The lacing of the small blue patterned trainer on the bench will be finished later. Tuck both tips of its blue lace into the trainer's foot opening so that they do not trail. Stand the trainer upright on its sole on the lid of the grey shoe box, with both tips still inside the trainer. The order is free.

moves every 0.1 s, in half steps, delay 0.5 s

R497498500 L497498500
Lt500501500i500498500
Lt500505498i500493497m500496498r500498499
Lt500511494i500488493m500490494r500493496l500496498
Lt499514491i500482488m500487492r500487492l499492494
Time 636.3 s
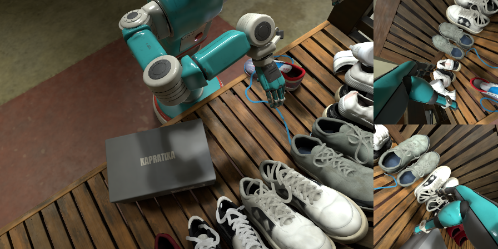C567 R537631322500600500555500417063t510492581i514569582m503570583r492570580l481569568e478605316 L572612378500600501444500583063t510508581i514431582m503430583r492430580l481431568e566611433

Lt500512490i500488491m500488492r500486491l498488489
Li500491492m500490493r500491494l498488488
Li500495494r500494495
Li500496496
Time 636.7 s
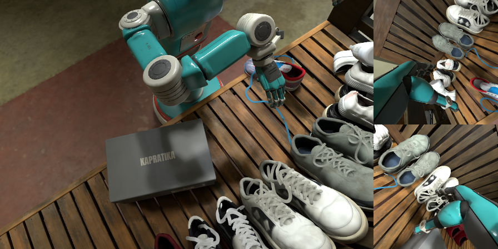C567 R537631322500600500555500417063t510492581i514569582m503570583r492570580l481569568e478605317 L572612378500600501445499583063t510512579i514425580m503427581r492428579l481431567e566611433

Li500497496
Lt500501500i500498497r500499499
hold
hold
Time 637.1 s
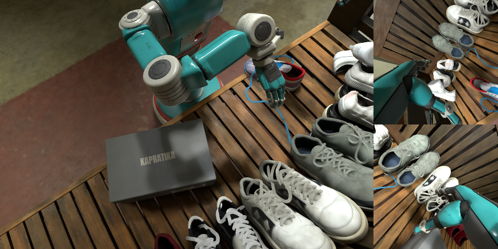C567 R537631322500600500555500417063t510492581i514569582m503570583r492570580l481569568e478605317 L572612378500600501445499583063t510524570i514414572m503413572r492414570l480419556e566611433

R455496486506506492500 L496524502500514506500t500497503i500504502m500504503r500504503l501502503
R412494468512510486500 L493550502502526510500i500504502
R393492460516512484500 L490562499503532513500i500503501
R393492460516512484500 L493562499503532513500i501500498r500501501
R394492461516514484500 L494562500503532513500
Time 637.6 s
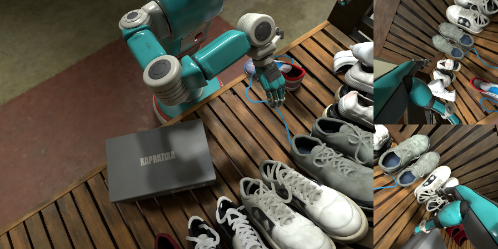C567 R537631322500600500555500417063t510492581i514569582m503570583r492570580l481569568e478605317 L572612378500600501445499583063t510525570i514413572m503412571r492412568l480417555e566611433

R394492461516514484500 L494560500503532513500
R396492459514512483500 L492562501504532514500i500499499
R396492459514512483500 L492562501504532514500
R394492461516514484500 L493560499503532513500
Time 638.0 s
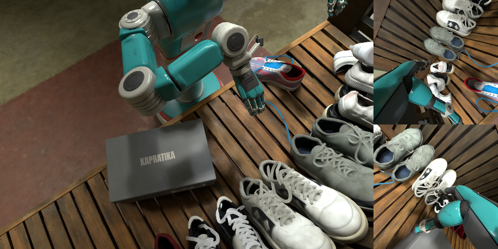C567 R523630316508599507550502414063t510492581i514569582m503570583r492570580l481569568e462607311 L571621378494600502458495591063t510522572i513418576m503416574r492416571l480419557e566620433

R394492461516514484500 L494560500503532513500
R396492459516514484500 L494562500503532513500
R394494461516512484500 L493562499503532513500
R394494461516512484500 L493562499503532513500
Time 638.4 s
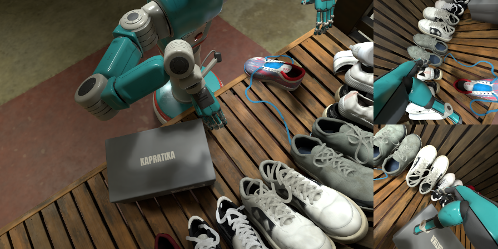C567 R499628307523596518542507409063t510492581i514569582m503570583r492570580l481569568e430614316 L570636378484598508485490598063t510521573i514417573m503416574r492416571l480419558e564634432

R394492461514512483500 L494562500503532513500
R397494461516512484500 L494562500503532513500
R396494462514514486500 L493560502503532513500
R396494462514514486500 L493560499503532513500
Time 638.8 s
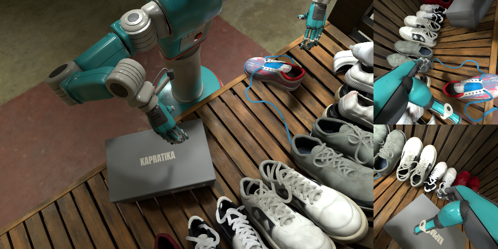C567 R477626299536590526534514407063t510492581i514569582m503570583r492570580l481569568e413616330 L569649377477596514509488599063t510521573i514417573m503416574r492416571l480419558e562639432

R405494464514512486500 L493556499503530513500
R441496480509506489500 L496536502502518507500
R478498495503502497500
hold
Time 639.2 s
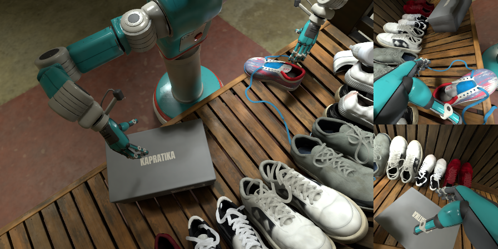C567 R458625291548582532528520406063t510492581i514569582m503570583r492570580l481569568e408616337 L567661377472594521531488594063t510521573i514417573m503416574r492416571l480419558e562641431

L499498502
hold
hold
hold
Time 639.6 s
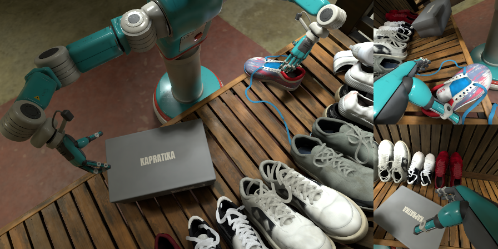C567 R439624284558573535523526406063t510492581i514569582m503570583r492570580l481569568e408615337 L566672377470591529550489586063t510521573i514417573m503416574r492416571l480419558e563644427

R500498503 L499498504
hold
R500498503
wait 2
L497530503t500495504i500505504m500505504r500505504l501504504
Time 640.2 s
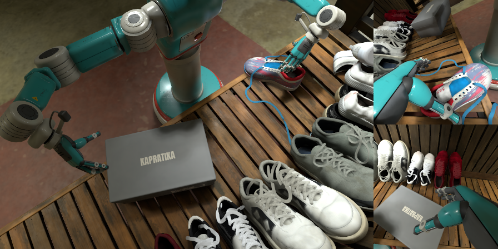C567 R439624284558574535523526406063t510492581i514569582m503570583r492570580l481569568e408615337 L566672377470591529550489586063t510521573i514417573m503416574r492416571l480419558e563644427

L497562503
L497576503t500496503i500506504m500505503r500505504l501504504
L497574503t500498501i500508504m500506503r500506503l500504504
L497562503i500508504m500506503r500506503l500504504
L499546502m500505503r500506503l500504503
L499526502t500504498i500504503m500504503r500505503l500508505
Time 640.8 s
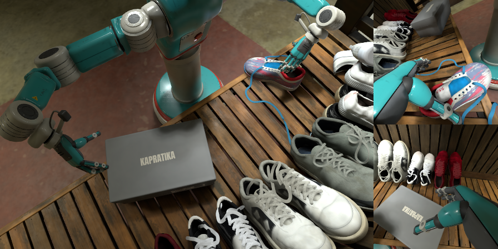C567 R439624284558574535523526406063t510492581i514569582m503570583r492570580l481569568e408615337 L566675377470591529550489586063t510521574i514417574m503417575r492417572l481420558e562645427

Lt500504497i500504502m500504502r500504502l500503502
Lm500505502r500505501l499501501
Li500504501m500505501r500505501
Li500505500m500505500r500506500
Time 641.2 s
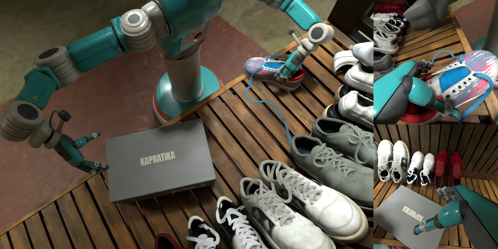C567 R439624284558574535523526406063t510492581i514569582m503570583r492570580l481569568e408615337 L566691378469591529550489586063t510516577i514427580m503425580r492425577l481426564e559651425

Lt500501500i500506500m500505500r500506500
Li500505500m500505500r500505500
Lt500501499i500506500m500506500r500502500
Li500506500m500505500r500501500
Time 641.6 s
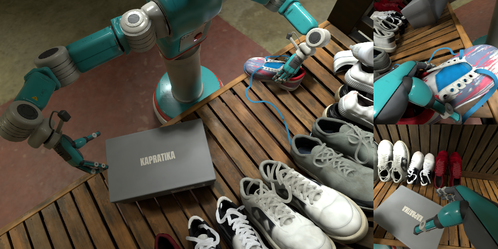C567 R439624284558574535523526406063t510492581i514569582m503570583r492570580l481569568e408615337 L566693377470591528550489586063t510520574i514432582m503430582r492431580l482428565e558652424

Li500501500m500505500
Lt500497502i500503500m500501500r500502500l500503502
Lt500493504i500506500m500502500
Lt500493504
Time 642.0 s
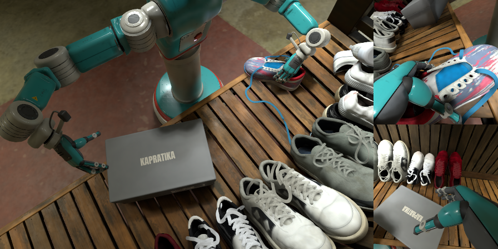C567 R439624284558574535523526406063t510492581i514569582m503570583r492570580l481569568e408615337 L566693377470591528550490586063t510521574i514438583m503436583r492436580l482427565e558652424

Li500506501m500503500r500503501l499502501
Lm500504500
Lt500499501i500503500m500502500r500502500l499501500
Lt500501500i500500499m500499500r500500499l500499500
Lt500503498i500498500m500497500r500498499l500497498
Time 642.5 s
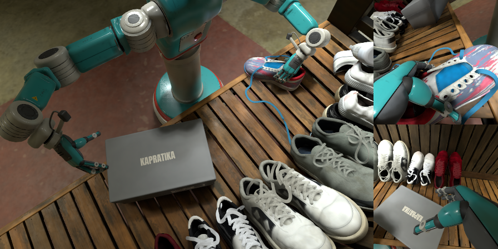C567 R439624284558574535523526406063t510492581i514569582m503570583r492570580l481569568e408615337 L566693377470591528550490586063t511517576i514440583m503439583r492436580l482429566e558652424

Lt500504496i500496500m500495500r500495500l500495497
Lt500503497l500498499
hold
Lt501500500l500499499
Lt500499500
L499496504
L498492509
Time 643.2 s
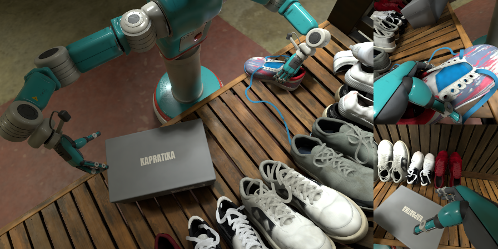C567 R439624284558574535523526406063t510492581i514569582m503570583r492570580l481569568e408615337 L566693377470591529550489586063t511522572i514436582m503434583r492432580l482425563e558652424

L498492509l501500500
R500498503 Lt500498502
Lt500495504
Lt500493506
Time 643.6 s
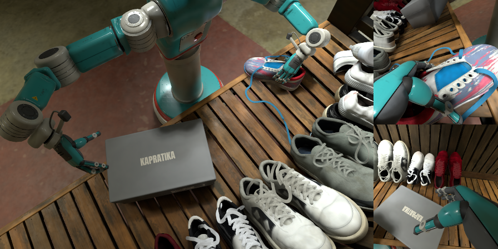C567 R439624284558574535523526406063t510492581i514569582m503570583r492570580l481569568e408615337 L566693378470591529550489586063t511521572i514435582m503433583r492431580l482424562e558652425

Lt501492505
Lt500494503
Ll501501500
hold
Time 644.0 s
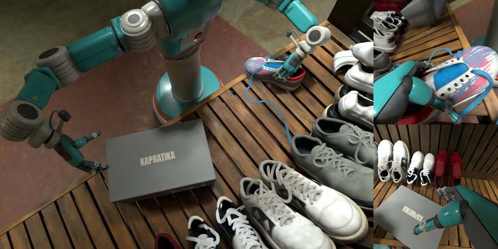C567 R439624285558574535523526406063t510492581i514569582m503570583r492570580l481569568e408615337 L565692379470591529550489586063t511519574i514435582m503433583r492431580l482424562e558651426

hold
Lt499496502i500507500m500505500r500506501l500505504
hold
Li500502501m500505500r500506500l499505504
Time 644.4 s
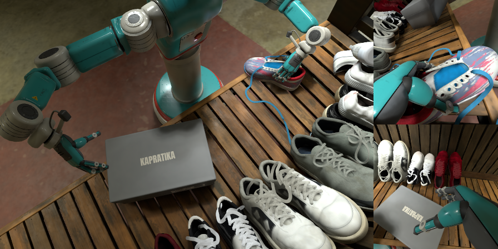C567 R439624285558574535523526406063t510492581i514569582m503570583r492570580l481569568e408615337 L565692379470591529550489586063t511511579i514435582m503433583r492431580l482424562e558651426

L500498503t500496501m500505500r500499500l499504503
Lt500499500i500504500m500501500r499500500l500506504
Lt500485503i500512500m500504500r500503500l500499499
Lt500474502i499516499m500507500l500499500
Lt499482503i499508500m500504500l500501500
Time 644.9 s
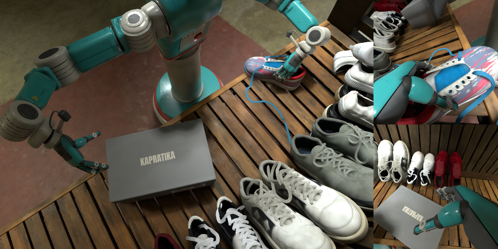C567 R439624284558574535523526406063t510492581i514569582m503570583r492570580l481569568e408615337 L565692378470591529550489586061t510509581i514438582m503437583r492436580l482429566e558651426

Lt499480503i500511500m500506500r500503500l500503502
Lt499479503i500512500m500507500l500501501
Lt499477502i500514499m500508499r500504501l500499499
Lt499475502l500501500
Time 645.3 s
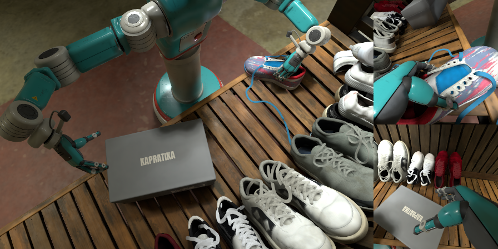C567 R439624284558574535523526406063t510492581i514569582m503570583r492570580l481569568e408615337 L565692378470591529550489586057t511507581i514441583m503439583r492436580l482429566e558651426

Lt499474502i499515499l500503502
Lt499472502m500508499
Lt499470501i499515498l500502501
Lt499469501i500516498m500509499l500501501
Lt499467501i500517498
Lt499466500i500517498
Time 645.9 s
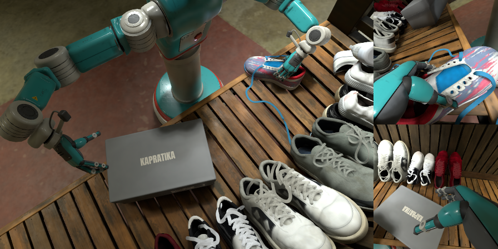C567 R439624284558574535523526406063t510492581i514569582m503570583r492570580l481569568e408615337 L565692378470591529550489586057t511507582i514441583m503440583r492437581l482431567e558651426

Lt499464500i499518498m499510499r500504500
L500500503t499463499i499519498
L499482504t499461499i499520498m500511499
L497462503t500460498i500521497r500505500
L499450502t502461497i500522496m500513498r500506500
L499450502
L497468503
hold
L499496502
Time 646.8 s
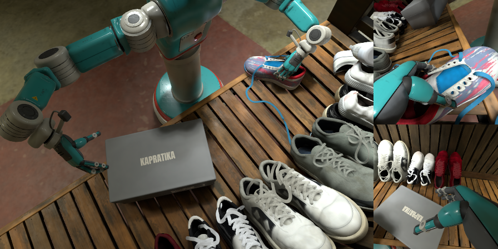C567 R440624284558574535523526406063t510492581i514569582m503570583r492570580l481569568e408616337 L565690379470591529550489586055t509505582i514442583m502439583r492436580l482431567e559650426

hold
hold
Lr501507501l499500500
hold
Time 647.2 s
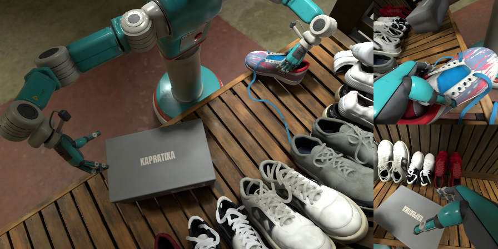C567 R439624285558574535523526406063t510492581i514569582m503570583r492570580l481569568e408615337 L565682379470591529550489586054t510505582i514442583m502440583r491437580l482431567e560647428

hold
hold
Lr500505500l500499500
hold
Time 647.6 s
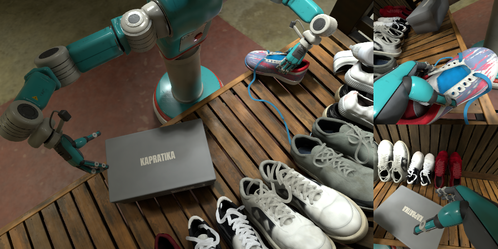C567 R439624285558574535523526406063t510492581i514569582m503570583r492570580l481569568e408615337 L565681379470591529550489586054t510505582i514442583m502440583r491437580l482431567e560647428

hold
Lr500506500l500501501
hold
hold
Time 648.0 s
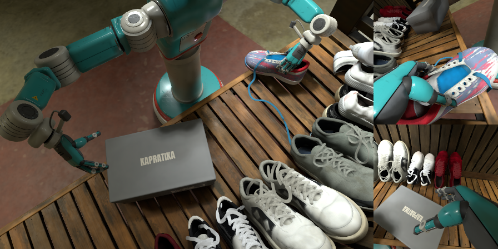C567 R439624285558574535523526406063t510492581i514569582m503570583r492570580l481569568e408615337 L565681379470591529550489586054t510505582i514442583m502440583r492437581l481431568e560647428

hold
hold
Lt500462498r501507500l500501501
hold
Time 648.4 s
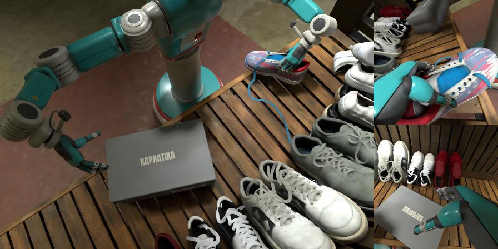C567 R439624285558574535523526406063t510492581i514569582m503570583r492570580l481569568e408615337 L565681379470591529550489586054t510505582i514442583m502440583r491437580l481431567e560647428

hold
hold
hold
hold
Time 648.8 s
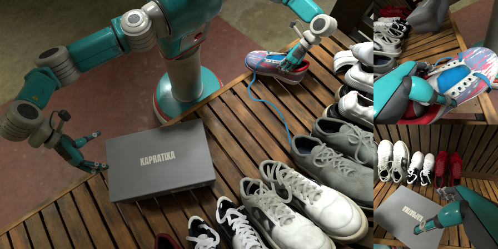C567 R439624285558574535523526406063t510492581i514569582m503570583r492570580l481569568e408615337 L565681379470591529550489586054t510505582i514442583m502440583r491437580l481431568e560647428

hold
hold
hold
hold
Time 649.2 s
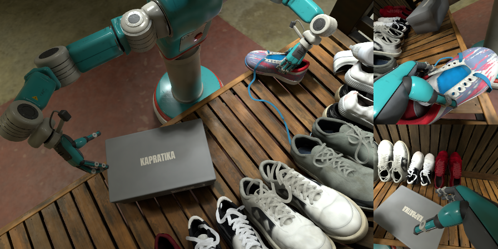C567 R439624285558574535523526406063t510492581i514569582m503570583r492570580l481569568e408615337 L565681379470591529550489586054t510506582i514442583m502440583r492437580l481432568e560647428

hold
hold
hold
hold
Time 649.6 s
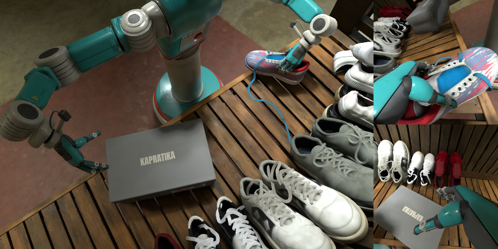C567 R439624285558574535523526406063t510492581i514569582m503570583r492570580l481569568e408615337 L565681379470591529550489586054t510506582i514442583m502440583r492437580l481432568e560647428

hold
hold
hold
hold
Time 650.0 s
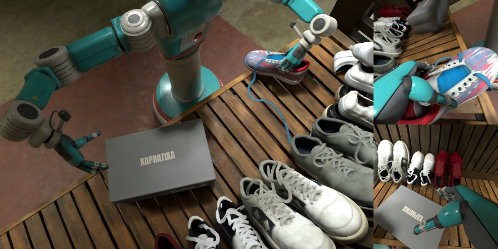C567 R439624285558574535523526406063t510492581i514569582m503570583r492570580l481569568e408615337 L565681379470591529550489586054t510506582i514442583m502440583r492437580l481432568e560647428

hold
Lt499462498i500521497m501512498l499501500
hold
Ll499499499
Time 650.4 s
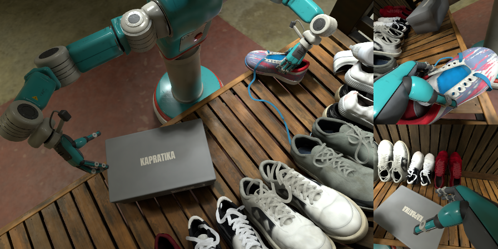C567 R439624285558574535523526406063t510492581i514569582m503570583r492570580l481569568e408615337 L565681379470591529550489586054t510506582i514442583m502440583r492437580l481432568e560647428

Lt501463498r500507501l501497499
hold
hold
Lr500506501l500501501
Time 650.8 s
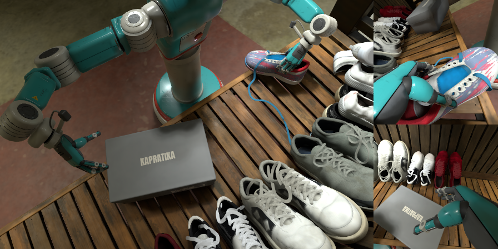C567 R439624285558574535523526406063t510492581i514569582m503570583r492570580l481569568e408615337 L565681379470591529550489586054t509506582i514442583m503440583r492437580l481433568e560647428

hold
L496466502t503463499l500502501
L492424501
L487398503
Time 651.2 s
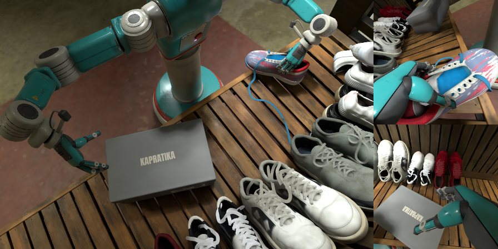C567 R439624285558574535523526406063t510492581i514569582m503570583r492570580l481569568e408615337 L565681379470591529550489586054t508505582i514442583m503440583r492437581l482430567e560647428

L485392503
L486392498r500505500l500499499
L484394491
L482400477499494504500
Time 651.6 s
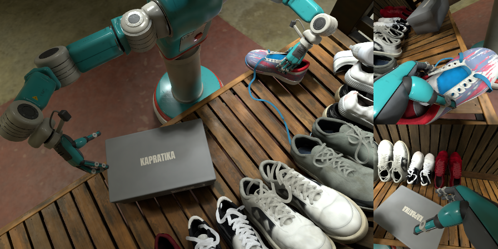C567 R440624285558574535523526406063t510492581i514569582m503570583r492570580l481569568e408615337 L565679379470591529549489586054t509505582i514442583m503440583r492437581l481431567e561646428

L481410463499486510500
L481420448500480513500
L480426431501476514500
L479430422501474514500
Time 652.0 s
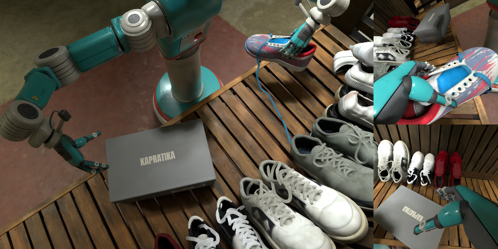C567 R440624285558574535523526406063t510492581i514569582m503570583r492570580l481569568e408615337 L562654378470591529550489586054t510505582i514442583m503440583r492437581l482432568e566635428

L477434418500474516500
L477436418500474516500
L479436420500474516500
L479436420500474516500
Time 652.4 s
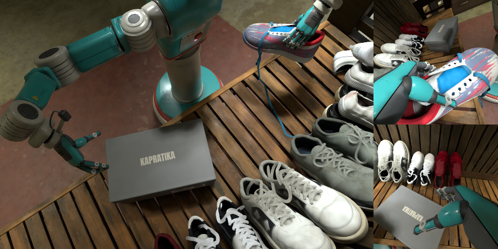C567 R440624285558574535523526406063t510492581i514569582m503570583r492570580l481569568e408615337 L558636368461588526541492591054t510505582i514442583m503440583r492437581l482431567e571631416

L479436420501474517500t503464499r500506500l500499500
L479436420501472517500
L480438421500472516500
L475444421500472516500m500512498l500502501
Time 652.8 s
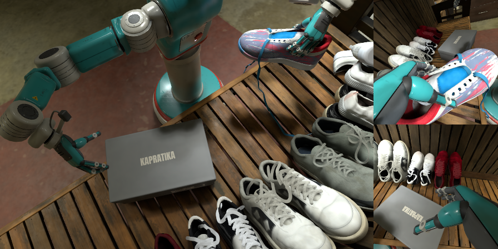C567 R439624284558574535523526406063t510492581i514569582m503570583r492570580l481569568e408615337 L553624352449584519526494596054t510505582i514442583m503440583r492437581l482431567e572629401

L465452421501470517500
L447476429502476510500
L428506442504488495500t500465499r500506501l500499500
L417532456507496485500t501475487i500513496m500511499r500505500
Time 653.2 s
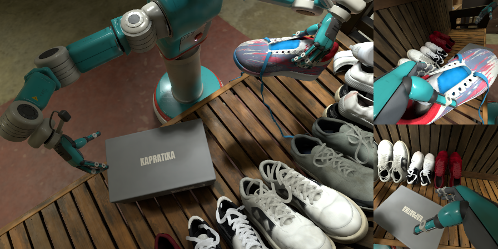C567 R439624284558574535523526406063t510492581i514569582m503570583r492570580l481569568e408615337 L548609332435576508505494600054t511505582i514442583m503440583r492437580l482430567e568618382

L412550471507498482500t502478483i499520493m500520497
L433544486506500487500t498504502i500497503m500502502r500504499l500503502
L469522497t500507504i500499502m500502502r500505500l500504502
Li500502501m500502502r500505500
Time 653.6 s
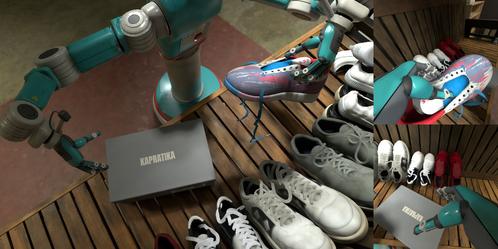C567 R439624284558574535523526406063t510492581i514569582m503570583r492570580l481569568e408615337 L540601317429570497488492599019t512483584i514458581m503449582r492441581l482432568e562613374

Lt501500501i500504500m500504500r500505500l500503501
L500500503i500505500m500506500r500505500l500499500
Lt500494499i499504499m500502499r500510500l500502501
Lt502482491i499511495m500506497r500516500l500512503
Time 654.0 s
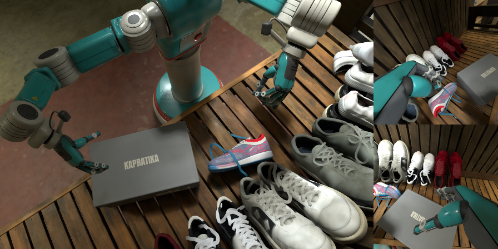C567 R439624284558574535523526406063t510492581i514569582m503570583r492570580l481569568e408615337 L523610309437578500486488598000t509469580i514464582m502461582r492447580l482432568e556615367

Lt505472481i498518490m501509495l500526503
Lt506473481m501508496l500528501
Lt505484491i501512495m501505498
Lt502498498i501502499m502502499
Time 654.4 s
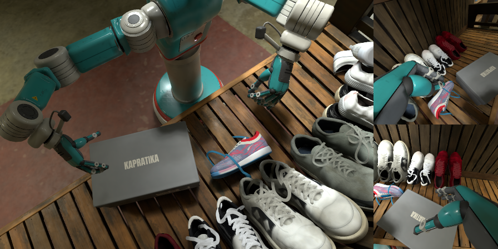C567 R439624284558574535523526406063t510492581i514569582m503570583r492570580l481569568e408615337 L523611309437578500485488598000t510472582i514466583m503465583r492453580l482435569e556615366

Lt501505502i501498501m501501500
Li501498500m501502499
Lt500503502
Lt500502501
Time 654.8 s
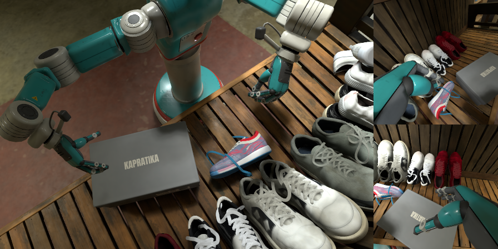C567 R439624284558574535523526406063t510492581i514569582m503570583r492570580l481569568e408615337 L523611309437578500486488598000t509463578i513471581m502466582r492468581l481461573e556615366

Li501500500
Lt499501501
hold
hold
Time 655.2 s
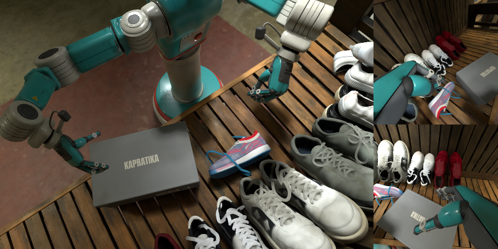C567 R439624284558574535523526406063t510492581i514569582m503570583r492570580l481569568e408615337 L523611309437578500486488598000t509466579i514470582m503466582r492468580l481466572e556615366

hold
Lm500502500
hold
Li501500500
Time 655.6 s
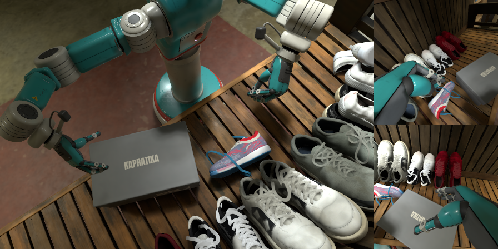C567 R439624284558574535523526406063t510492581i514569582m503570583r492570580l481569568e408615337 L523611309437578500486488598000t509466580i516469582m503466582r492468580l481466572e556615366

Lt498502500i501499500
hold
hold
Lt498500500
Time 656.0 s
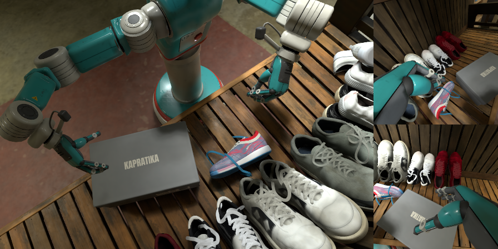C567 R439624284558574535523526406063t510492581i514569582m503570583r492570580l481569568e408615337 L523611309437578500486488598000t509466580i516469582m502466583r492468580l481466572e556615366

Li500499500
hold
hold
Lt498501500
hold
hold
Lt498500500
hold
hold
hold
Lt498501500
hold
hold
Lt498500500
hold
hold
hold
Lt498501500
hold
hold
Lt498500500
hold
hold
hold
Lt498501500
hold
hold
Lt498500500
hold
hold
hold
Lt498501500
hold
hold
Lt498500500
hold
hold
hold
Lt498501500
hold
hold
Lt498500500
hold
hold
hold
Lt498501500
hold
hold
Lt498500500
hold
hold
hold
hold
hold
Lt498501500
hold
hold
Lt498500500
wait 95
Lt499500500
hold
hold
hold
hold
Lt498501500
hold
hold
Lt499500500
hold
hold
hold
hold
hold
hold
Lt498500500
hold
hold
Lt498501500
hold
hold
Lt498500500
hold
hold
hold
hold
hold
hold
hold
hold
hold
hold
hold
hold
hold
hold
hold
hold
Lt499501500
hold
hold
Lt499500500
Li500501500
hold
hold
hold
L504528511489492485500t498501501i500499500m500500499r500499500l500499501
L509558521479486472500t498510503i500493502m500493501r499492501l498493502
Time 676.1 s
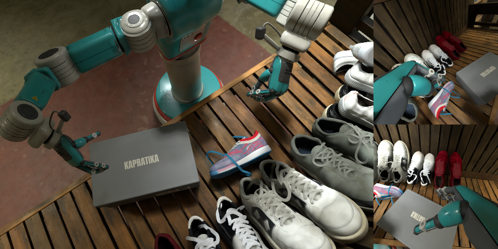C567 R439624284558574535523526406063t510492581i514569582m503570583r492570580l481569568e408615337 L523611309437578500486488598000t509467580i517469582m502467583r492468580l481466572e556615366

L509572526474482468500t498521502i501483502m499484500r499482501l499486501
L508574525474482468500t498526501i500478501m500483500r500480500l501481499
L506574524474484468500t500519500m501485499r501486499
L509572523474484468500i499490499r501493499
L509572523474482468500t501504500i498496499l501496500
L506574524474482465500t501501500i498499499m500499500
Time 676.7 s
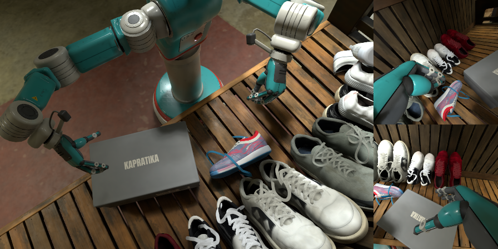C567 R439624284558574535523526406063t510492581i514569582m503570583r492570580l481569568e408615337 L525621312451586485476503597002t508474582i517463584m502461583r491461581l480460574e561622372

L508574522473482467500
L508574522474484468500t501500500
L509574521474482468500t501499500i499500500
L509574518473482467500e481552529
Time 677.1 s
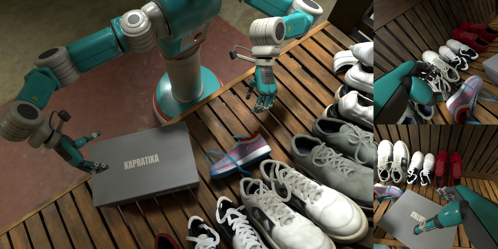C567 R439624284558574535523526406063t510492581i514569582m503570583r492570580l481569568e408615337 L527637316475590464468527591036t508492582i516446583m503446582r492447580l482445572e565633380

L508578515473484470500e478550529
L507582511472486474500e473550527
L505584507471486476500e466548521
L503586503471488478500e461544512
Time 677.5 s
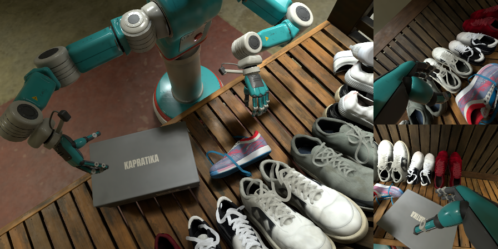C567 R439624284558574535523526406063t510492581i514569582m503570583r492570580l481569568e408615337 L529651319498586448466548581037t509493582i515446583m503446583r492446580l482444573e564642385

L503588500473490480500e456542502
L503584500474492481500e451538493
L502552501482494487500
hold
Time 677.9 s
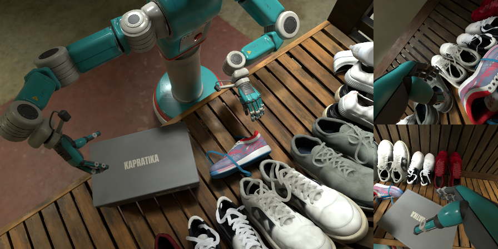C567 R439624284558574535523526406063t510492581i514569582m503570583r492570580l481569568e408615337 L531671322524570432470572563036t509492582i514446583m503446583r492446580l482444573e557655393

hold
hold
hold
hold
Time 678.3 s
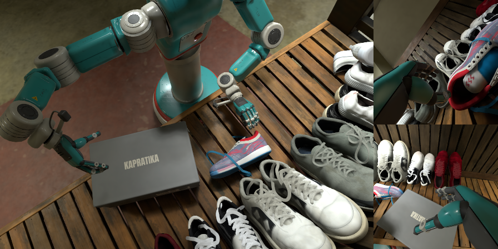C567 R439624284558574535523526406063t510492581i514569582m503570583r492570580l481569568e408615337 L532687321536553424477585548036t509492582i514446583m503446583r492446580l482444573e548663393

hold
L502498501
hold
L502498501
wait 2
L506500487
L513504472
L517506464
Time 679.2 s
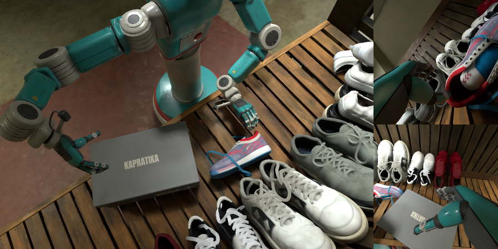C567 R439624284558574535523526406063t510492581i514569582m503570583r492570580l481569568e408615337 L532687321537553424477585548036t509492582i514446583m503446583r492446580l482444573e548663392

L515506466
L515506466
L514506468
L508504481
L504500495
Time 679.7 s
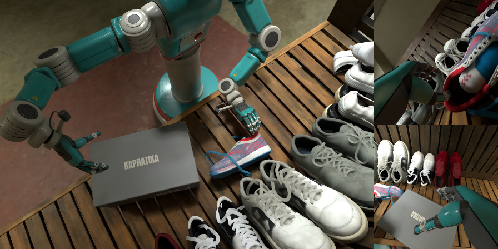C567 R439624284558574535523526406063t510492581i514569582m503570583r492570580l481569568e408615337 L534687317537553423477585548036t509492582i514446583m503446583r492446580l482444573e548663391

hold
hold
hold
hold
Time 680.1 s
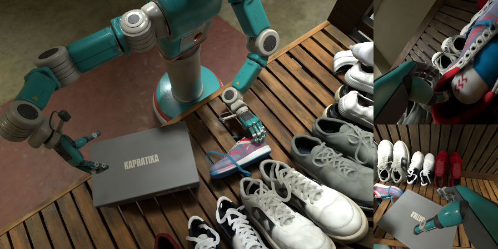C567 R439624284558574535523526406063t510492581i514569582m503570583r492570580l481569568e408615337 L537689310537553424477585548036t509492582i514446583m503446583r492446580l482444573e545662386

L497498503
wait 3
Lt501495500i500505500m500505500r500505500l500503500
hold
Lt500495500i500505500m500505500r500505500
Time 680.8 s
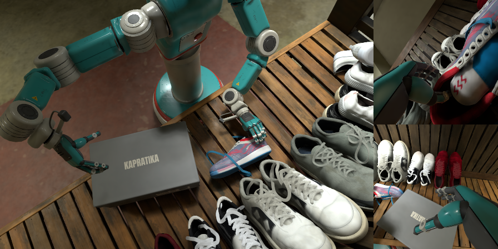C567 R439624284558574535523526406063t510492581i514569582m503570583r492570580l481569568e408615337 L537689310537553424477585548036t509492582i514446583m503446583r492446580l482444573e545662385

Lt500496500i500505500m500505500r500505500l500503499
Lt500496500i500505500m500505500r500505500
Lt500496500i500505500m500505500r500505500l500503500
Lt500496500i500505500m500505500r500506500l500505500
Lt500496500i500505500m500505500r500506500l500506500
Lt500501500i500501500m500505500r500506500
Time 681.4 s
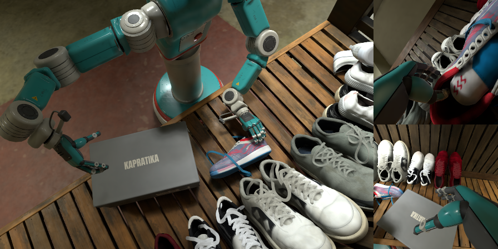C567 R439624284558574535523526406063t510492581i514569582m503570583r492570580l481569568e408615337 L537689310537553424477585548027t510487582i514450583m503451583r492451580l482447573e545662385

Lt500495499i500504499m500501499l500508500
Lt501486496i500508497m500502498
Lt502478492i499511496m500504497
Li499512496m500506498
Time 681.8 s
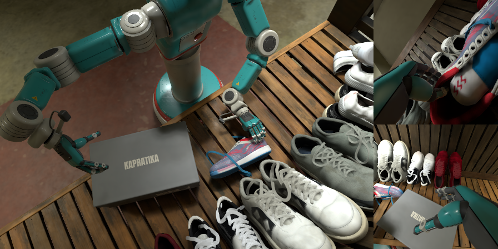C567 R439624284558574535523526406063t510492581i514569582m503570583r492570580l481569568e408615337 L537689310537553424477585548017t510483582i514456583m503457583r492458581l482452572e545662385

Li499514495m500508497r501504498l500501500
L500500503t500485494r501506498
hold
hold
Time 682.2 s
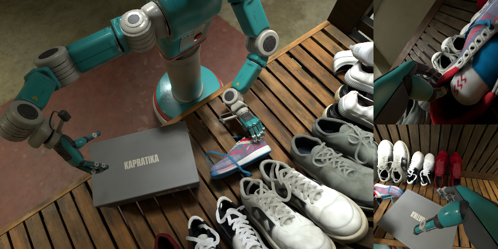C567 R439624284558574535523526406063t510492581i514569582m503570583r492570580l481569568e408615337 L537689310537553423477585548015t510482582i514457583m503458583r492463581l482460572e545662385

hold
hold
L502486507513500506500t501476489i500517493m501510496r501506497
L504472511522500511500t501475487i500518492
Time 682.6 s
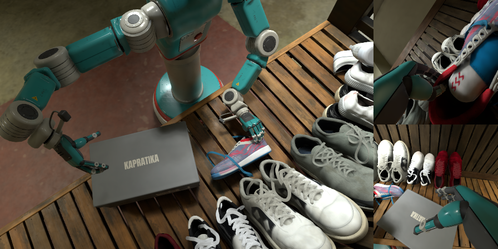C567 R439624284558574535523526406063t510492581i514569582m503570583r492570580l481569568e408615337 L537689310537552423477585547012t511479581i513457583m502457583r492462581l482462572e545662385

L504466517525500513500t501475487i501518492m501511495r501506497l500501500e538478514
L507468519528500513500t501478489i501518492m501511495r501507497
L512476523531500516500
L514482527531500516500
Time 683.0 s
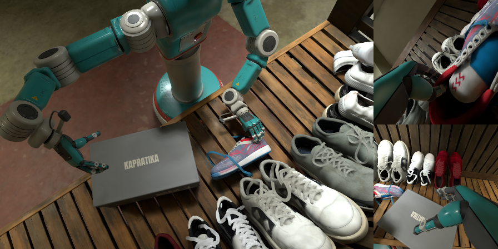C567 R439624284558574535523526406063t510492581i514569582m503570583r492570580l481569568e408615337 L537689310537553424477585548012t511479581i513457583m502458583r492462581l482462572e546662386

L515490528531500516500t500477487i500515493m500507496r500503499l500501500
L518494528531500516500
L520496530531500516500
L521496531531500516500
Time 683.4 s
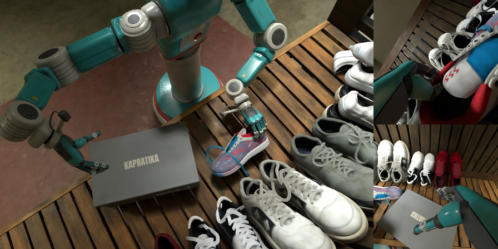C567 R439624284558574535523526406063t510492581i514569582m503570583r492570580l481569568e408615337 L538683313531571436469571564005t511476581i513461582m503461582r492465580l482463572e554657389

L520496530531500516500e526468506
L518496531531500516500e525466505
L518496531533500517500
L518496528530500514500
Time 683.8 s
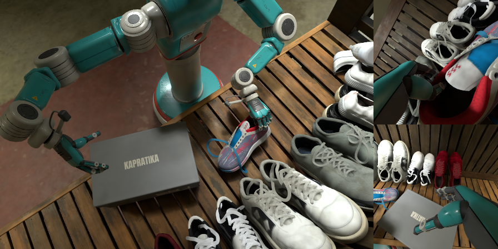C567 R439624284558574535523526406063t510492581i514569582m503570583r492570580l481569568e408615337 L541682318523585452463553576005t512477581i514461582m503462582r492466579l482463572e558654392

L511498517519500508500
hold
Lt498477487i498514493m500507497r501504498
L499498502499500502500
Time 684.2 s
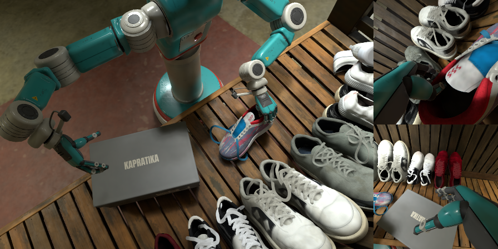C567 R439624284558574535523526406063t510492581i514569582m503570583r492570580l481569568e408615337 L545682326512596476458526587005t512477581i515461582m503462582r492465580l482464572e565646395

hold
hold
hold
hold
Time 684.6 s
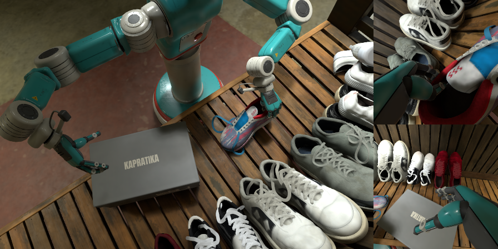C567 R439624284558574535523526406063t510492581i514569582m503570583r492570580l481569568e408615337 L547682329507599488457514589005t512477581i515461582m503462582r492465580l482464572e566644395

hold
hold
hold
hold
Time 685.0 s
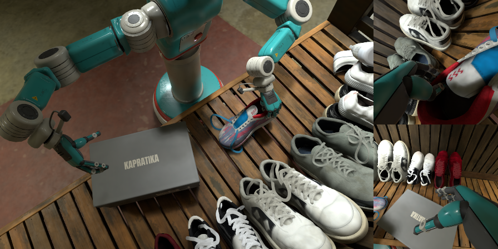C567 R439624284558574535523526406063t510492581i514569582m503570583r492570580l481569568e408615337 L547682329506599487457514589005t510477581i516462582m502462582r492464580l482464572e566644395

hold
L510512503501502517500
L522528505503502531500
L526536506502502538500
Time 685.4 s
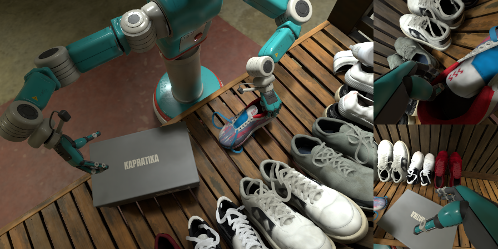C567 R439624284558574535523526406063t510492581i514569582m503570583r492570580l481569568e408615337 L547682329506599487457514589005t510477581i516462582m502462582r492464580l482464572e566644395

L522536505500502537500
L516530503499500526500
L509526502500500513500t501476488i497514494m501508496r500506497
L502516504
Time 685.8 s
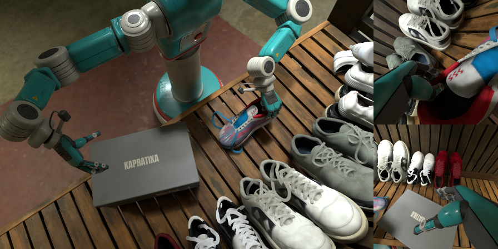C567 R439624284558574535523526406063t510492581i514569582m503570583r492570580l481569568e408615337 L548684329498599488457510590005t510477581i516462582m502462582r492464580l482464572e567644398

hold
hold
L500504503
hold
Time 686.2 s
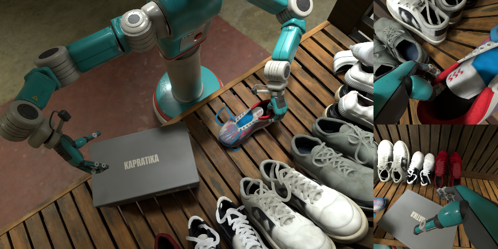C567 R439624284558574535523526406063t510492581i514569582m503570583r492570580l481569568e408615337 L551691330478597489456500590005t510477581i516462582m502462582r492464580l482464572e567644400

hold
hold
hold
hold
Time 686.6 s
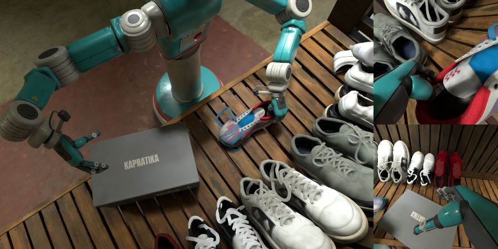C567 R439624284558574535523526406063t510492581i514569582m503570583r492570580l481569568e408615337 L552693330476596489457500590005t509476581i510461582m502461582r491464580l482464572e567644400

R485516503506512505500 Lt500482492i502511495m501506497r501504498
R469536506512524507500 Lt500494498i501504499m500502499r500501500
R462544505515528510500 Lt500501500i499499500m500499500r500499500l500499500
R462542505515528510500 L500498503t500503500i498497500m500497500r500497500l500496500
R462542505515528510500 L503476505t500505500i498495500m500495500r500495500l500495500
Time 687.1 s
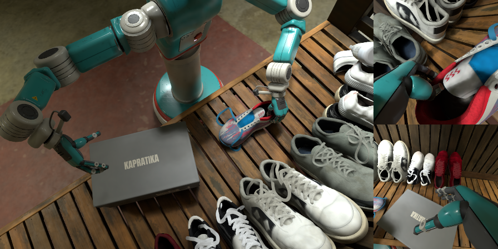C567 R439624284558574535523526406063t510492581i514569582m503570583r492570580l481569568e408615337 L552693330476596489457500590005t509477581i511461582m502462582r491464579l482464572e567644400

R462542505515528510500 L506448508t500510500i500489500m500490500r500486500l500488500
R462544505515528510500 L511432515t500510500i502492500r500489501
R462544505515528510500 L516430521497502503500t500506501m501494501r500492501l500491500
R464542506514528512500 L528430542495506512500i503499501r501497500
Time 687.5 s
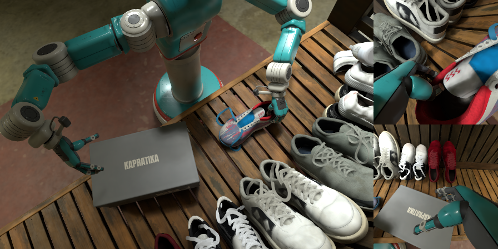C567 R433631285559574532506535407063t510492581i514569582m503570583r492570580l481569568e406615342 L552693330476596489456500590008t510478581i511460582m502460582r491464580l482463572e567644400

R465542504514530512500 L542430562495512519500
R463542503515530510500 L549430572493514520500i501500500l500499500
R461544503515528510500 L549432572493514520500
R463544503515528510500 L549434572492514522500
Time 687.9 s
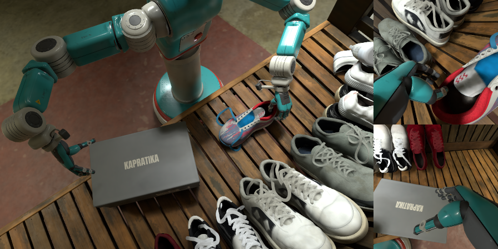C567 R426639285560575528487544411063t510492581i514569582m503570583r492570580l481569568e405614344 L553684331476596489456499590024t510486581i511452582m502452582r491453580l482453572e569640402

R465542504515528510500 L549434572492514522500
R463542503515528510500 L548434574492514522500
R465540504514526509500 L543436567490514521500
R479524503508516506500 L525458542494510513500
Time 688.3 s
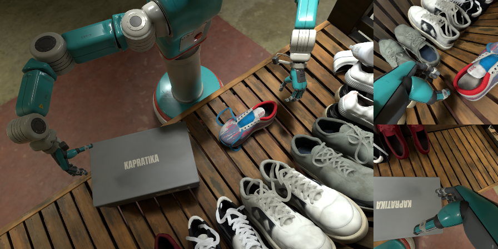C567 R418649286560576524465552422063t510492581i514569582m503570583r492570580l481569568e404614345 L561669342465593488463498593029t510489582i514450583m503450583r492450580l482449572e571629417

R493508502503506503500 L507484516
hold
hold
hold
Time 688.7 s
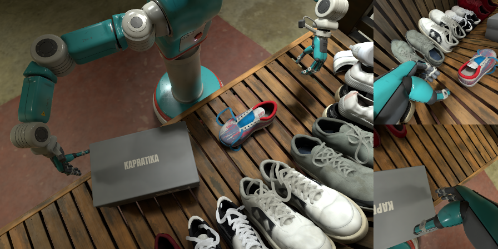C567 R409660286559578520444557440063t510492581i514569582m503570583r492570580l481569568e405614343 L572653359448584487473499596028t510489582i513450582m503450583r492450580l482449572e567619432

hold
hold
L499502502
hold
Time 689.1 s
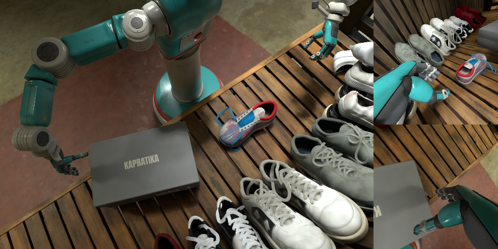C567 R407662286558579519441558444063t510492581i514569582m503570583r492570580l481569568e405614342 L574649363444582487476499597028t510489582i513450582m503450583r492450580l482449572e567618432

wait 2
R502528501
R503554503
R507558504
R512548505
R520528507
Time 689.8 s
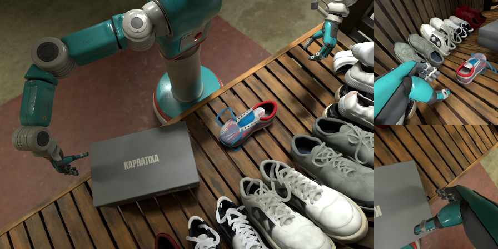C567 R407662286558579519441558444063t510492581i514569582m503570583r492570580l481569568e405614342 L574650363444582487476499597028t510489582i513450582m503450583r492450580l482449572e567618432

R528508508
R530500507e498500506
R532498509e496504507
R532498509
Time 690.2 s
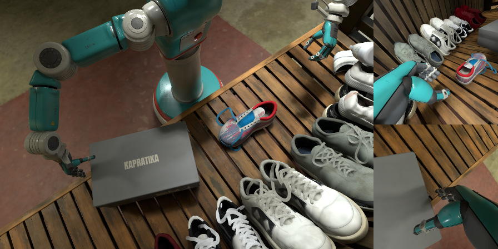C567 R409673286558579519441558444063t510492581i514569582m503570583r492570580l481569568e406616340 L574650363444582487476499597028t510489582i513450582m503450583r492450580l482449572e567618432

R532498509
R532498509i500498501
R530498507
R529498506
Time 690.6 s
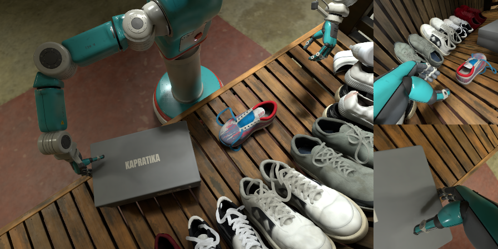C567 R415674288558579519440558444063t510492581i514571582m503570583r492570580l481569568e406616342 L574650363444582487476499597028t510489582i513450582m503450583r492450580l482449572e567618432

R523494506i500497501
R512474505
R499450502
R496432502i501498501
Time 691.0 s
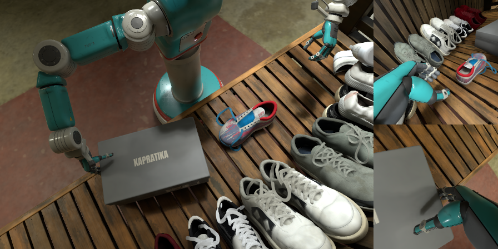C567 R421674289558579519440558444063t510492581i514571582m503570583r492570580l481569568e405616343 L574650363444582487476499597028t510489582i513450582m503450583r492450580l482449572e567618432

R499428502i501500500
R502452501i500501500
R502482501500500500500i500502499
hold
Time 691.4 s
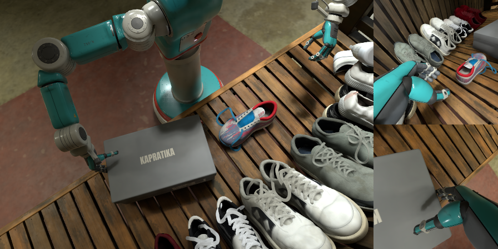C567 R425671290558579519440558444063t510492581i513569582m503570583r492570580l481569568e405615343 L574650363444582487476499597028t510489582i513450582m503450583r492450580l482449572e567619432

R499500502
hold
Rt500499500i500503499
Rt500495498i500508496m500503498r500501499
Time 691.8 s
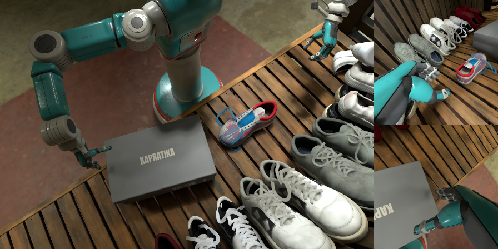C567 R425659290558579519440557444063t510492581i514568583m503570583r492570580l481569568e404612346 L574650363444582487476499597028t510489582i513450582m503450583r492450580l482449572e567619432

Rt500489494i500514492m500510495r500507497l500503498
Rt499486491i500517489m500514491r500512493l499508494
Rt500488490i500515489m500514491r500513492l499510491
Ri500510491m500510492r500511491l499511490
Ri500506494m500505496r500508494
Ri500504496
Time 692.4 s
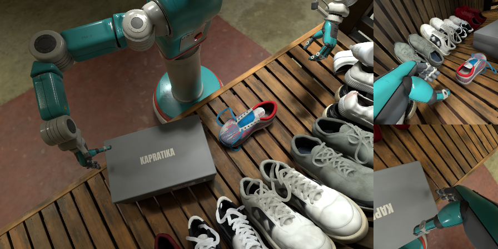C567 R425659290558579519440557444063t510490580i514571582m503571582r492571580l481569568e404612346 L574650363444582487476499597028t510489582i513450582m503450583r492450580l482449572e567619432

Rl499503496
Ri500502497
hold
hold
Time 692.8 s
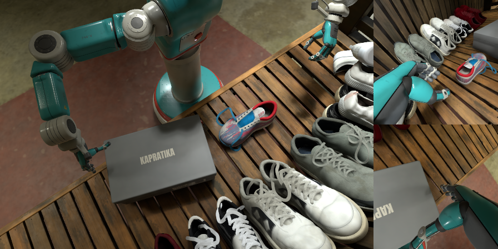C567 R425659290558579519440557444063t510476570i514586573m503587572r492585571l481579559e404612346 L574650363444582487476499597028t510489582i513450582m503450583r492450580l482449572e567619432

R541498513495484503500t500503504i500496502m500495504r500495504l501497503
R582498527488468508500i500496502
R600496534485462511500i500497501m500496503e503506490
R600496534487462510500i501499499r500498501
R599496531485462508500t500501500i501501498
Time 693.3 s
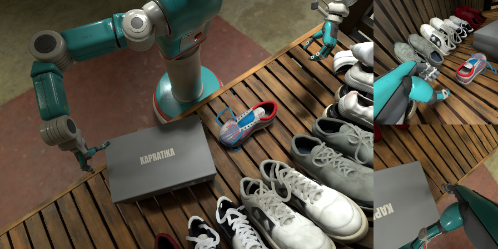C567 R425659290558579519440557444063t510476570i514587572m502588571r492588569l480583555e404612346 L574650363444582487476499597028t510489582i513450582m503450583r492450580l482449572e567619432

R599496531485462508500i501501498
R600496534487462510500i500502497
R600498534488462508500i500502497 L499498502
R600498534488460508500i500502497
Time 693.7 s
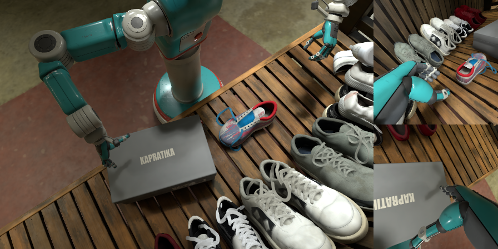C567 R444659296547585525453548426063t510479574i513581576m503583575r492584572l481578560e405613345 L574650363444582487476499597028t510489582i513450582m503450583r492450580l482449572e567618432

R598498533485460508500i500502497
R598498533485462508500i500502497
R598500535485462508500i500502497
R598504538487462510500i500502497e607530438
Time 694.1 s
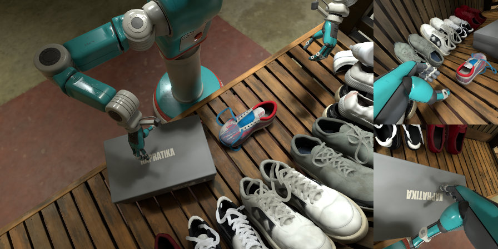C567 R462659302534590527471538412063t510479573i514581577m503583575r492583572l481579560e408615338 L574650363444582487476499597028t510489582i513450582m503450583r492450580l482449572e567618432

R597508537488464508500i500502497
R596514538489468507500i500502497
R594518540489472507500i500501497
R594522540489472507500
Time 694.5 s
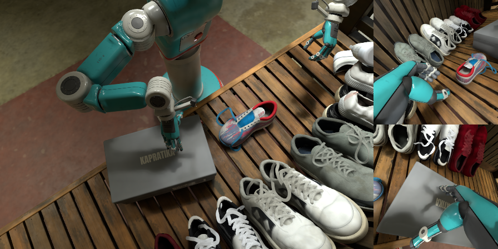C567 R485659309519595525499526403063t510479573i514581576m503583575r492583572l481579559e426625319 L574650363444582487476499597028t510489582i513450582m503450583r492450580l482449572e567618432

R593524542491472505500i500501498
R590526542492474506500
R590526542492474506500
R590526542491474505500
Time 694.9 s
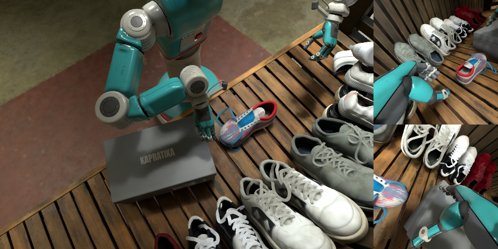C567 R506662317507598520520518404063t510479573i513582576m503583575r492583572l481579559e449630311 L574650363444582487476499597028t510489582i513450582m503450583r492450580l482449572e567618432

R583526538492474504500
R550516524495484503500
R516504509497494500500
hold
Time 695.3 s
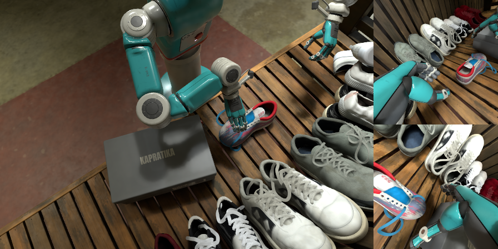C567 R526668325498599514538513409063t510479573i514583574m503583575r492583572l481579559e471633314 L574650363444582487476499597028t510489582i513450582m503450583r492450580l482449572e567618433

R497498500
hold
R500514503t500503503i500494504m500495504r500495503l501496504
R502544504
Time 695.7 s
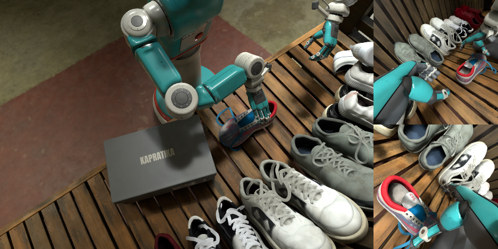C567 R537671330494599509549511413063t510479573i514583574m503583575r492583572l481579559e482633319 L574650363444582487476499597028t510489582i513450582m503450583r492450580l482449572e567618433

R503566505i500494504m500495504r500495503l500496504
R504572508t500502501i500494503m500494503r500496503l500496503
R502564507t500502501i500495503m500494503r500496503l500492506
R500552503t500503502i500495503m500494503r500496503l500492505
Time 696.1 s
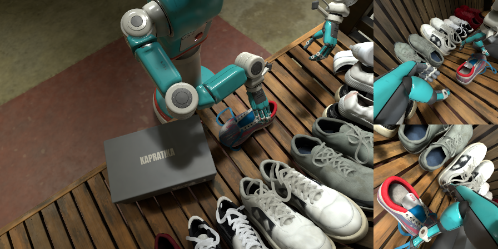C567 R538672330495599509549510413063t510479573i514583574m503583575r492583572l481579559e482633319 L574650363444582487476499597028t510489582i513450582m503450583r492450580l482449572e567618433

R499534502t500504502i500496503m500495503r500495503l500495503
Rt500504502i500495502m500495501r500494502l500497502
R497502500t500504502i500494502m500494501r500494501l500500501
Rt500504502i500499500m500495500r500495501
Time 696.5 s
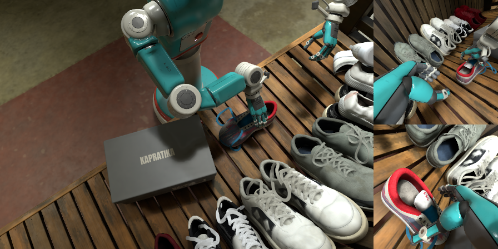C567 R539687332495599509549510413063t510483577i513574579m503575580r492576577l482572565e483641322 L574650363444582487476499597028t510489582i513450582m503450583r492450580l482449572e567618432

Rt500505502m500495500r500494500l500496502
Rt500505502i501502499m500495500r500494500l500495502
Rt500505502m500495500r500495500l500495502
Rt500508501m500495500r500499500
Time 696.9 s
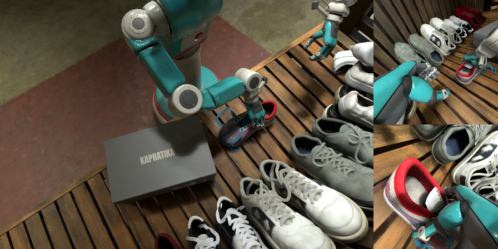C567 R539691332495599509549510413063t510488579i513568582m503568583r492570580l481567569e483643324 L574650363444582487476499597028t510489582i513450582m503450583r492450580l482449572e567618432

Rt500512502i500498500m500498500r500498501l500501500
Rt501526501i500490502m500494500r500496501
Rt502539497i499483502m500490499r500494501
Rt503541496i499482502m500488499
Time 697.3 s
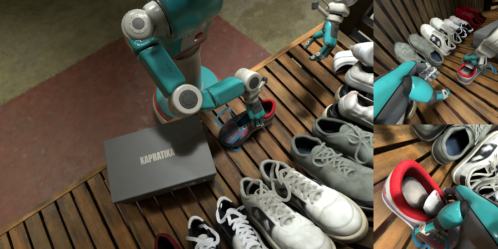C567 R539691332495599509549510413063t510492581i514567583m503563583r492564580l482561571e483643324 L574650363444582487476499597028t510489582i513450582m503450583r492450580l482449572e567618432

Rt503542495m500488499r500494500l500499500
hold
hold
R499482502r500494500
R499462502
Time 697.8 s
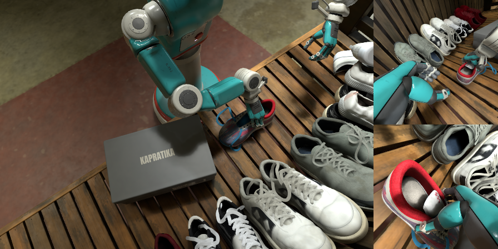C567 R539691332495599509549510413059t509495582i513564583m502562583r492563580l482562571e483643323 L574650363444582487476499597028t510489582i513450582m503450583r492450580l482449572e567618432

R497450500
R497450500
R497468500
hold
hold
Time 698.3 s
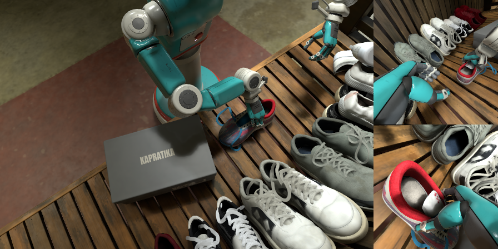C567 R539690332495599509549510414058t510495582i513564584m502562583r492562580l482561571e483642323 L574650363444582487476499597028t510489582i513450582m503450583r492450580l482449572e567618432

R499498502
hold
hold
Rt501541494i501483501r500494500
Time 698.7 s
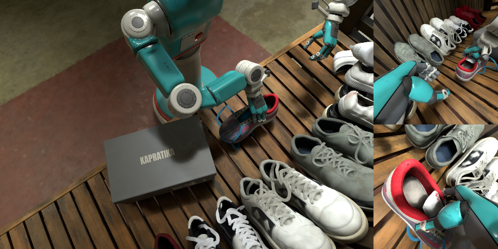C567 R539681332495599509549510413058t510495582i512564584m502562583r492561580l482561571e483638321 L574650363444582487476499597028t510489582i513450582m503450583r492450580l482449572e567618433

hold
R498490496
R495462481
R493432465
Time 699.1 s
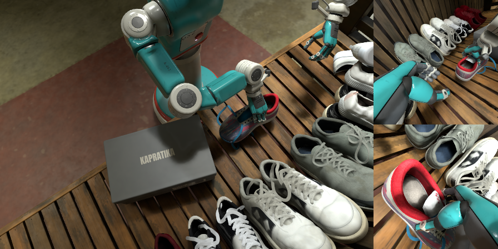C567 R539681332495599509549510413058t510495582i512564584m502562583r492561580l482561571e484638321 L574650363444582487476499597028t510489582i513450582m503450583r492450580l482449572e567618433

R492418460
R494414464500498500500
R498410475500494500500t500540494
R502408486498490499500
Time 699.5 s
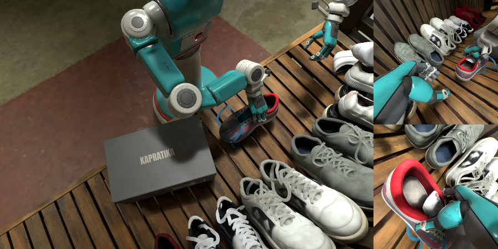C567 R539680331495599509549510413058t510496582i513564583m503562583r492561580l482561571e483636320 L574650363444582487476499597028t510489582i513450582m503450583r492450580l482449572e567618433

R502406491498488499500e503460497
R502406494498488499500
R503408497498488499500e503448503
R503408497498488499500e500438506
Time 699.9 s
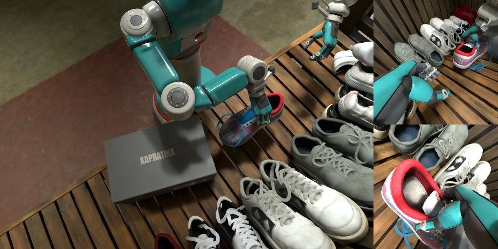C567 R538663323495599509550511414058t510496582i513564584m503562583r492561580l482561571e480626316 L574650363444582487476499597028t510489582i513450582m503450583r492450580l482449572e567618433

R504408495498488499500e502436510
R504408495498490499500e500436516
R502408494498490499500
R502406494498488499500i501484501
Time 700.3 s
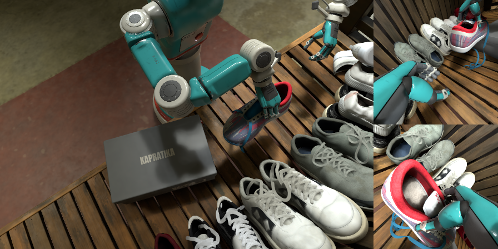C567 R539643321495600508557509418058t510496582i513564584m503562583r492561580l482561571e481616316 L574650363444582487476499597028t510489582i513450582m503450583r492450580l482449572e567618433

R501408496500488500500
R503408497498488499500
R504408495497490500500
R501416496497490500500
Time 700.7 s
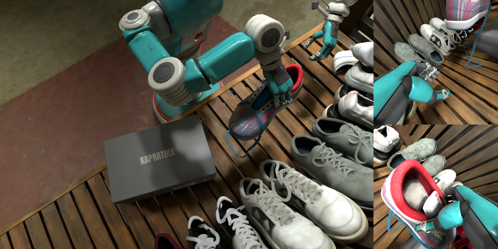C567 R540624320495600506564508423058t509496582i513564584m503562583r492561580l482561571e481602319 L574650363444582487476499597028t510489582i513450582m503450583r492450580l482449572e567618433

R498450499
hold
hold
hold
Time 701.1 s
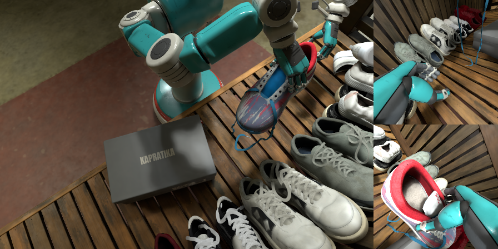C567 R541605319495600505570507429058t509496582i513564584m503562583r492561580l482561571e484592326 L574650363444582487476499597028t510489582i513450582m503450583r492450580l482449572e567618433

hold
R496498502
hold
hold
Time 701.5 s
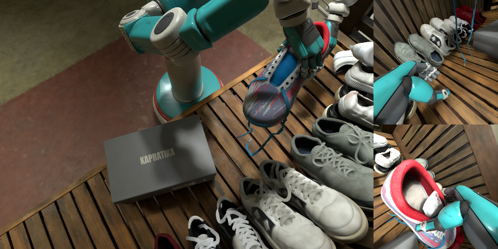C567 R542596318495600504573507432058t509496582i513564584m503562583r492561580l482561571e485588330 L574650363444582487476499597028t510489582i513450582m503450583r492450580l482449572e567618433

hold
hold
hold
Rt502540494
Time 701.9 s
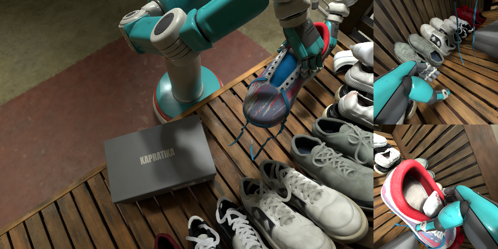C567 R542596318495600504573507432058t509496582i513564584m503562583r492561580l482561571e485588330 L574650363444582487476499597028t510489582i513450582m503450583r492450580l482449572e567618433

hold
hold
hold
hold
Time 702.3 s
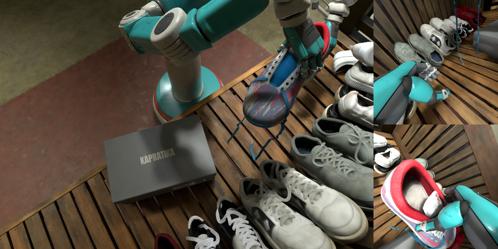C567 R542596318495600504573507432058t509496582i513564584m503562583r492561580l482561571e485588330 L574650363444582487476499597028t510489582i513450582m503450583r492450580l482449572e567618433

hold
hold
hold
hold
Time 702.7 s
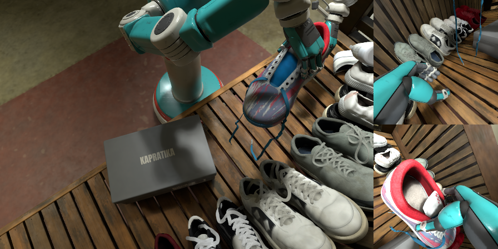C567 R542596318495600504573507432057t509496582i513564584m503562583r492561580l482561571e485588330 L574650363444582487476499597028t510489582i513450582m503450583r492450580l482449572e567618433

Rt503540495i501485502
hold
hold
hold
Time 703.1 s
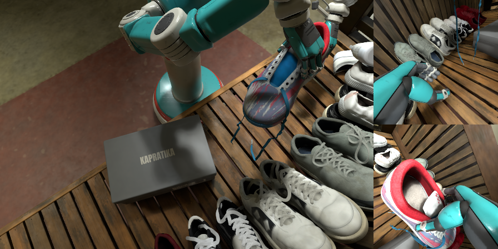C567 R542596318495600504573507432057t509496582i513564584m503562583r492561580l482561571e485588330 L574650363444582487476499597028t510489582i513450582m503450583r492450580l482449572e567618433

hold
hold
hold
hold
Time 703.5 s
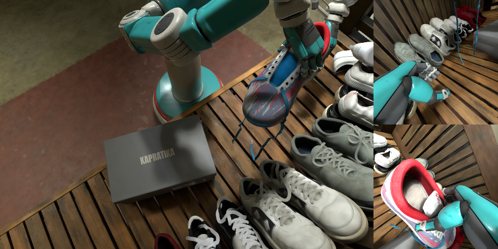C567 R542596318495600504573507432058t511496582i514564584m503562583r492561580l482561571e485588330 L574650363444582487476499597028t510489582i513450582m503450583r492450580l482449572e567618433

hold
hold
Rt500540495
hold
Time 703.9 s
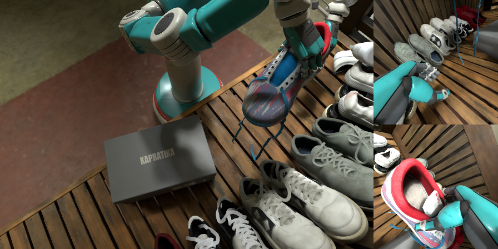C567 R542596318495600504573507432058t511496582i514564584m503562583r492561580l482561571e485588330 L574650363444582487476499597028t510489582i513450582m503450583r492450580l482449572e567618433

hold
hold
hold
R465526492500512500500e466510466
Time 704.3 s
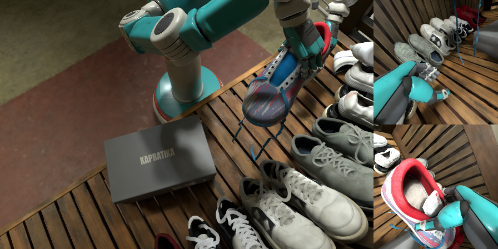C567 R542596318495600504573507432058t511496582i514564584m503562583r492561580l482561571e485588330 L574650363444582487476499597028t510489582i513450582m503450583r492450580l482449572e567618433

R435556482502524501500e430516441
R420570477503528503500e421524442
R423570480503528505500
R425568481502528504500
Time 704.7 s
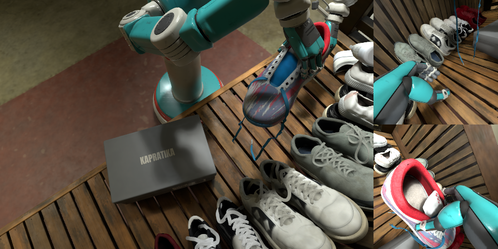C567 R542596318495600504573507432058t510496582i514564584m503562583r492561580l482561571e485588330 L574650363444582487476499597028t510489582i513450582m503450583r492450580l482449572e567618433

R424568478502528504500
R424566478502526504500
R423566480500524503500
R423566480500520503500
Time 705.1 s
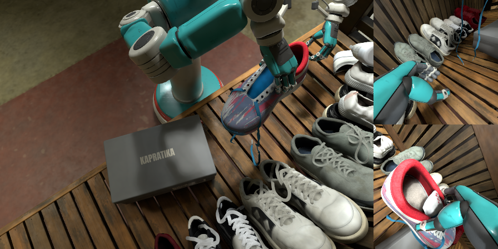C567 R532606315495600506563508422058t510496582i514564584m503562583r492561580l482561571e473591320 L574650363444582487476499597028t510489582i513450582m503450583r492450580l482449572e567618433

R423568480500516503500
R425568481499514502500
R425566481499514502500
R423566480499514502500
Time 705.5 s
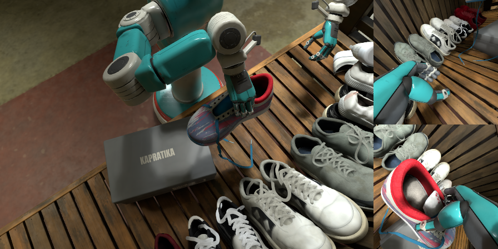C567 R514622309493599509543511411057t510496582i514564584m503562583r492561580l482561571e455601313 L574650363444582487476499597028t510489582i513450582m503450583r492450580l482449572e567618433

R423564480499514502500
R425554481499510502500
R429542482
R432536485500502500500
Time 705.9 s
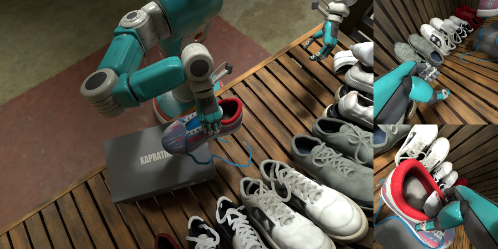C567 R500636306493599510533511406057t510496582i514564584m503562583r492561580l482561571e444608312 L574650363444582487476499597028t510489582i513450582m503450583r492450580l482449572e567618433

R433532486
R435530487
R441530487
R459528489
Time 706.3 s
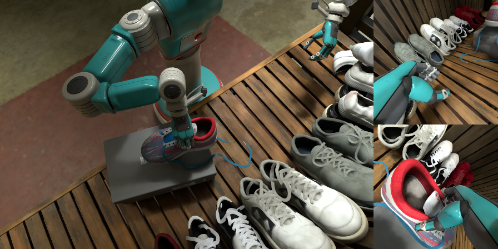C567 R482651301493599510524511403057t510496582i514564584m503562583r492561580l482561571e424617319 L574650363444582487476499597028t510489582i513450582m503450583r492450580l482449572e567618432

R480524496
R493514499
R496506502499500502500
hold
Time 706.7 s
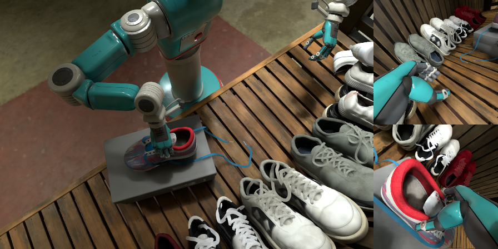C567 R468658297494599510523511403057t510496582i514564584m503562583r492561580l482561571e413619329 L574650363444582487476499597028t510489582i513450582m503450583r492450580l482449572e567619432

Rt500539495i500486501r500493501
hold
hold
Rm499488500r500494500
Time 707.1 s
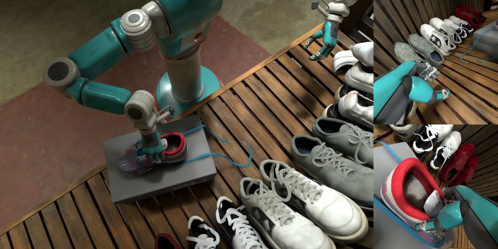C567 R464662296493599510523511403058t510495582i514565584m503562583r492562580l482561571e412620331 L574650363444582487476499597028t510489582i513450582m503450583r492450580l482449572e567619432

Rt499520501i500493501m500494500r500497500
Rt500499500i500501500m500499500r499500500
Rt500498500i500502500m500502500r500502500
Rt500497499i500505498m500504500r500504500l500504499
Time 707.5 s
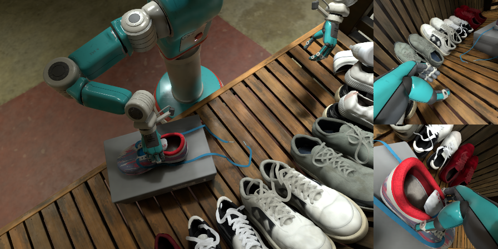C567 R464662296493599510523511403058t510495582i514565583m503562583r492562581l482561571e412620331 L574650363444582487476499597028t510489582i513450582m503450583r492450580l482449572e567619432

Rt500494497i500511494m500514496r500512497l500510495
Rt500492496i500513493r500513496l500512493
Rt499495497i501514491m500509497r500509497l500508495
Ri501504497m500502499
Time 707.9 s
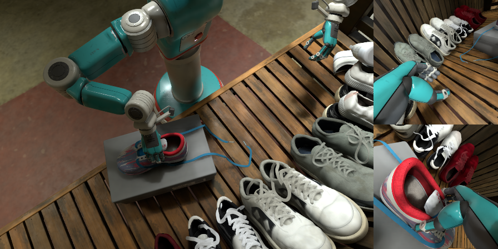C567 R464662296493599510523511403060t511494582i514565583m503562583r492562580l482561571e412620331 L574650363444582487476499597028t510489582i513450582m503450583r492450580l482449572e567619432

Ri500499500
Ri500497501l500502498
R500482500i500499500
R500452500t501500500i500501499
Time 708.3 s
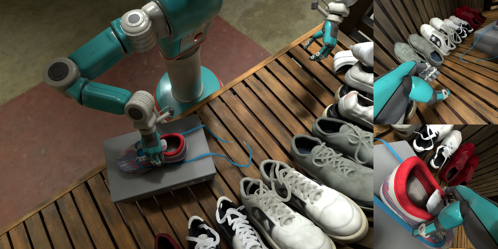C567 R464663296493599509523511403063t511486578i513575580m503575580r492574578l482570567e412620331 L574650363444582487476499597028t510489582i513450582m503450583r492450580l482449572e567619432

R497430500t501500500i500502498l499502498
R493424499t500500501
R481428495501504490500t499500500
R468436489499508476500
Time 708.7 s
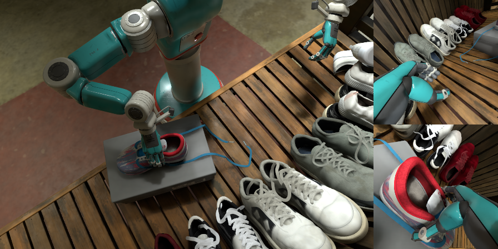C567 R464662296493599509523511403063t510486578i514574580m503576579r492576577l482573565e412620331 L574650363444582487476499597028t510489582i513450582m503450583r492450580l482449572e567619432

R453444484498512465500
R443450481499516460500
R440454478498516459500i500502498e479516540
R440454478498516459500i500502498e486518530
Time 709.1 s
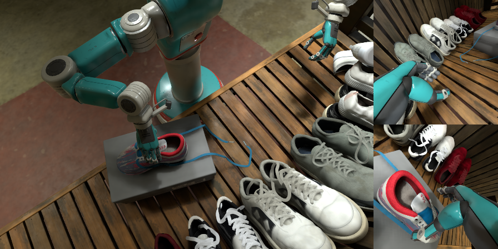C567 R463648296494599509523510403063t510486578i514573581m503576579r492576577l482573565e411618332 L574650363444582487476499597028t510489582i513450582m503450583r492450580l482449572e567619432

R440456478498516459500e494514523
R440456478498516459500l500501499e494510516
R440456478499516460500e498506506
R440456478499514460500e501506498
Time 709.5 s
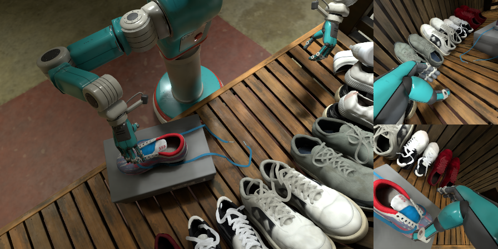C567 R454636292520598508515505401063t509486578i514574580m503576579r492576577l481574564e405620342 L574650363444582487476499597028t510489582i513450582m503450583r492450580l482449572e567619432

R453466484499512467500
R477484494
hold
R502498501500500500500
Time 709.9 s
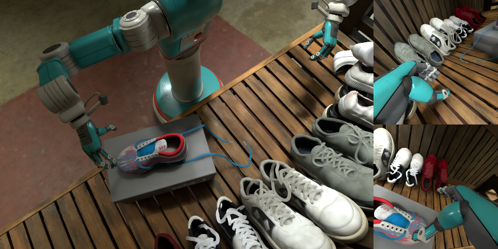C567 R443628288546589503506501400063t509486578i513573580m503576579r492576577l481574564e404622346 L574650363444582487476499597028t510489582i513450582m503450583r492450580l482449572e567619432

hold
L494502498499500502500t500505500i501494500m500495500r500494500l500494500
L463512482497500510500t500510500i501489500m500489500r500489500l500490499
L430524462495498519500
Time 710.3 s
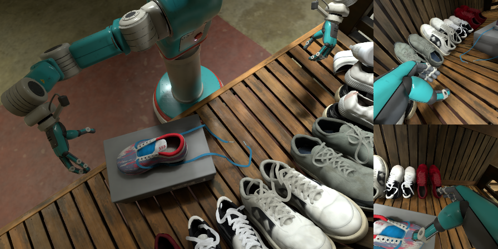C567 R434621284564577498498500400063t509486578i513574580m503576579r492576577l482574564e404623347 L574650363444582487476499597028t510489582i513450582m503450583r492450580l482449572e567619432

L414528454494498523500i500494500r500494500
Ri500501499 L411528454492498525500l500498499
Ri500501499 L411530454492498525500
Ri500501499 L412530452492500525500l500499500e514532455
Ri500502498 L412530452494500523500
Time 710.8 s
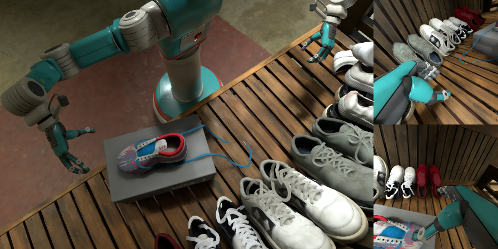C567 R434621284564577498498500400063t509486578i513574580m503576579r492576577l481574564e404623347 L569652360440579486476500597042t509495582i514443583m503443583r492442580l482441572e567620431

L412530452494498523500
L411530451494498523500
L412530452494498523500
L418526457494498523500
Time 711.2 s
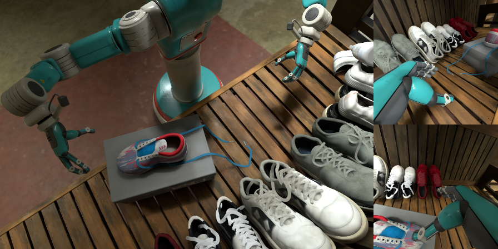C567 R434621284564577499498500400063t509486578i513574580m503576579r492576577l481574564e404623347 L552657351429568482475500597049t510498582i514439583m503439583r492439580l482438571e569624427

L423524461493500520500
L423524461493498520500
L419528456495496522500
L433522465496498517500
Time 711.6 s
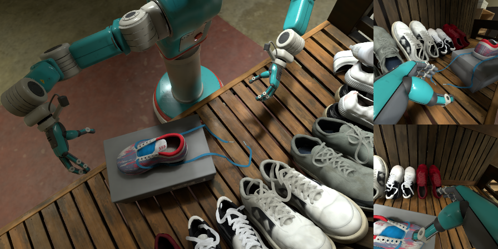C567 R434621284564577499498500400063t509486578i513573581m503576579r492576577l481574564e404623347 L531664338417552478474500597050t509499582i514439583m503439583r492439580l482438571e571634410

L466510485498498509500
R500498503
hold
hold
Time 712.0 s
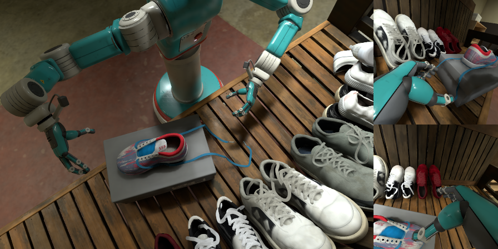C567 R434621284564577499498500400063t509486578i513574580m503576579r492576577l481574564e404623347 L516669330411539476474500597050t509499582i514439583m503439583r492439580l482438571e566646403

hold
hold
hold
hold
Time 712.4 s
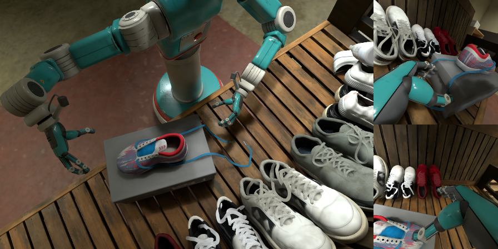C567 R434621284564577499498500400063t509486578i513574580m503576579r492576577l481574564e404623347 L507672326409531474473500596050t509499582i514439583m503439583r492439580l482438571e558656399

hold
L490518499t500496500i500506500m500505500r500505500l500505501
L480540496
L473548495t500496500m500505500r500505500l500505501
L473548495t500496500i500505500m500505500r500505500l500506500
L473544495t500496500i500505500m500505500r500505500
L471540494t500496500i500505500m500505500r500505500l500505500
L470530493t500496500i500505500m500505500r500505500l500505500
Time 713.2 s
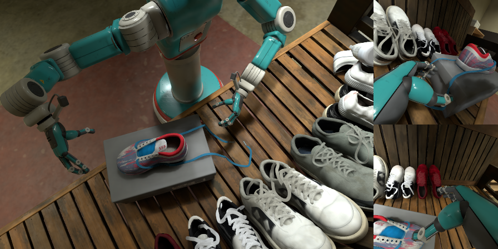C567 R434621284564577499498500400063t509486578i513575580m503576579r492576577l481574564e404623347 L506675325409531474473500596045t510497582i514442583m503441583r492441580l482441572e557657398

L470518493t500496500i500505500m500506500r500505500l500505500
L480508496t500496500i500505500m500506500r500505500l500505500
Lt500495500i500505500m500506500r500505500l500505500
Lt500495500i500505500m500506500r500505500l500505500
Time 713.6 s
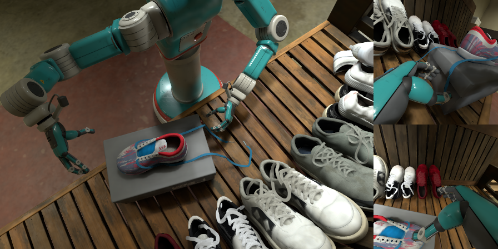C567 R434621284564577499498500400063t509486578i513575580m503576579r492576577l481574564e404623347 L501684324409531474473500596036t510493582i514448583m503446583r492446580l482447572e553660395

Lt500495500i500505500m500506500r500505500l500505500
Lt500494500i500505500m500506500r500505500l500505500
Lt500495500i500505500m500506500r500505500l500505500
Lt500495500i500505500m500506500r500505500l500505500
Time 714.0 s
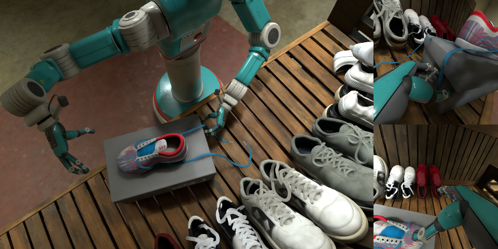C567 R434621284564577499498500400063t509486578i513575580m503576579r492576577l481574564e404623347 L495689322409531474473500596024t510488582i514454583m503454583r492453580l482453572e548663393

Lt500494500i500506500m500506500r500505500l500505500
Lt500494500i500506500r500505500l500505500
Lt500494499r500505500
Lt500494499m500501499
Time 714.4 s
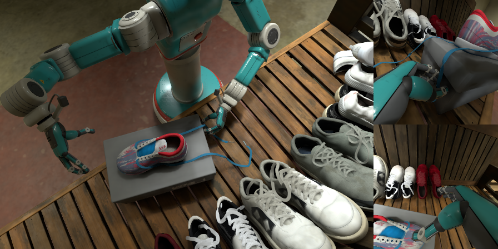C567 R434621284564577499498500400063t509486578i513575580m503576579r492576577l481574564e404623347 L495689322409531474473500596011t510482582i514460583m503461583r492459580l482460572e548663393

Lt501494498i499504499m500503499r500506500l501504500
Lt501492497i499505498m500503498
hold
Lm500503499
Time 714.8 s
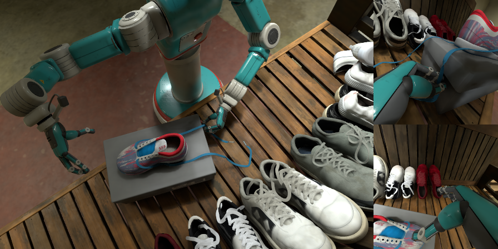C567 R434621284564577499498500400063t509486578i513575580m503576579r492576577l481574564e404623347 L495689322409531474473500596000t510475582i514466583m503468583r492465580l481466572e548663393

hold
hold
hold
hold
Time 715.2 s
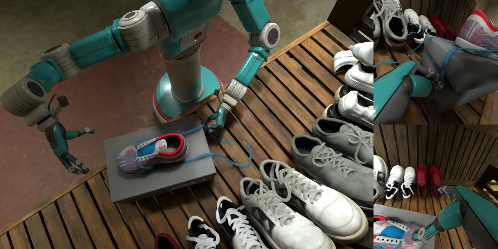C567 R434621284564577499498500400063t509486578i513575580m503576579r492576577l481574564e404623347 L495689322409531474473500596000t510472582i513468582m503469583r492471581l482469572e548663393

L510478506
L521456510
L518434507
L507416501499504502500
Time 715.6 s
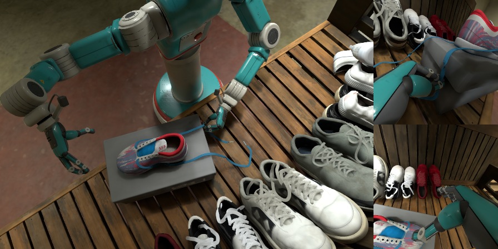C567 R434621284564577499498500400063t509486578i513575580m503576579r492576577l481574564e404623347 L495689322409531474473500596000t510472582i513468582m503469583r492472580l482470572e548663393

L496404492498516499500e529468469
L486398483500530494500
L478396479501536493500
L475396479501538493500
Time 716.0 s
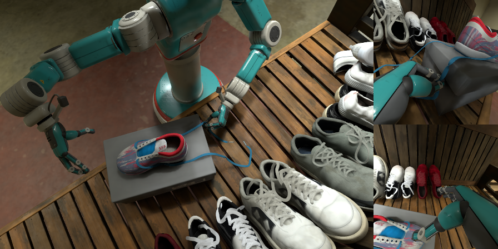C567 R434621284564577499498500400063t509486578i513575580m503576579r492576577l481574564e404623347 L498685323409531474473500596000t510472582i513468582m503469583r492472580l482470572e549663395

L474396478500538494500
L474394475498538493500
L468398473500536494500
L462406474500528494500
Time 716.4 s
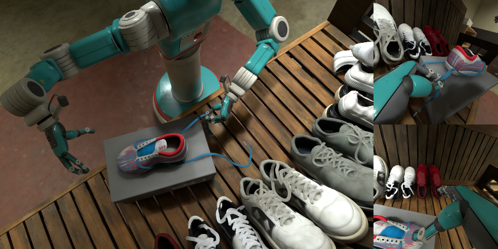C567 R434621284564577499498500400063t509486578i513575580m503576579r492576577l481574564e404623347 L497665321407533484484500599000t510472582i513468582m503469583r492472580l482470572e555657390

L459420474500510497500
L458434475500490500500
L454444474500482500500
L453446471499480502500
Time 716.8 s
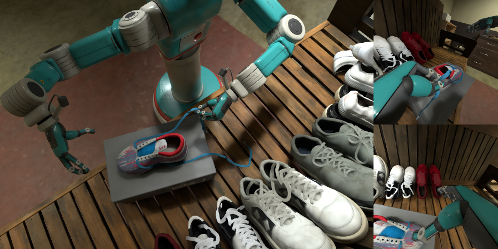C567 R434621284564577499498500400063t509486578i513575580m503576579r492576577l481574564e404623347 L492644316408538510511500599000t510472582i513468582m503469583r492472580l482470572e557641374

L451448472499482502500e462440471
L451448472500482500500e460430477
L451448472500480500500e451426480
L454452474500482500500e451430487
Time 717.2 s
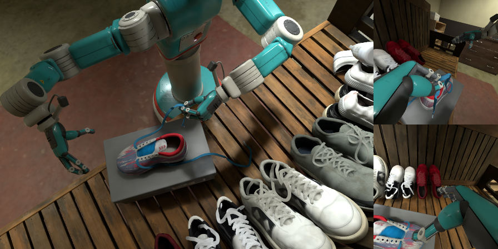C567 R434621284564577499498500400063t509486578i513575580m503576579r492576577l481574564e404623347 L482626309410540517518500598000t510472582i513468582m503469583r492472580l482470572e548627361

L472470487500488500500
L491488498
hold
hold
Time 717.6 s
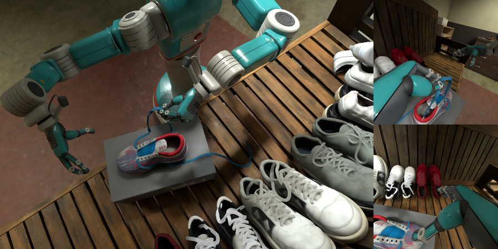C567 R434621284564577499498500400063t509486578i513575580m503576579r492576577l481574564e404624347 L472615302409541505505500600000t509472581i513468582m503469583r492472580l482470572e539613356

hold
hold
hold
hold
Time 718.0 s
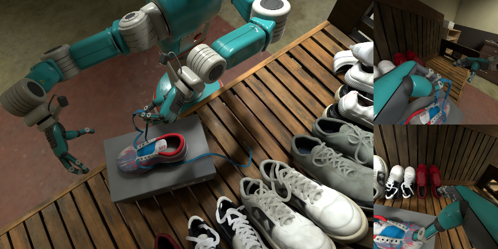C567 R434621284564577499498500400063t509486578i513575580m503576579r492576577l481574564e404624347 L467609299409540498498499600000t509472581i513468582m503469583r492472580l482470572e535607355

hold
hold
hold
hold
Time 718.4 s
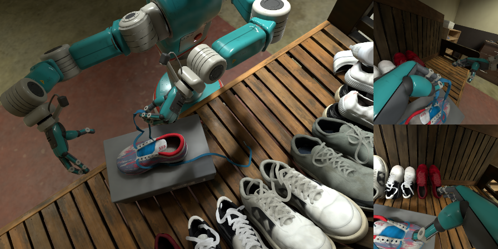C567 R434621284564577499498500400063t509486578i513575580m503576579r492576577l481574564e404624347 L467609299409540498498499600000t509472581i513468582m503469583r492472580l482470572e535607355

hold
hold
hold
hold
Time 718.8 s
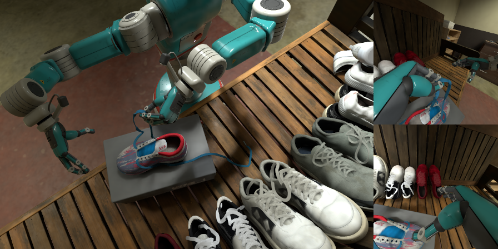C567 R434621284564577499498500400063t509486578i513575580m503576579r492576577l481574564e404624347 L467609299409540498498499600000t509472581i513468582m503469583r492472580l482470572e535607355

hold
hold
hold
hold
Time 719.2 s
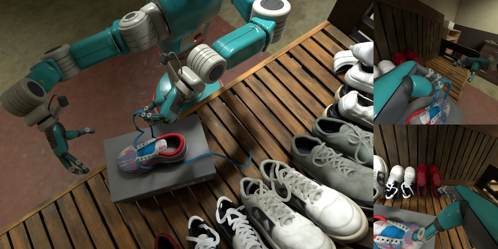C567 R434621284564577499498500400063t509486578i513575580m503576579r492576577l481574564e404624347 L467610299409540498498499600000t509472581i513468582m503469583r492472580l482470572e535607355

hold
L522510505e516504506
L542524506e535506511
L545536506e534514510
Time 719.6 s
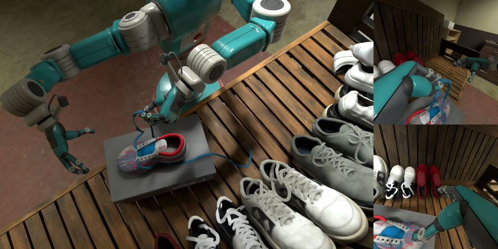C567 R434621284564577499498500400063t509486578i513575580m503576579r492576577l481574564e404624347 L467610299409540498498499600000t509472581i513468582m503469583r492472580l482470572e535607355

L532546506e525528505
L515556504e514530502
L500564503500500497500
L492568504500500487500
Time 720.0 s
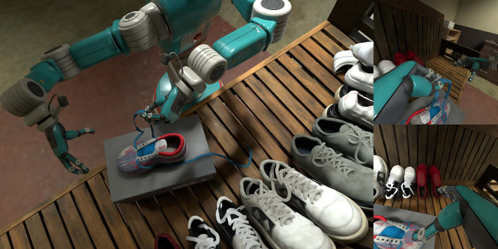C567 R434621284564577499498500400063t509486578i513575580m503576579r492576577l481574564e404623347 L470611299409540498498500600000t509472581i513468582m503469583r492472580l482470572e539607357

L489568504499500476500e485528490
L487568503500500463500e478528489
L486568504500500456500e470528486
L486570504500500453500e465526486
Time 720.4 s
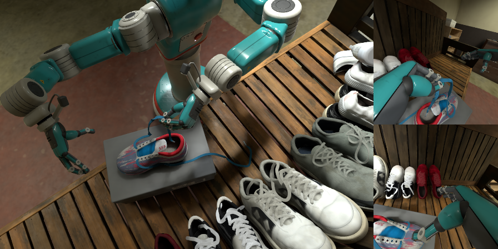C567 R434621284564577499498500400063t509486578i513575580m503576579r492576577l481574564e404624347 L475622299409540498498499600000t509472581i513468582m503469583r492472580l482470572e543612357

L487566503500500456500e463526488
L492540504500500472500e474516491
Le490508497
hold
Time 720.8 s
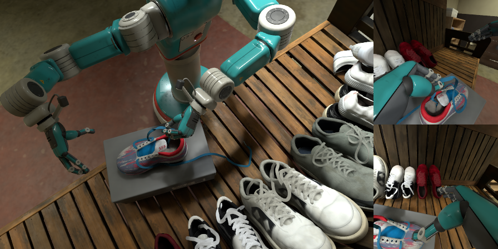C567 R434621284564577499498500400063t509486578i513575580m503576579r492576577l481574564e404623347 L474635299416555498498500600000t509472581i513468582m503469583r492472580l482470572e540616356

hold
hold
Lt501497499i500501500m500499500r499497501l499498501
Lt500509501i501489502m499487501r498485503l496489502
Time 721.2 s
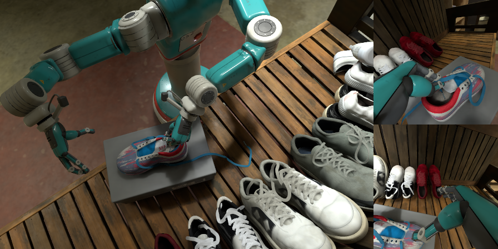C567 R434621284564577499498500400063t509486578i513575580m503576579r492576577l481574564e404624347 L471649299436577499498500600000t509472581i513468582m503469583r492472580l482470572e534620353

Lt500522502i501478502m499477502r498473502l497476501
Lt501526500i501476500m500473499r500474500l501472498
Li500482499r501481498l502479497
Lt500510499i500488497m501490498r502490497
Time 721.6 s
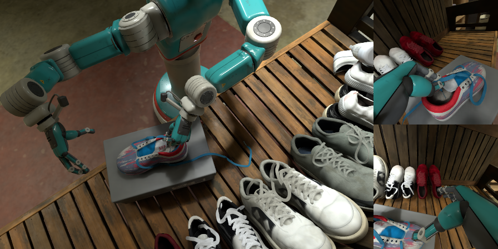C567 R434621284564577499498500400063t509486578i513575580m503576579r492576577l481574564e404624347 L472649299436577499498500600000t509472581i513468582m503469583r492471581l482470572e534620353

Ll501495498
hold
hold
hold
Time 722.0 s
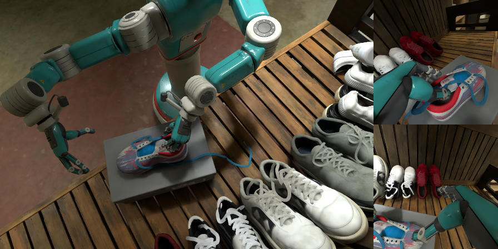C567 R434621284564577499498500400063t509486578i513575580m503576579r492576577l481574564e404624347 L472649299436577499498500600041t510495583i514446584m502443583r491444582l480442573e534620353

L502492504
L509478505
L513466503
L515462504
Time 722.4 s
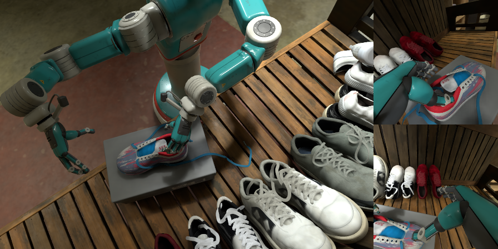C567 R434621284564577499498500400063t509486578i513575580m503576579r492576577l481574564e404624347 L472649299436577499498500600049t510499582i514440583m503439583r492439580l481438571e534620353

L512470505
hold
hold
hold
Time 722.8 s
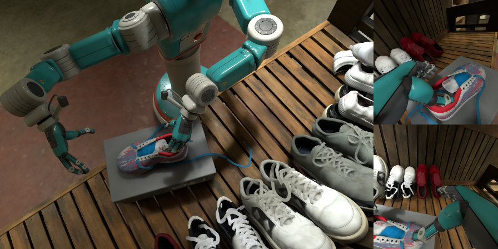C567 R434621284564577499498500400063t509486578i513575580m503576579r492576577l481574564e404624347 L473645299436577499498500600050t510499582i514439582m503439583r492439580l481438571e535618354

hold
hold
hold
hold
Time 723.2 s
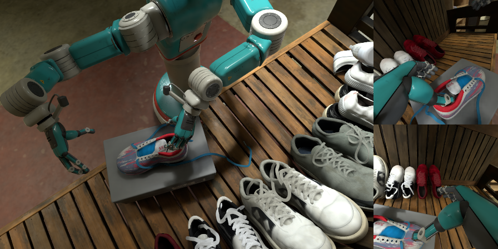C567 R434621284564577499498500400063t509486578i513575580m503576579r492576577l481574564e404624347 L474641299436577499498500600050t510499582i514439582m503439583r492439580l481438571e536616354

hold
hold
hold
hold
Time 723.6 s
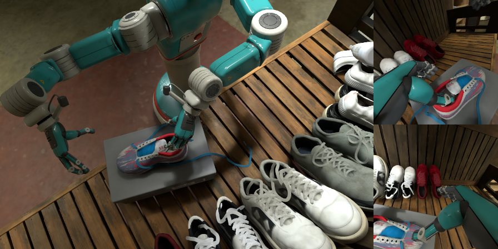C567 R434621284564577499498500400063t509486578i513575580m503576579r492576577l481574564e404624347 L474641299436577499498500600050t510499582i514439582m503439583r492439580l481438571e536616354

hold
hold
hold
hold
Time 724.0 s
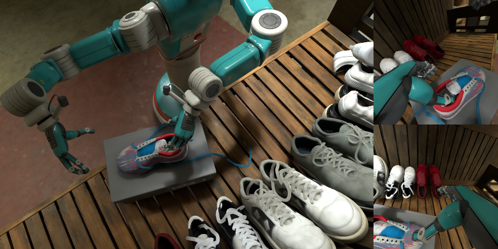C567 R434621284564577499498500400063t509486578i513575580m503576579r492576577l481574564e404624347 L474641299436577499498500600050t510499582i514439582m503439583r492439580l481438571e536616354

hold
hold
hold
hold
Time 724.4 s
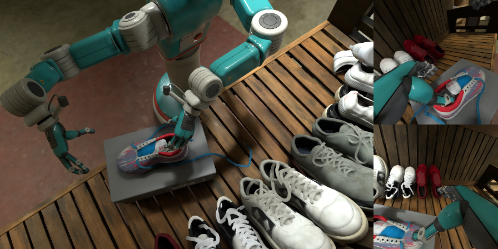C567 R434621284564577499498500400063t509486578i513575580m503576579r492576577l481574564e404624347 L474641299436577499498500600050t510499582i514439582m503439583r492439580l481438571e536616354

hold
hold
hold
hold
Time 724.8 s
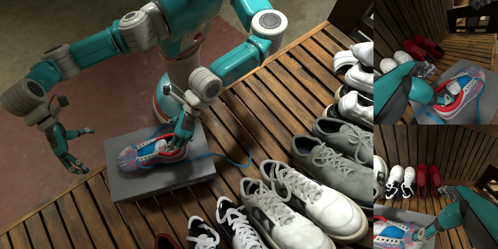C567 R434621284564577499498500400063t509486578i513575580m503576579r492576577l481574564e404624347 L474641299436577499498500600050t510499582i514439582m503439583r492439580l481438571e536616354

L543504505497488510500
L586508504495474522500
L605512505494468526500
L603512505494468526500
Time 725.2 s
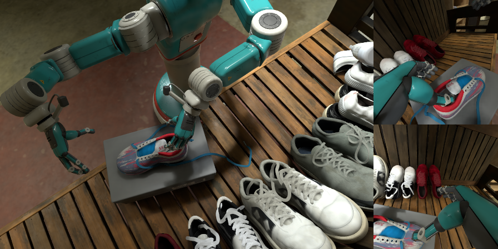C567 R434621284564577499498500400063t509486578i513575580m503576579r492576577l481574564e404624347 L474641299436577499498500600050t510499582i514439582m503439583r492439580l481438571e536616354

L601514504494468526500
L598516504494468526500e549542554
L590528505492472525500e537546552
L577544505494476523500e523552548
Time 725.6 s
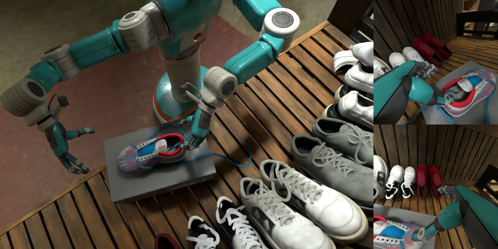C567 R434621284564577499498500400063t509486578i513575580m503576579r492576577l481574564e404624347 L489643299428568486483502599050t510499582i514439582m503439583r492439580l481438571e548621360

L556568505494486516500e507550535
L537586505495498509500e498540522
L523598506498504506500
L516600506498506506500
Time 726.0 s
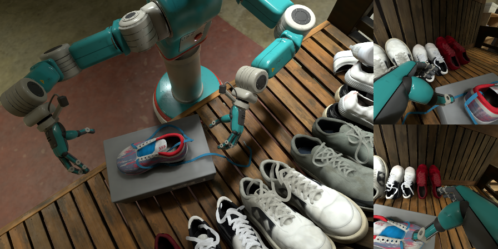C567 R434621284564577499498500400063t509486578i513575580m503576579r492576577l481574564e404624347 L509647299422553466461501592050t510499582i514439582m503439583r492439580l481438571e560631372

L513600506498506506500
L510592506497504503500
L506558505499502502500
hold
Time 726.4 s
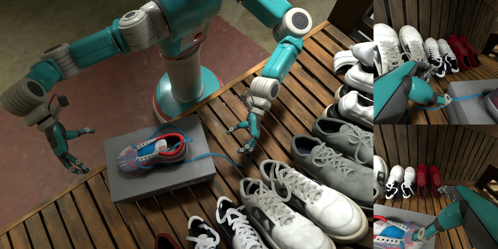C567 R434621284564577499498500400063t509486578i513575580m503576579r492576577l481574564e404623347 L519664299419544461457500590050t510499582i514439582m503439583r492439580l481438571e560641378

hold
hold
hold
hold
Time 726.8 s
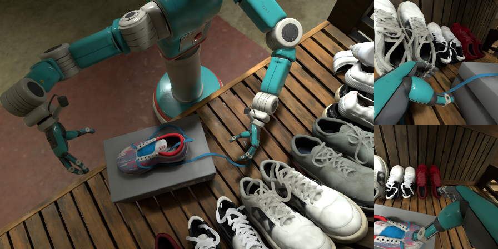C567 R434621284564577499498500400063t509486578i513575580m503576579r492576577l481574564e404623347 L521682300417541463460500591050t510499582i514439582m503439583r492439580l481438571e555645375

L499496502
hold
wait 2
L480512496t500496500i500506500m500505500r500506500l500509501
L462526489
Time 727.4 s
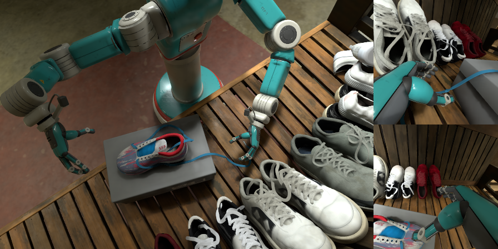C567 R434621284564577499498500400063t509486578i513575580m503576579r492576577l481574564e404623347 L521682300417541463460500591050t510499582i514439582m503439583r492439580l481438571e555645375

L455530486i500506500m500505500l500508501
L458526485t500497500i500506500m500505500r500505500l500506500
L462520486t500496500i500505500m500505500r500505500l500506500
L468514491i500505500m500505500r500505500l500506500
L480506496t500496500i500505500m500505500r500505500l500506500
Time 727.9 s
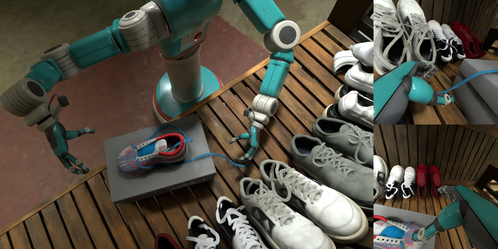C567 R434621284564577499498500400063t509486578i513575580m503576579r492576577l481574564e404623347 L518684299417541463460500592046t510497582i514442583m503442583r492442580l482442572e552647373

Lt500496500i500505500m500505500r500505500l500506500
Lt500496500i500504500m500505500r500505500l500505500
Lt500495500i500504500m500505500r500505500l500505500
Lt500495500i500504500m500505500r500505500l500505500
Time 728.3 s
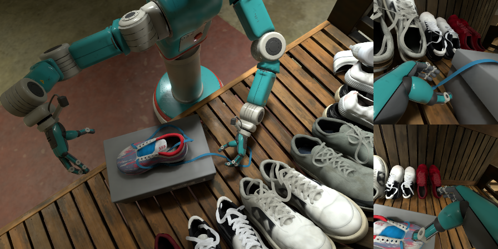C567 R434621284564577499498500400063t509486578i513575580m503576579r492576577l481574564e404623347 L510690295417541463460500592035t510493582i514449583m503448583r492448580l481451572e543651369

Lt500494500i500504500m500505500r500505500l501505500
Lt500494500i500504500m500505500r500505500l501505500
Lt500494500i500504500m500505500r500505500l500505500
Lt500494500i500505500m500505500r500505500
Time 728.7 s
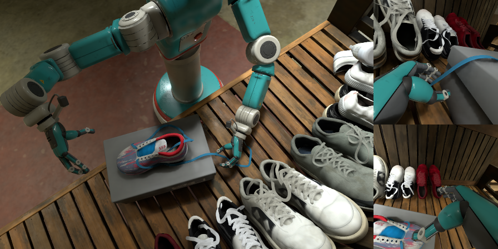C567 R434621284564577499498500400063t509486578i513575580m503576579r492576577l481574564e404623347 L508690294417541463460500591026t510489582i514454583m503453583r492453580l481457572e542651369

Lt500494500i500505500m500505500r500505500l500502500
Lt500494500i500505500m500505500r500505500
Lt500494500i500505500m500505500r500504500
Lt500493499i500505499m500506499r500505500l501504500
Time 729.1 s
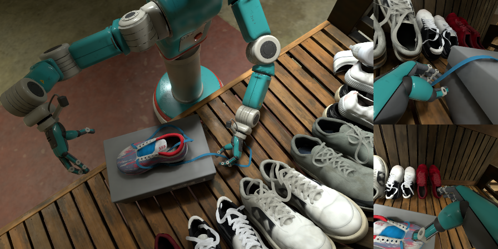C567 R434621284564577499498500400063t509486578i513575580m503576579r492576577l481574564e404623347 L508690294417541463460500591014t510483582i514459583m503459583r492459580l482463572e542651369

Lt500493500i500505499m500506500r500505500
Lt500494499i500505498
Lt500494499
Lt501492498i499502499m500503498
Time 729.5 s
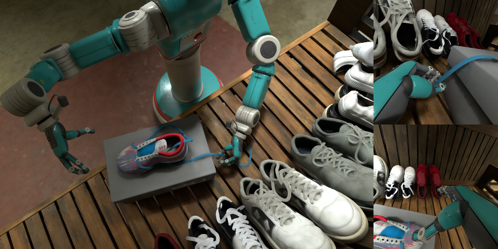C567 R434621284564577499498500400063t509486578i513575580m503576579r492576577l481574564e404623347 L508690294417541463460500591000t510476583i514465583m503466583r492466580l482466572e542651369

Lt501487496i498504499m501503498
L502478504
L505442504m501504498
L505414504499500502500
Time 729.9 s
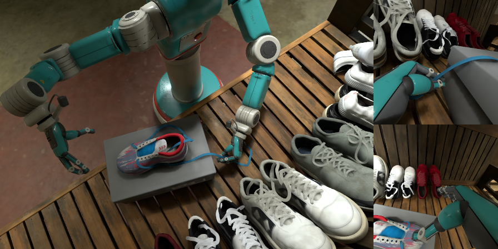C567 R434621284564577499498500400063t509486578i513575580m503576579r492576577l481574564e404623347 L508690294417541463460500591000t510473583i515468583m502470584r492471580l482470572e542651369

L498402499497500503500
L491398492497502503500
L482396485498502506500
L477394481496502507500
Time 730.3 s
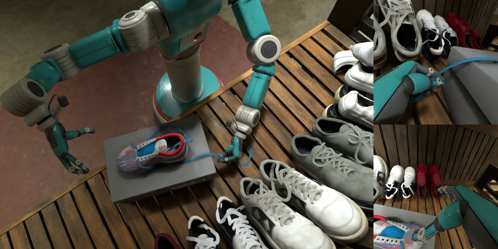C567 R434621284564577499498500400063t509486578i513575580m503576579r492576577l481574564e404623347 L508687294417541463460499591000t510470582i514466583m503470584r492472580l483470572e545650370

L474394478496502507500
L471396481496502507500e493448468
L468398486496502507500e489450470
L463404495498504506500e488452474
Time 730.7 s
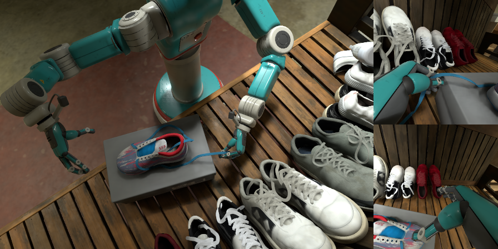C567 R434621284564577499498500400063t509486578i513575580m503576579r492576577l481574564e404623347 L508667293416539463460500592000t510470583i514466583m503470584r492472580l483470572e551644370

L458416504497508503500e487448476
L454430511500512500500e487452481
L452438517500514500500e484456484
L451442521498514499500e482460485
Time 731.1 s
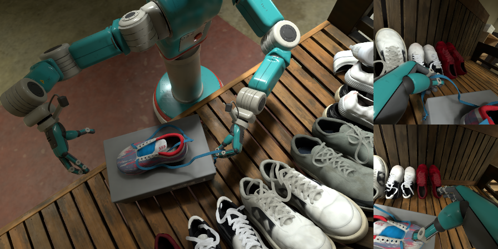C567 R434621284564577499498500400063t509486578i513575580m503576579r492576577l481574564e404623347 L502645288413534464461500592000t510470582i514466583m503470584r492472580l483470572e550634364

L448442524500514497500e479462485
L447442523501516498500e476462488
L448442522500516500500e472460487
L448442524498514499500e471450488
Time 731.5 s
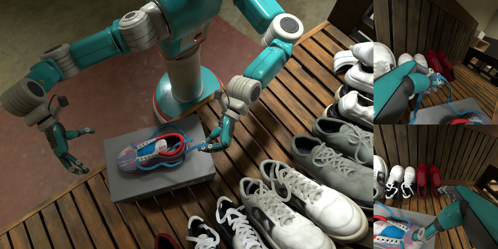C567 R434621284564577499498500400063t509486578i513575580m503576579r492576577l481574564e404624347 L494629288411532468466500594000t510470582i514466583m503470584r492472580l483470572e548626361

L448442524500514497500e470444493
L447442523501514498500e463442498
L447442523500514500500e459446499
L461456519500510500500e467468499
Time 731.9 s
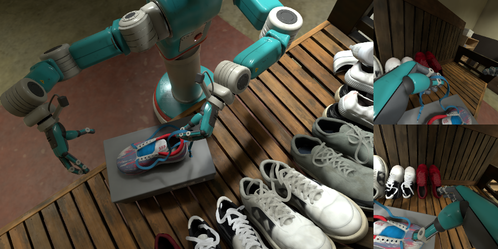C567 R434621284564577499498500400063t509486578i513575580m503576579r492576577l481574564e404623347 L482616292408533480478500598000t510470582i514466583m503470584r492472580l483470572e543615357

L483478511500506500500e483488499
Le494502498
hold
hold
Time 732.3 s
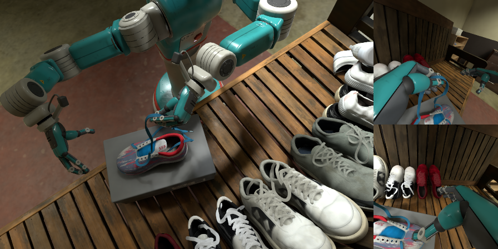C567 R434621284564577499498500400063t509486578i513575580m503576579r492576577l481574564e404623347 L470604297407535489489500599000t510470582i514466583m503470584r492472580l483470572e536602357

hold
hold
hold
hold
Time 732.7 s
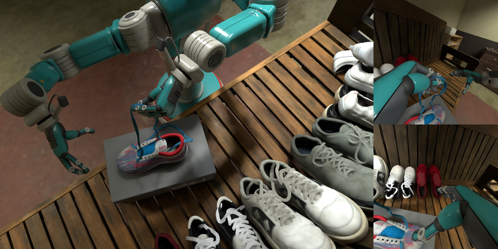C567 R434621284564577499498500400063t509486578i513575580m503576579r492576577l481574564e404624347 L467599298407535493493500600000t510470582i514466583m503470584r492472580l483470572e534600357

L500500506
hold
hold
hold
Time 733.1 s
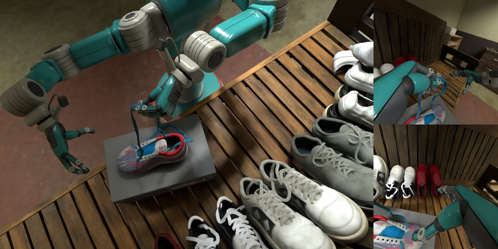C567 R434621284564577499498500400063t509486578i513575580m503576579r492576577l481574564e404624347 L467599298407535493493500600000t510470582i514466583m503470584r492472580l483470572e534600357

hold
hold
hold
hold
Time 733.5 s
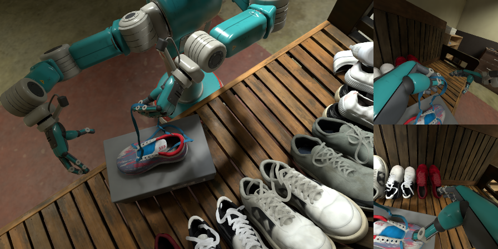C567 R434621284564577499498500400063t509486578i513575580m503576579r492576577l481574564e404624347 L467599298407535493493500600000t510470582i514466583m503470584r492472580l483470572e534600357

hold
L490518499
L481538495
L481552495e483514489
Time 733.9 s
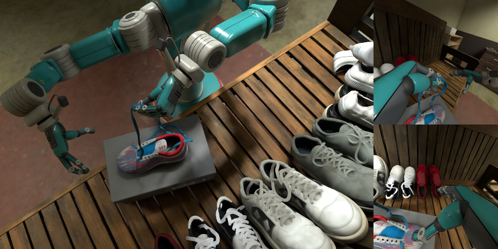C567 R434621284564577499498500400063t509486578i513575580m503576579r492576577l481574564e404624347 L467599298407535493493500600000t510470582i514466583m503470584r492472580l483470572e534600357

L488560498e494518492
L493562502e496528489
L496564505500500497500e501534490
L505566507500500484500e504536495
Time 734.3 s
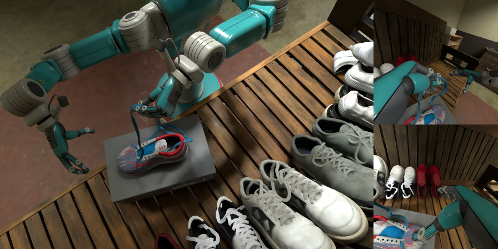C567 R434621284564577499498500400063t509486578i513575580m503576579r492576577l481574564e404624347 L465602298407535493493500600000t510470582i514466583m503470584r492472580l483470572e533602356

L512568510501502474500e507532495
L518568510501504467500e505528497
L519568511501504464500e507534498
L519568511501504464500e503532497
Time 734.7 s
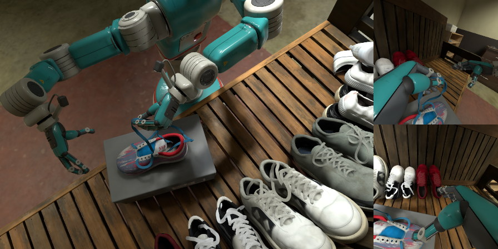C567 R434621284564577499498500400063t509486578i513575580m503576579r492576577l481574564e404623347 L463615296407535493493500600000t510470582i514466583m503470584r492472580l483470572e532606354

L519568511501502467500e500530497
L519568511501502467500e497534497
L518564510501504467500e496536499
L512540507501502480500e494524498
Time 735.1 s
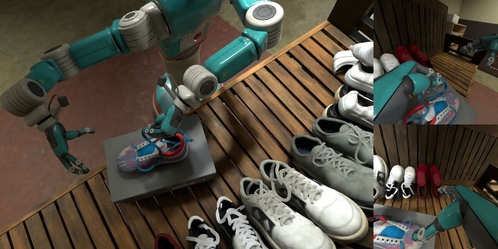C567 R434621284564577499498500400063t509486578i513575580m503576579r492576577l481574564e404624347 L465628297413549495494500600000t510470582i514466583m503470584r492472580l483470572e534611354

L505512504501500493500e496510499
hold
hold
hold
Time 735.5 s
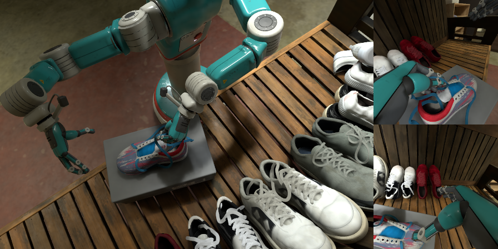C567 R434621284564577499498500400063t509486578i513575580m503576579r492576577l481574564e404623347 L470643298428569497496500600000t510470582i514466583m503470584r492472580l483470572e534617354

hold
hold
hold
hold
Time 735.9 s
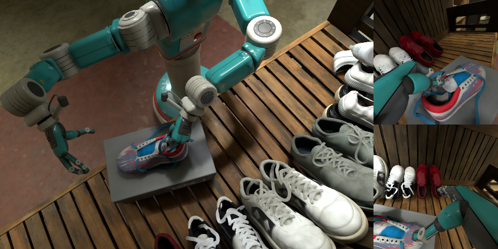C567 R434621284564577499498500400063t509486578i513575580m503576579r492576577l481574564e404623347 L471649299435576498497500600000t510470582i514465583m503470584r492472580l483470572e534620354

hold
hold
Lt500494498i500503499m500500499r499496501l498497501
Lt500509501i500491501m499485502r498484503l496487502
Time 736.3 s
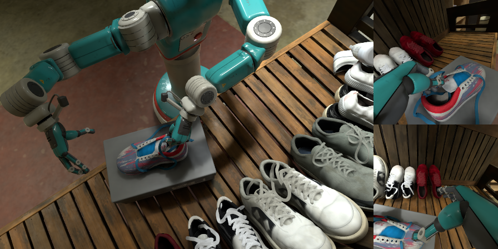C567 R434621284564577499498500400063t509486578i513575580m503576579r492576577l481574564e404623347 L471649299435576498497500600000t510470582i514465583m503470584r492472580l483470572e534620354

Lt500525501i501481501m499472502r498472501l497474501
Lt500529499i500477499m500472499r500474500l500474499
Li499481498m500482497r501483498
Lt500511498m500492497r502491498l501491498
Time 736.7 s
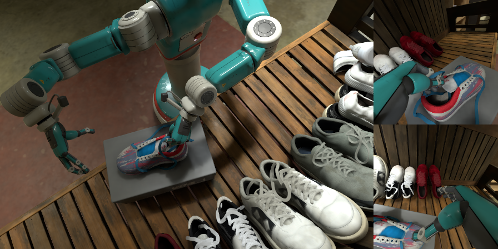C567 R434621284564577499498500400063t509486578i513575580m503576579r492576577l481574564e404623347 L471649299435576498497500600000t510470582i514465583m503470584r492472580l483470572e534620354

Lm500497499l502495498
hold
hold
hold
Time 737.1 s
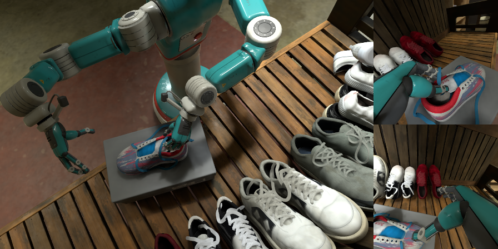C567 R434621284564577499498500400063t509486578i513575580m503576579r492576577l481574564e404623347 L471649299435576498497500600029t510488584i515450584m502447586r490448582l479448574e534620354

L505490504
L509476505
L512466505
L515464504
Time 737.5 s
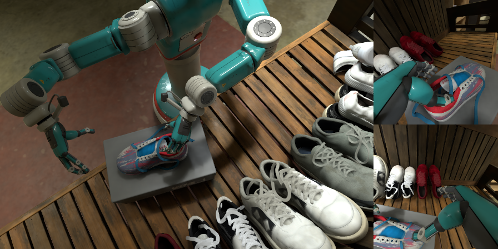C567 R434621284564577499498500400063t509486578i513575580m503576579r492576577l481574564e404623347 L471649299435576498497500600049t510499582i513439582m502439583r492439580l482440572e534620354

L512472505
hold
hold
L506494502
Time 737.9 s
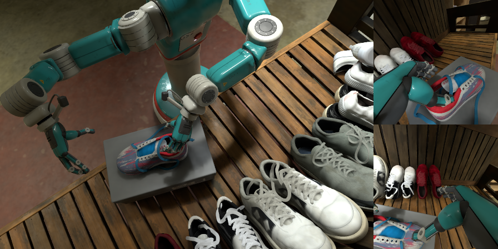C567 R434621284564577499498500400063t509486578i513575580m503576579r492576577l481574564e404623347 L472647299435576498497500600049t510499582i513439582m502439583r492439580l482440571e535619354

L533470504
L564444504
L579430506
L574432505
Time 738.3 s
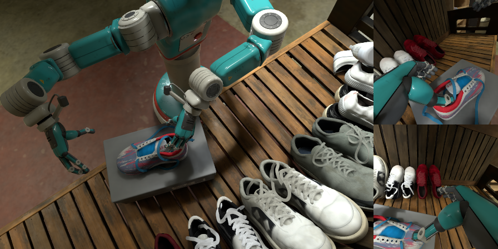C567 R434621284564577499498500400063t509486578i513575580m503576579r492576577l481574564e404623347 L474641299435576498497500600049t510499582i513439582m502439583r492439580l482440571e537616354

L546458505
L516484503
hold
hold
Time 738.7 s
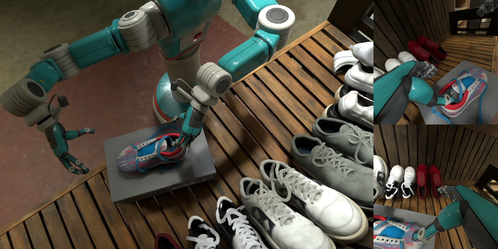C567 R434621284564577499498500400063t509486578i513575580m503576579r492576577l481574564e404623347 L484634299435576498497500600049t510499582i513439582m502439583r492439580l482440571e544613358

hold
hold
hold
hold
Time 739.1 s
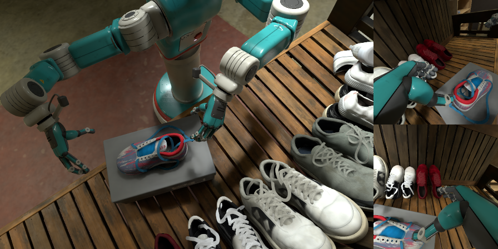C567 R434621284564577499498500400063t509486578i513575580m503576579r492576577l481574564e404623347 L491626299435576499497500600049t510499582i513439582m502439583r492439580l482440571e547611360

hold
hold
hold
hold
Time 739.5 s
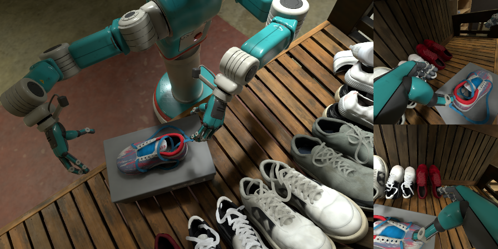C567 R434621284564577499498500400063t509486578i513575580m503576579r492576577l481574564e404623347 L491626299435576498497500600049t510499582i513439582m502439583r492439580l482440571e547611360

hold
hold
hold
hold
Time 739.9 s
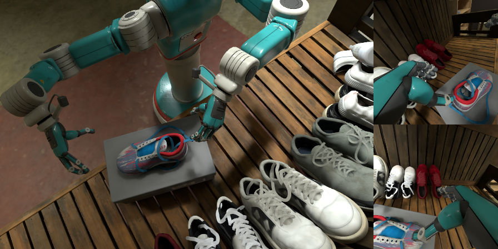C567 R434621284564577499498500400063t509486578i513575580m503576579r492576577l481574564e404623347 L491626299435576498497500600049t510499582i513439582m502439583r492439580l482440571e547611360

done
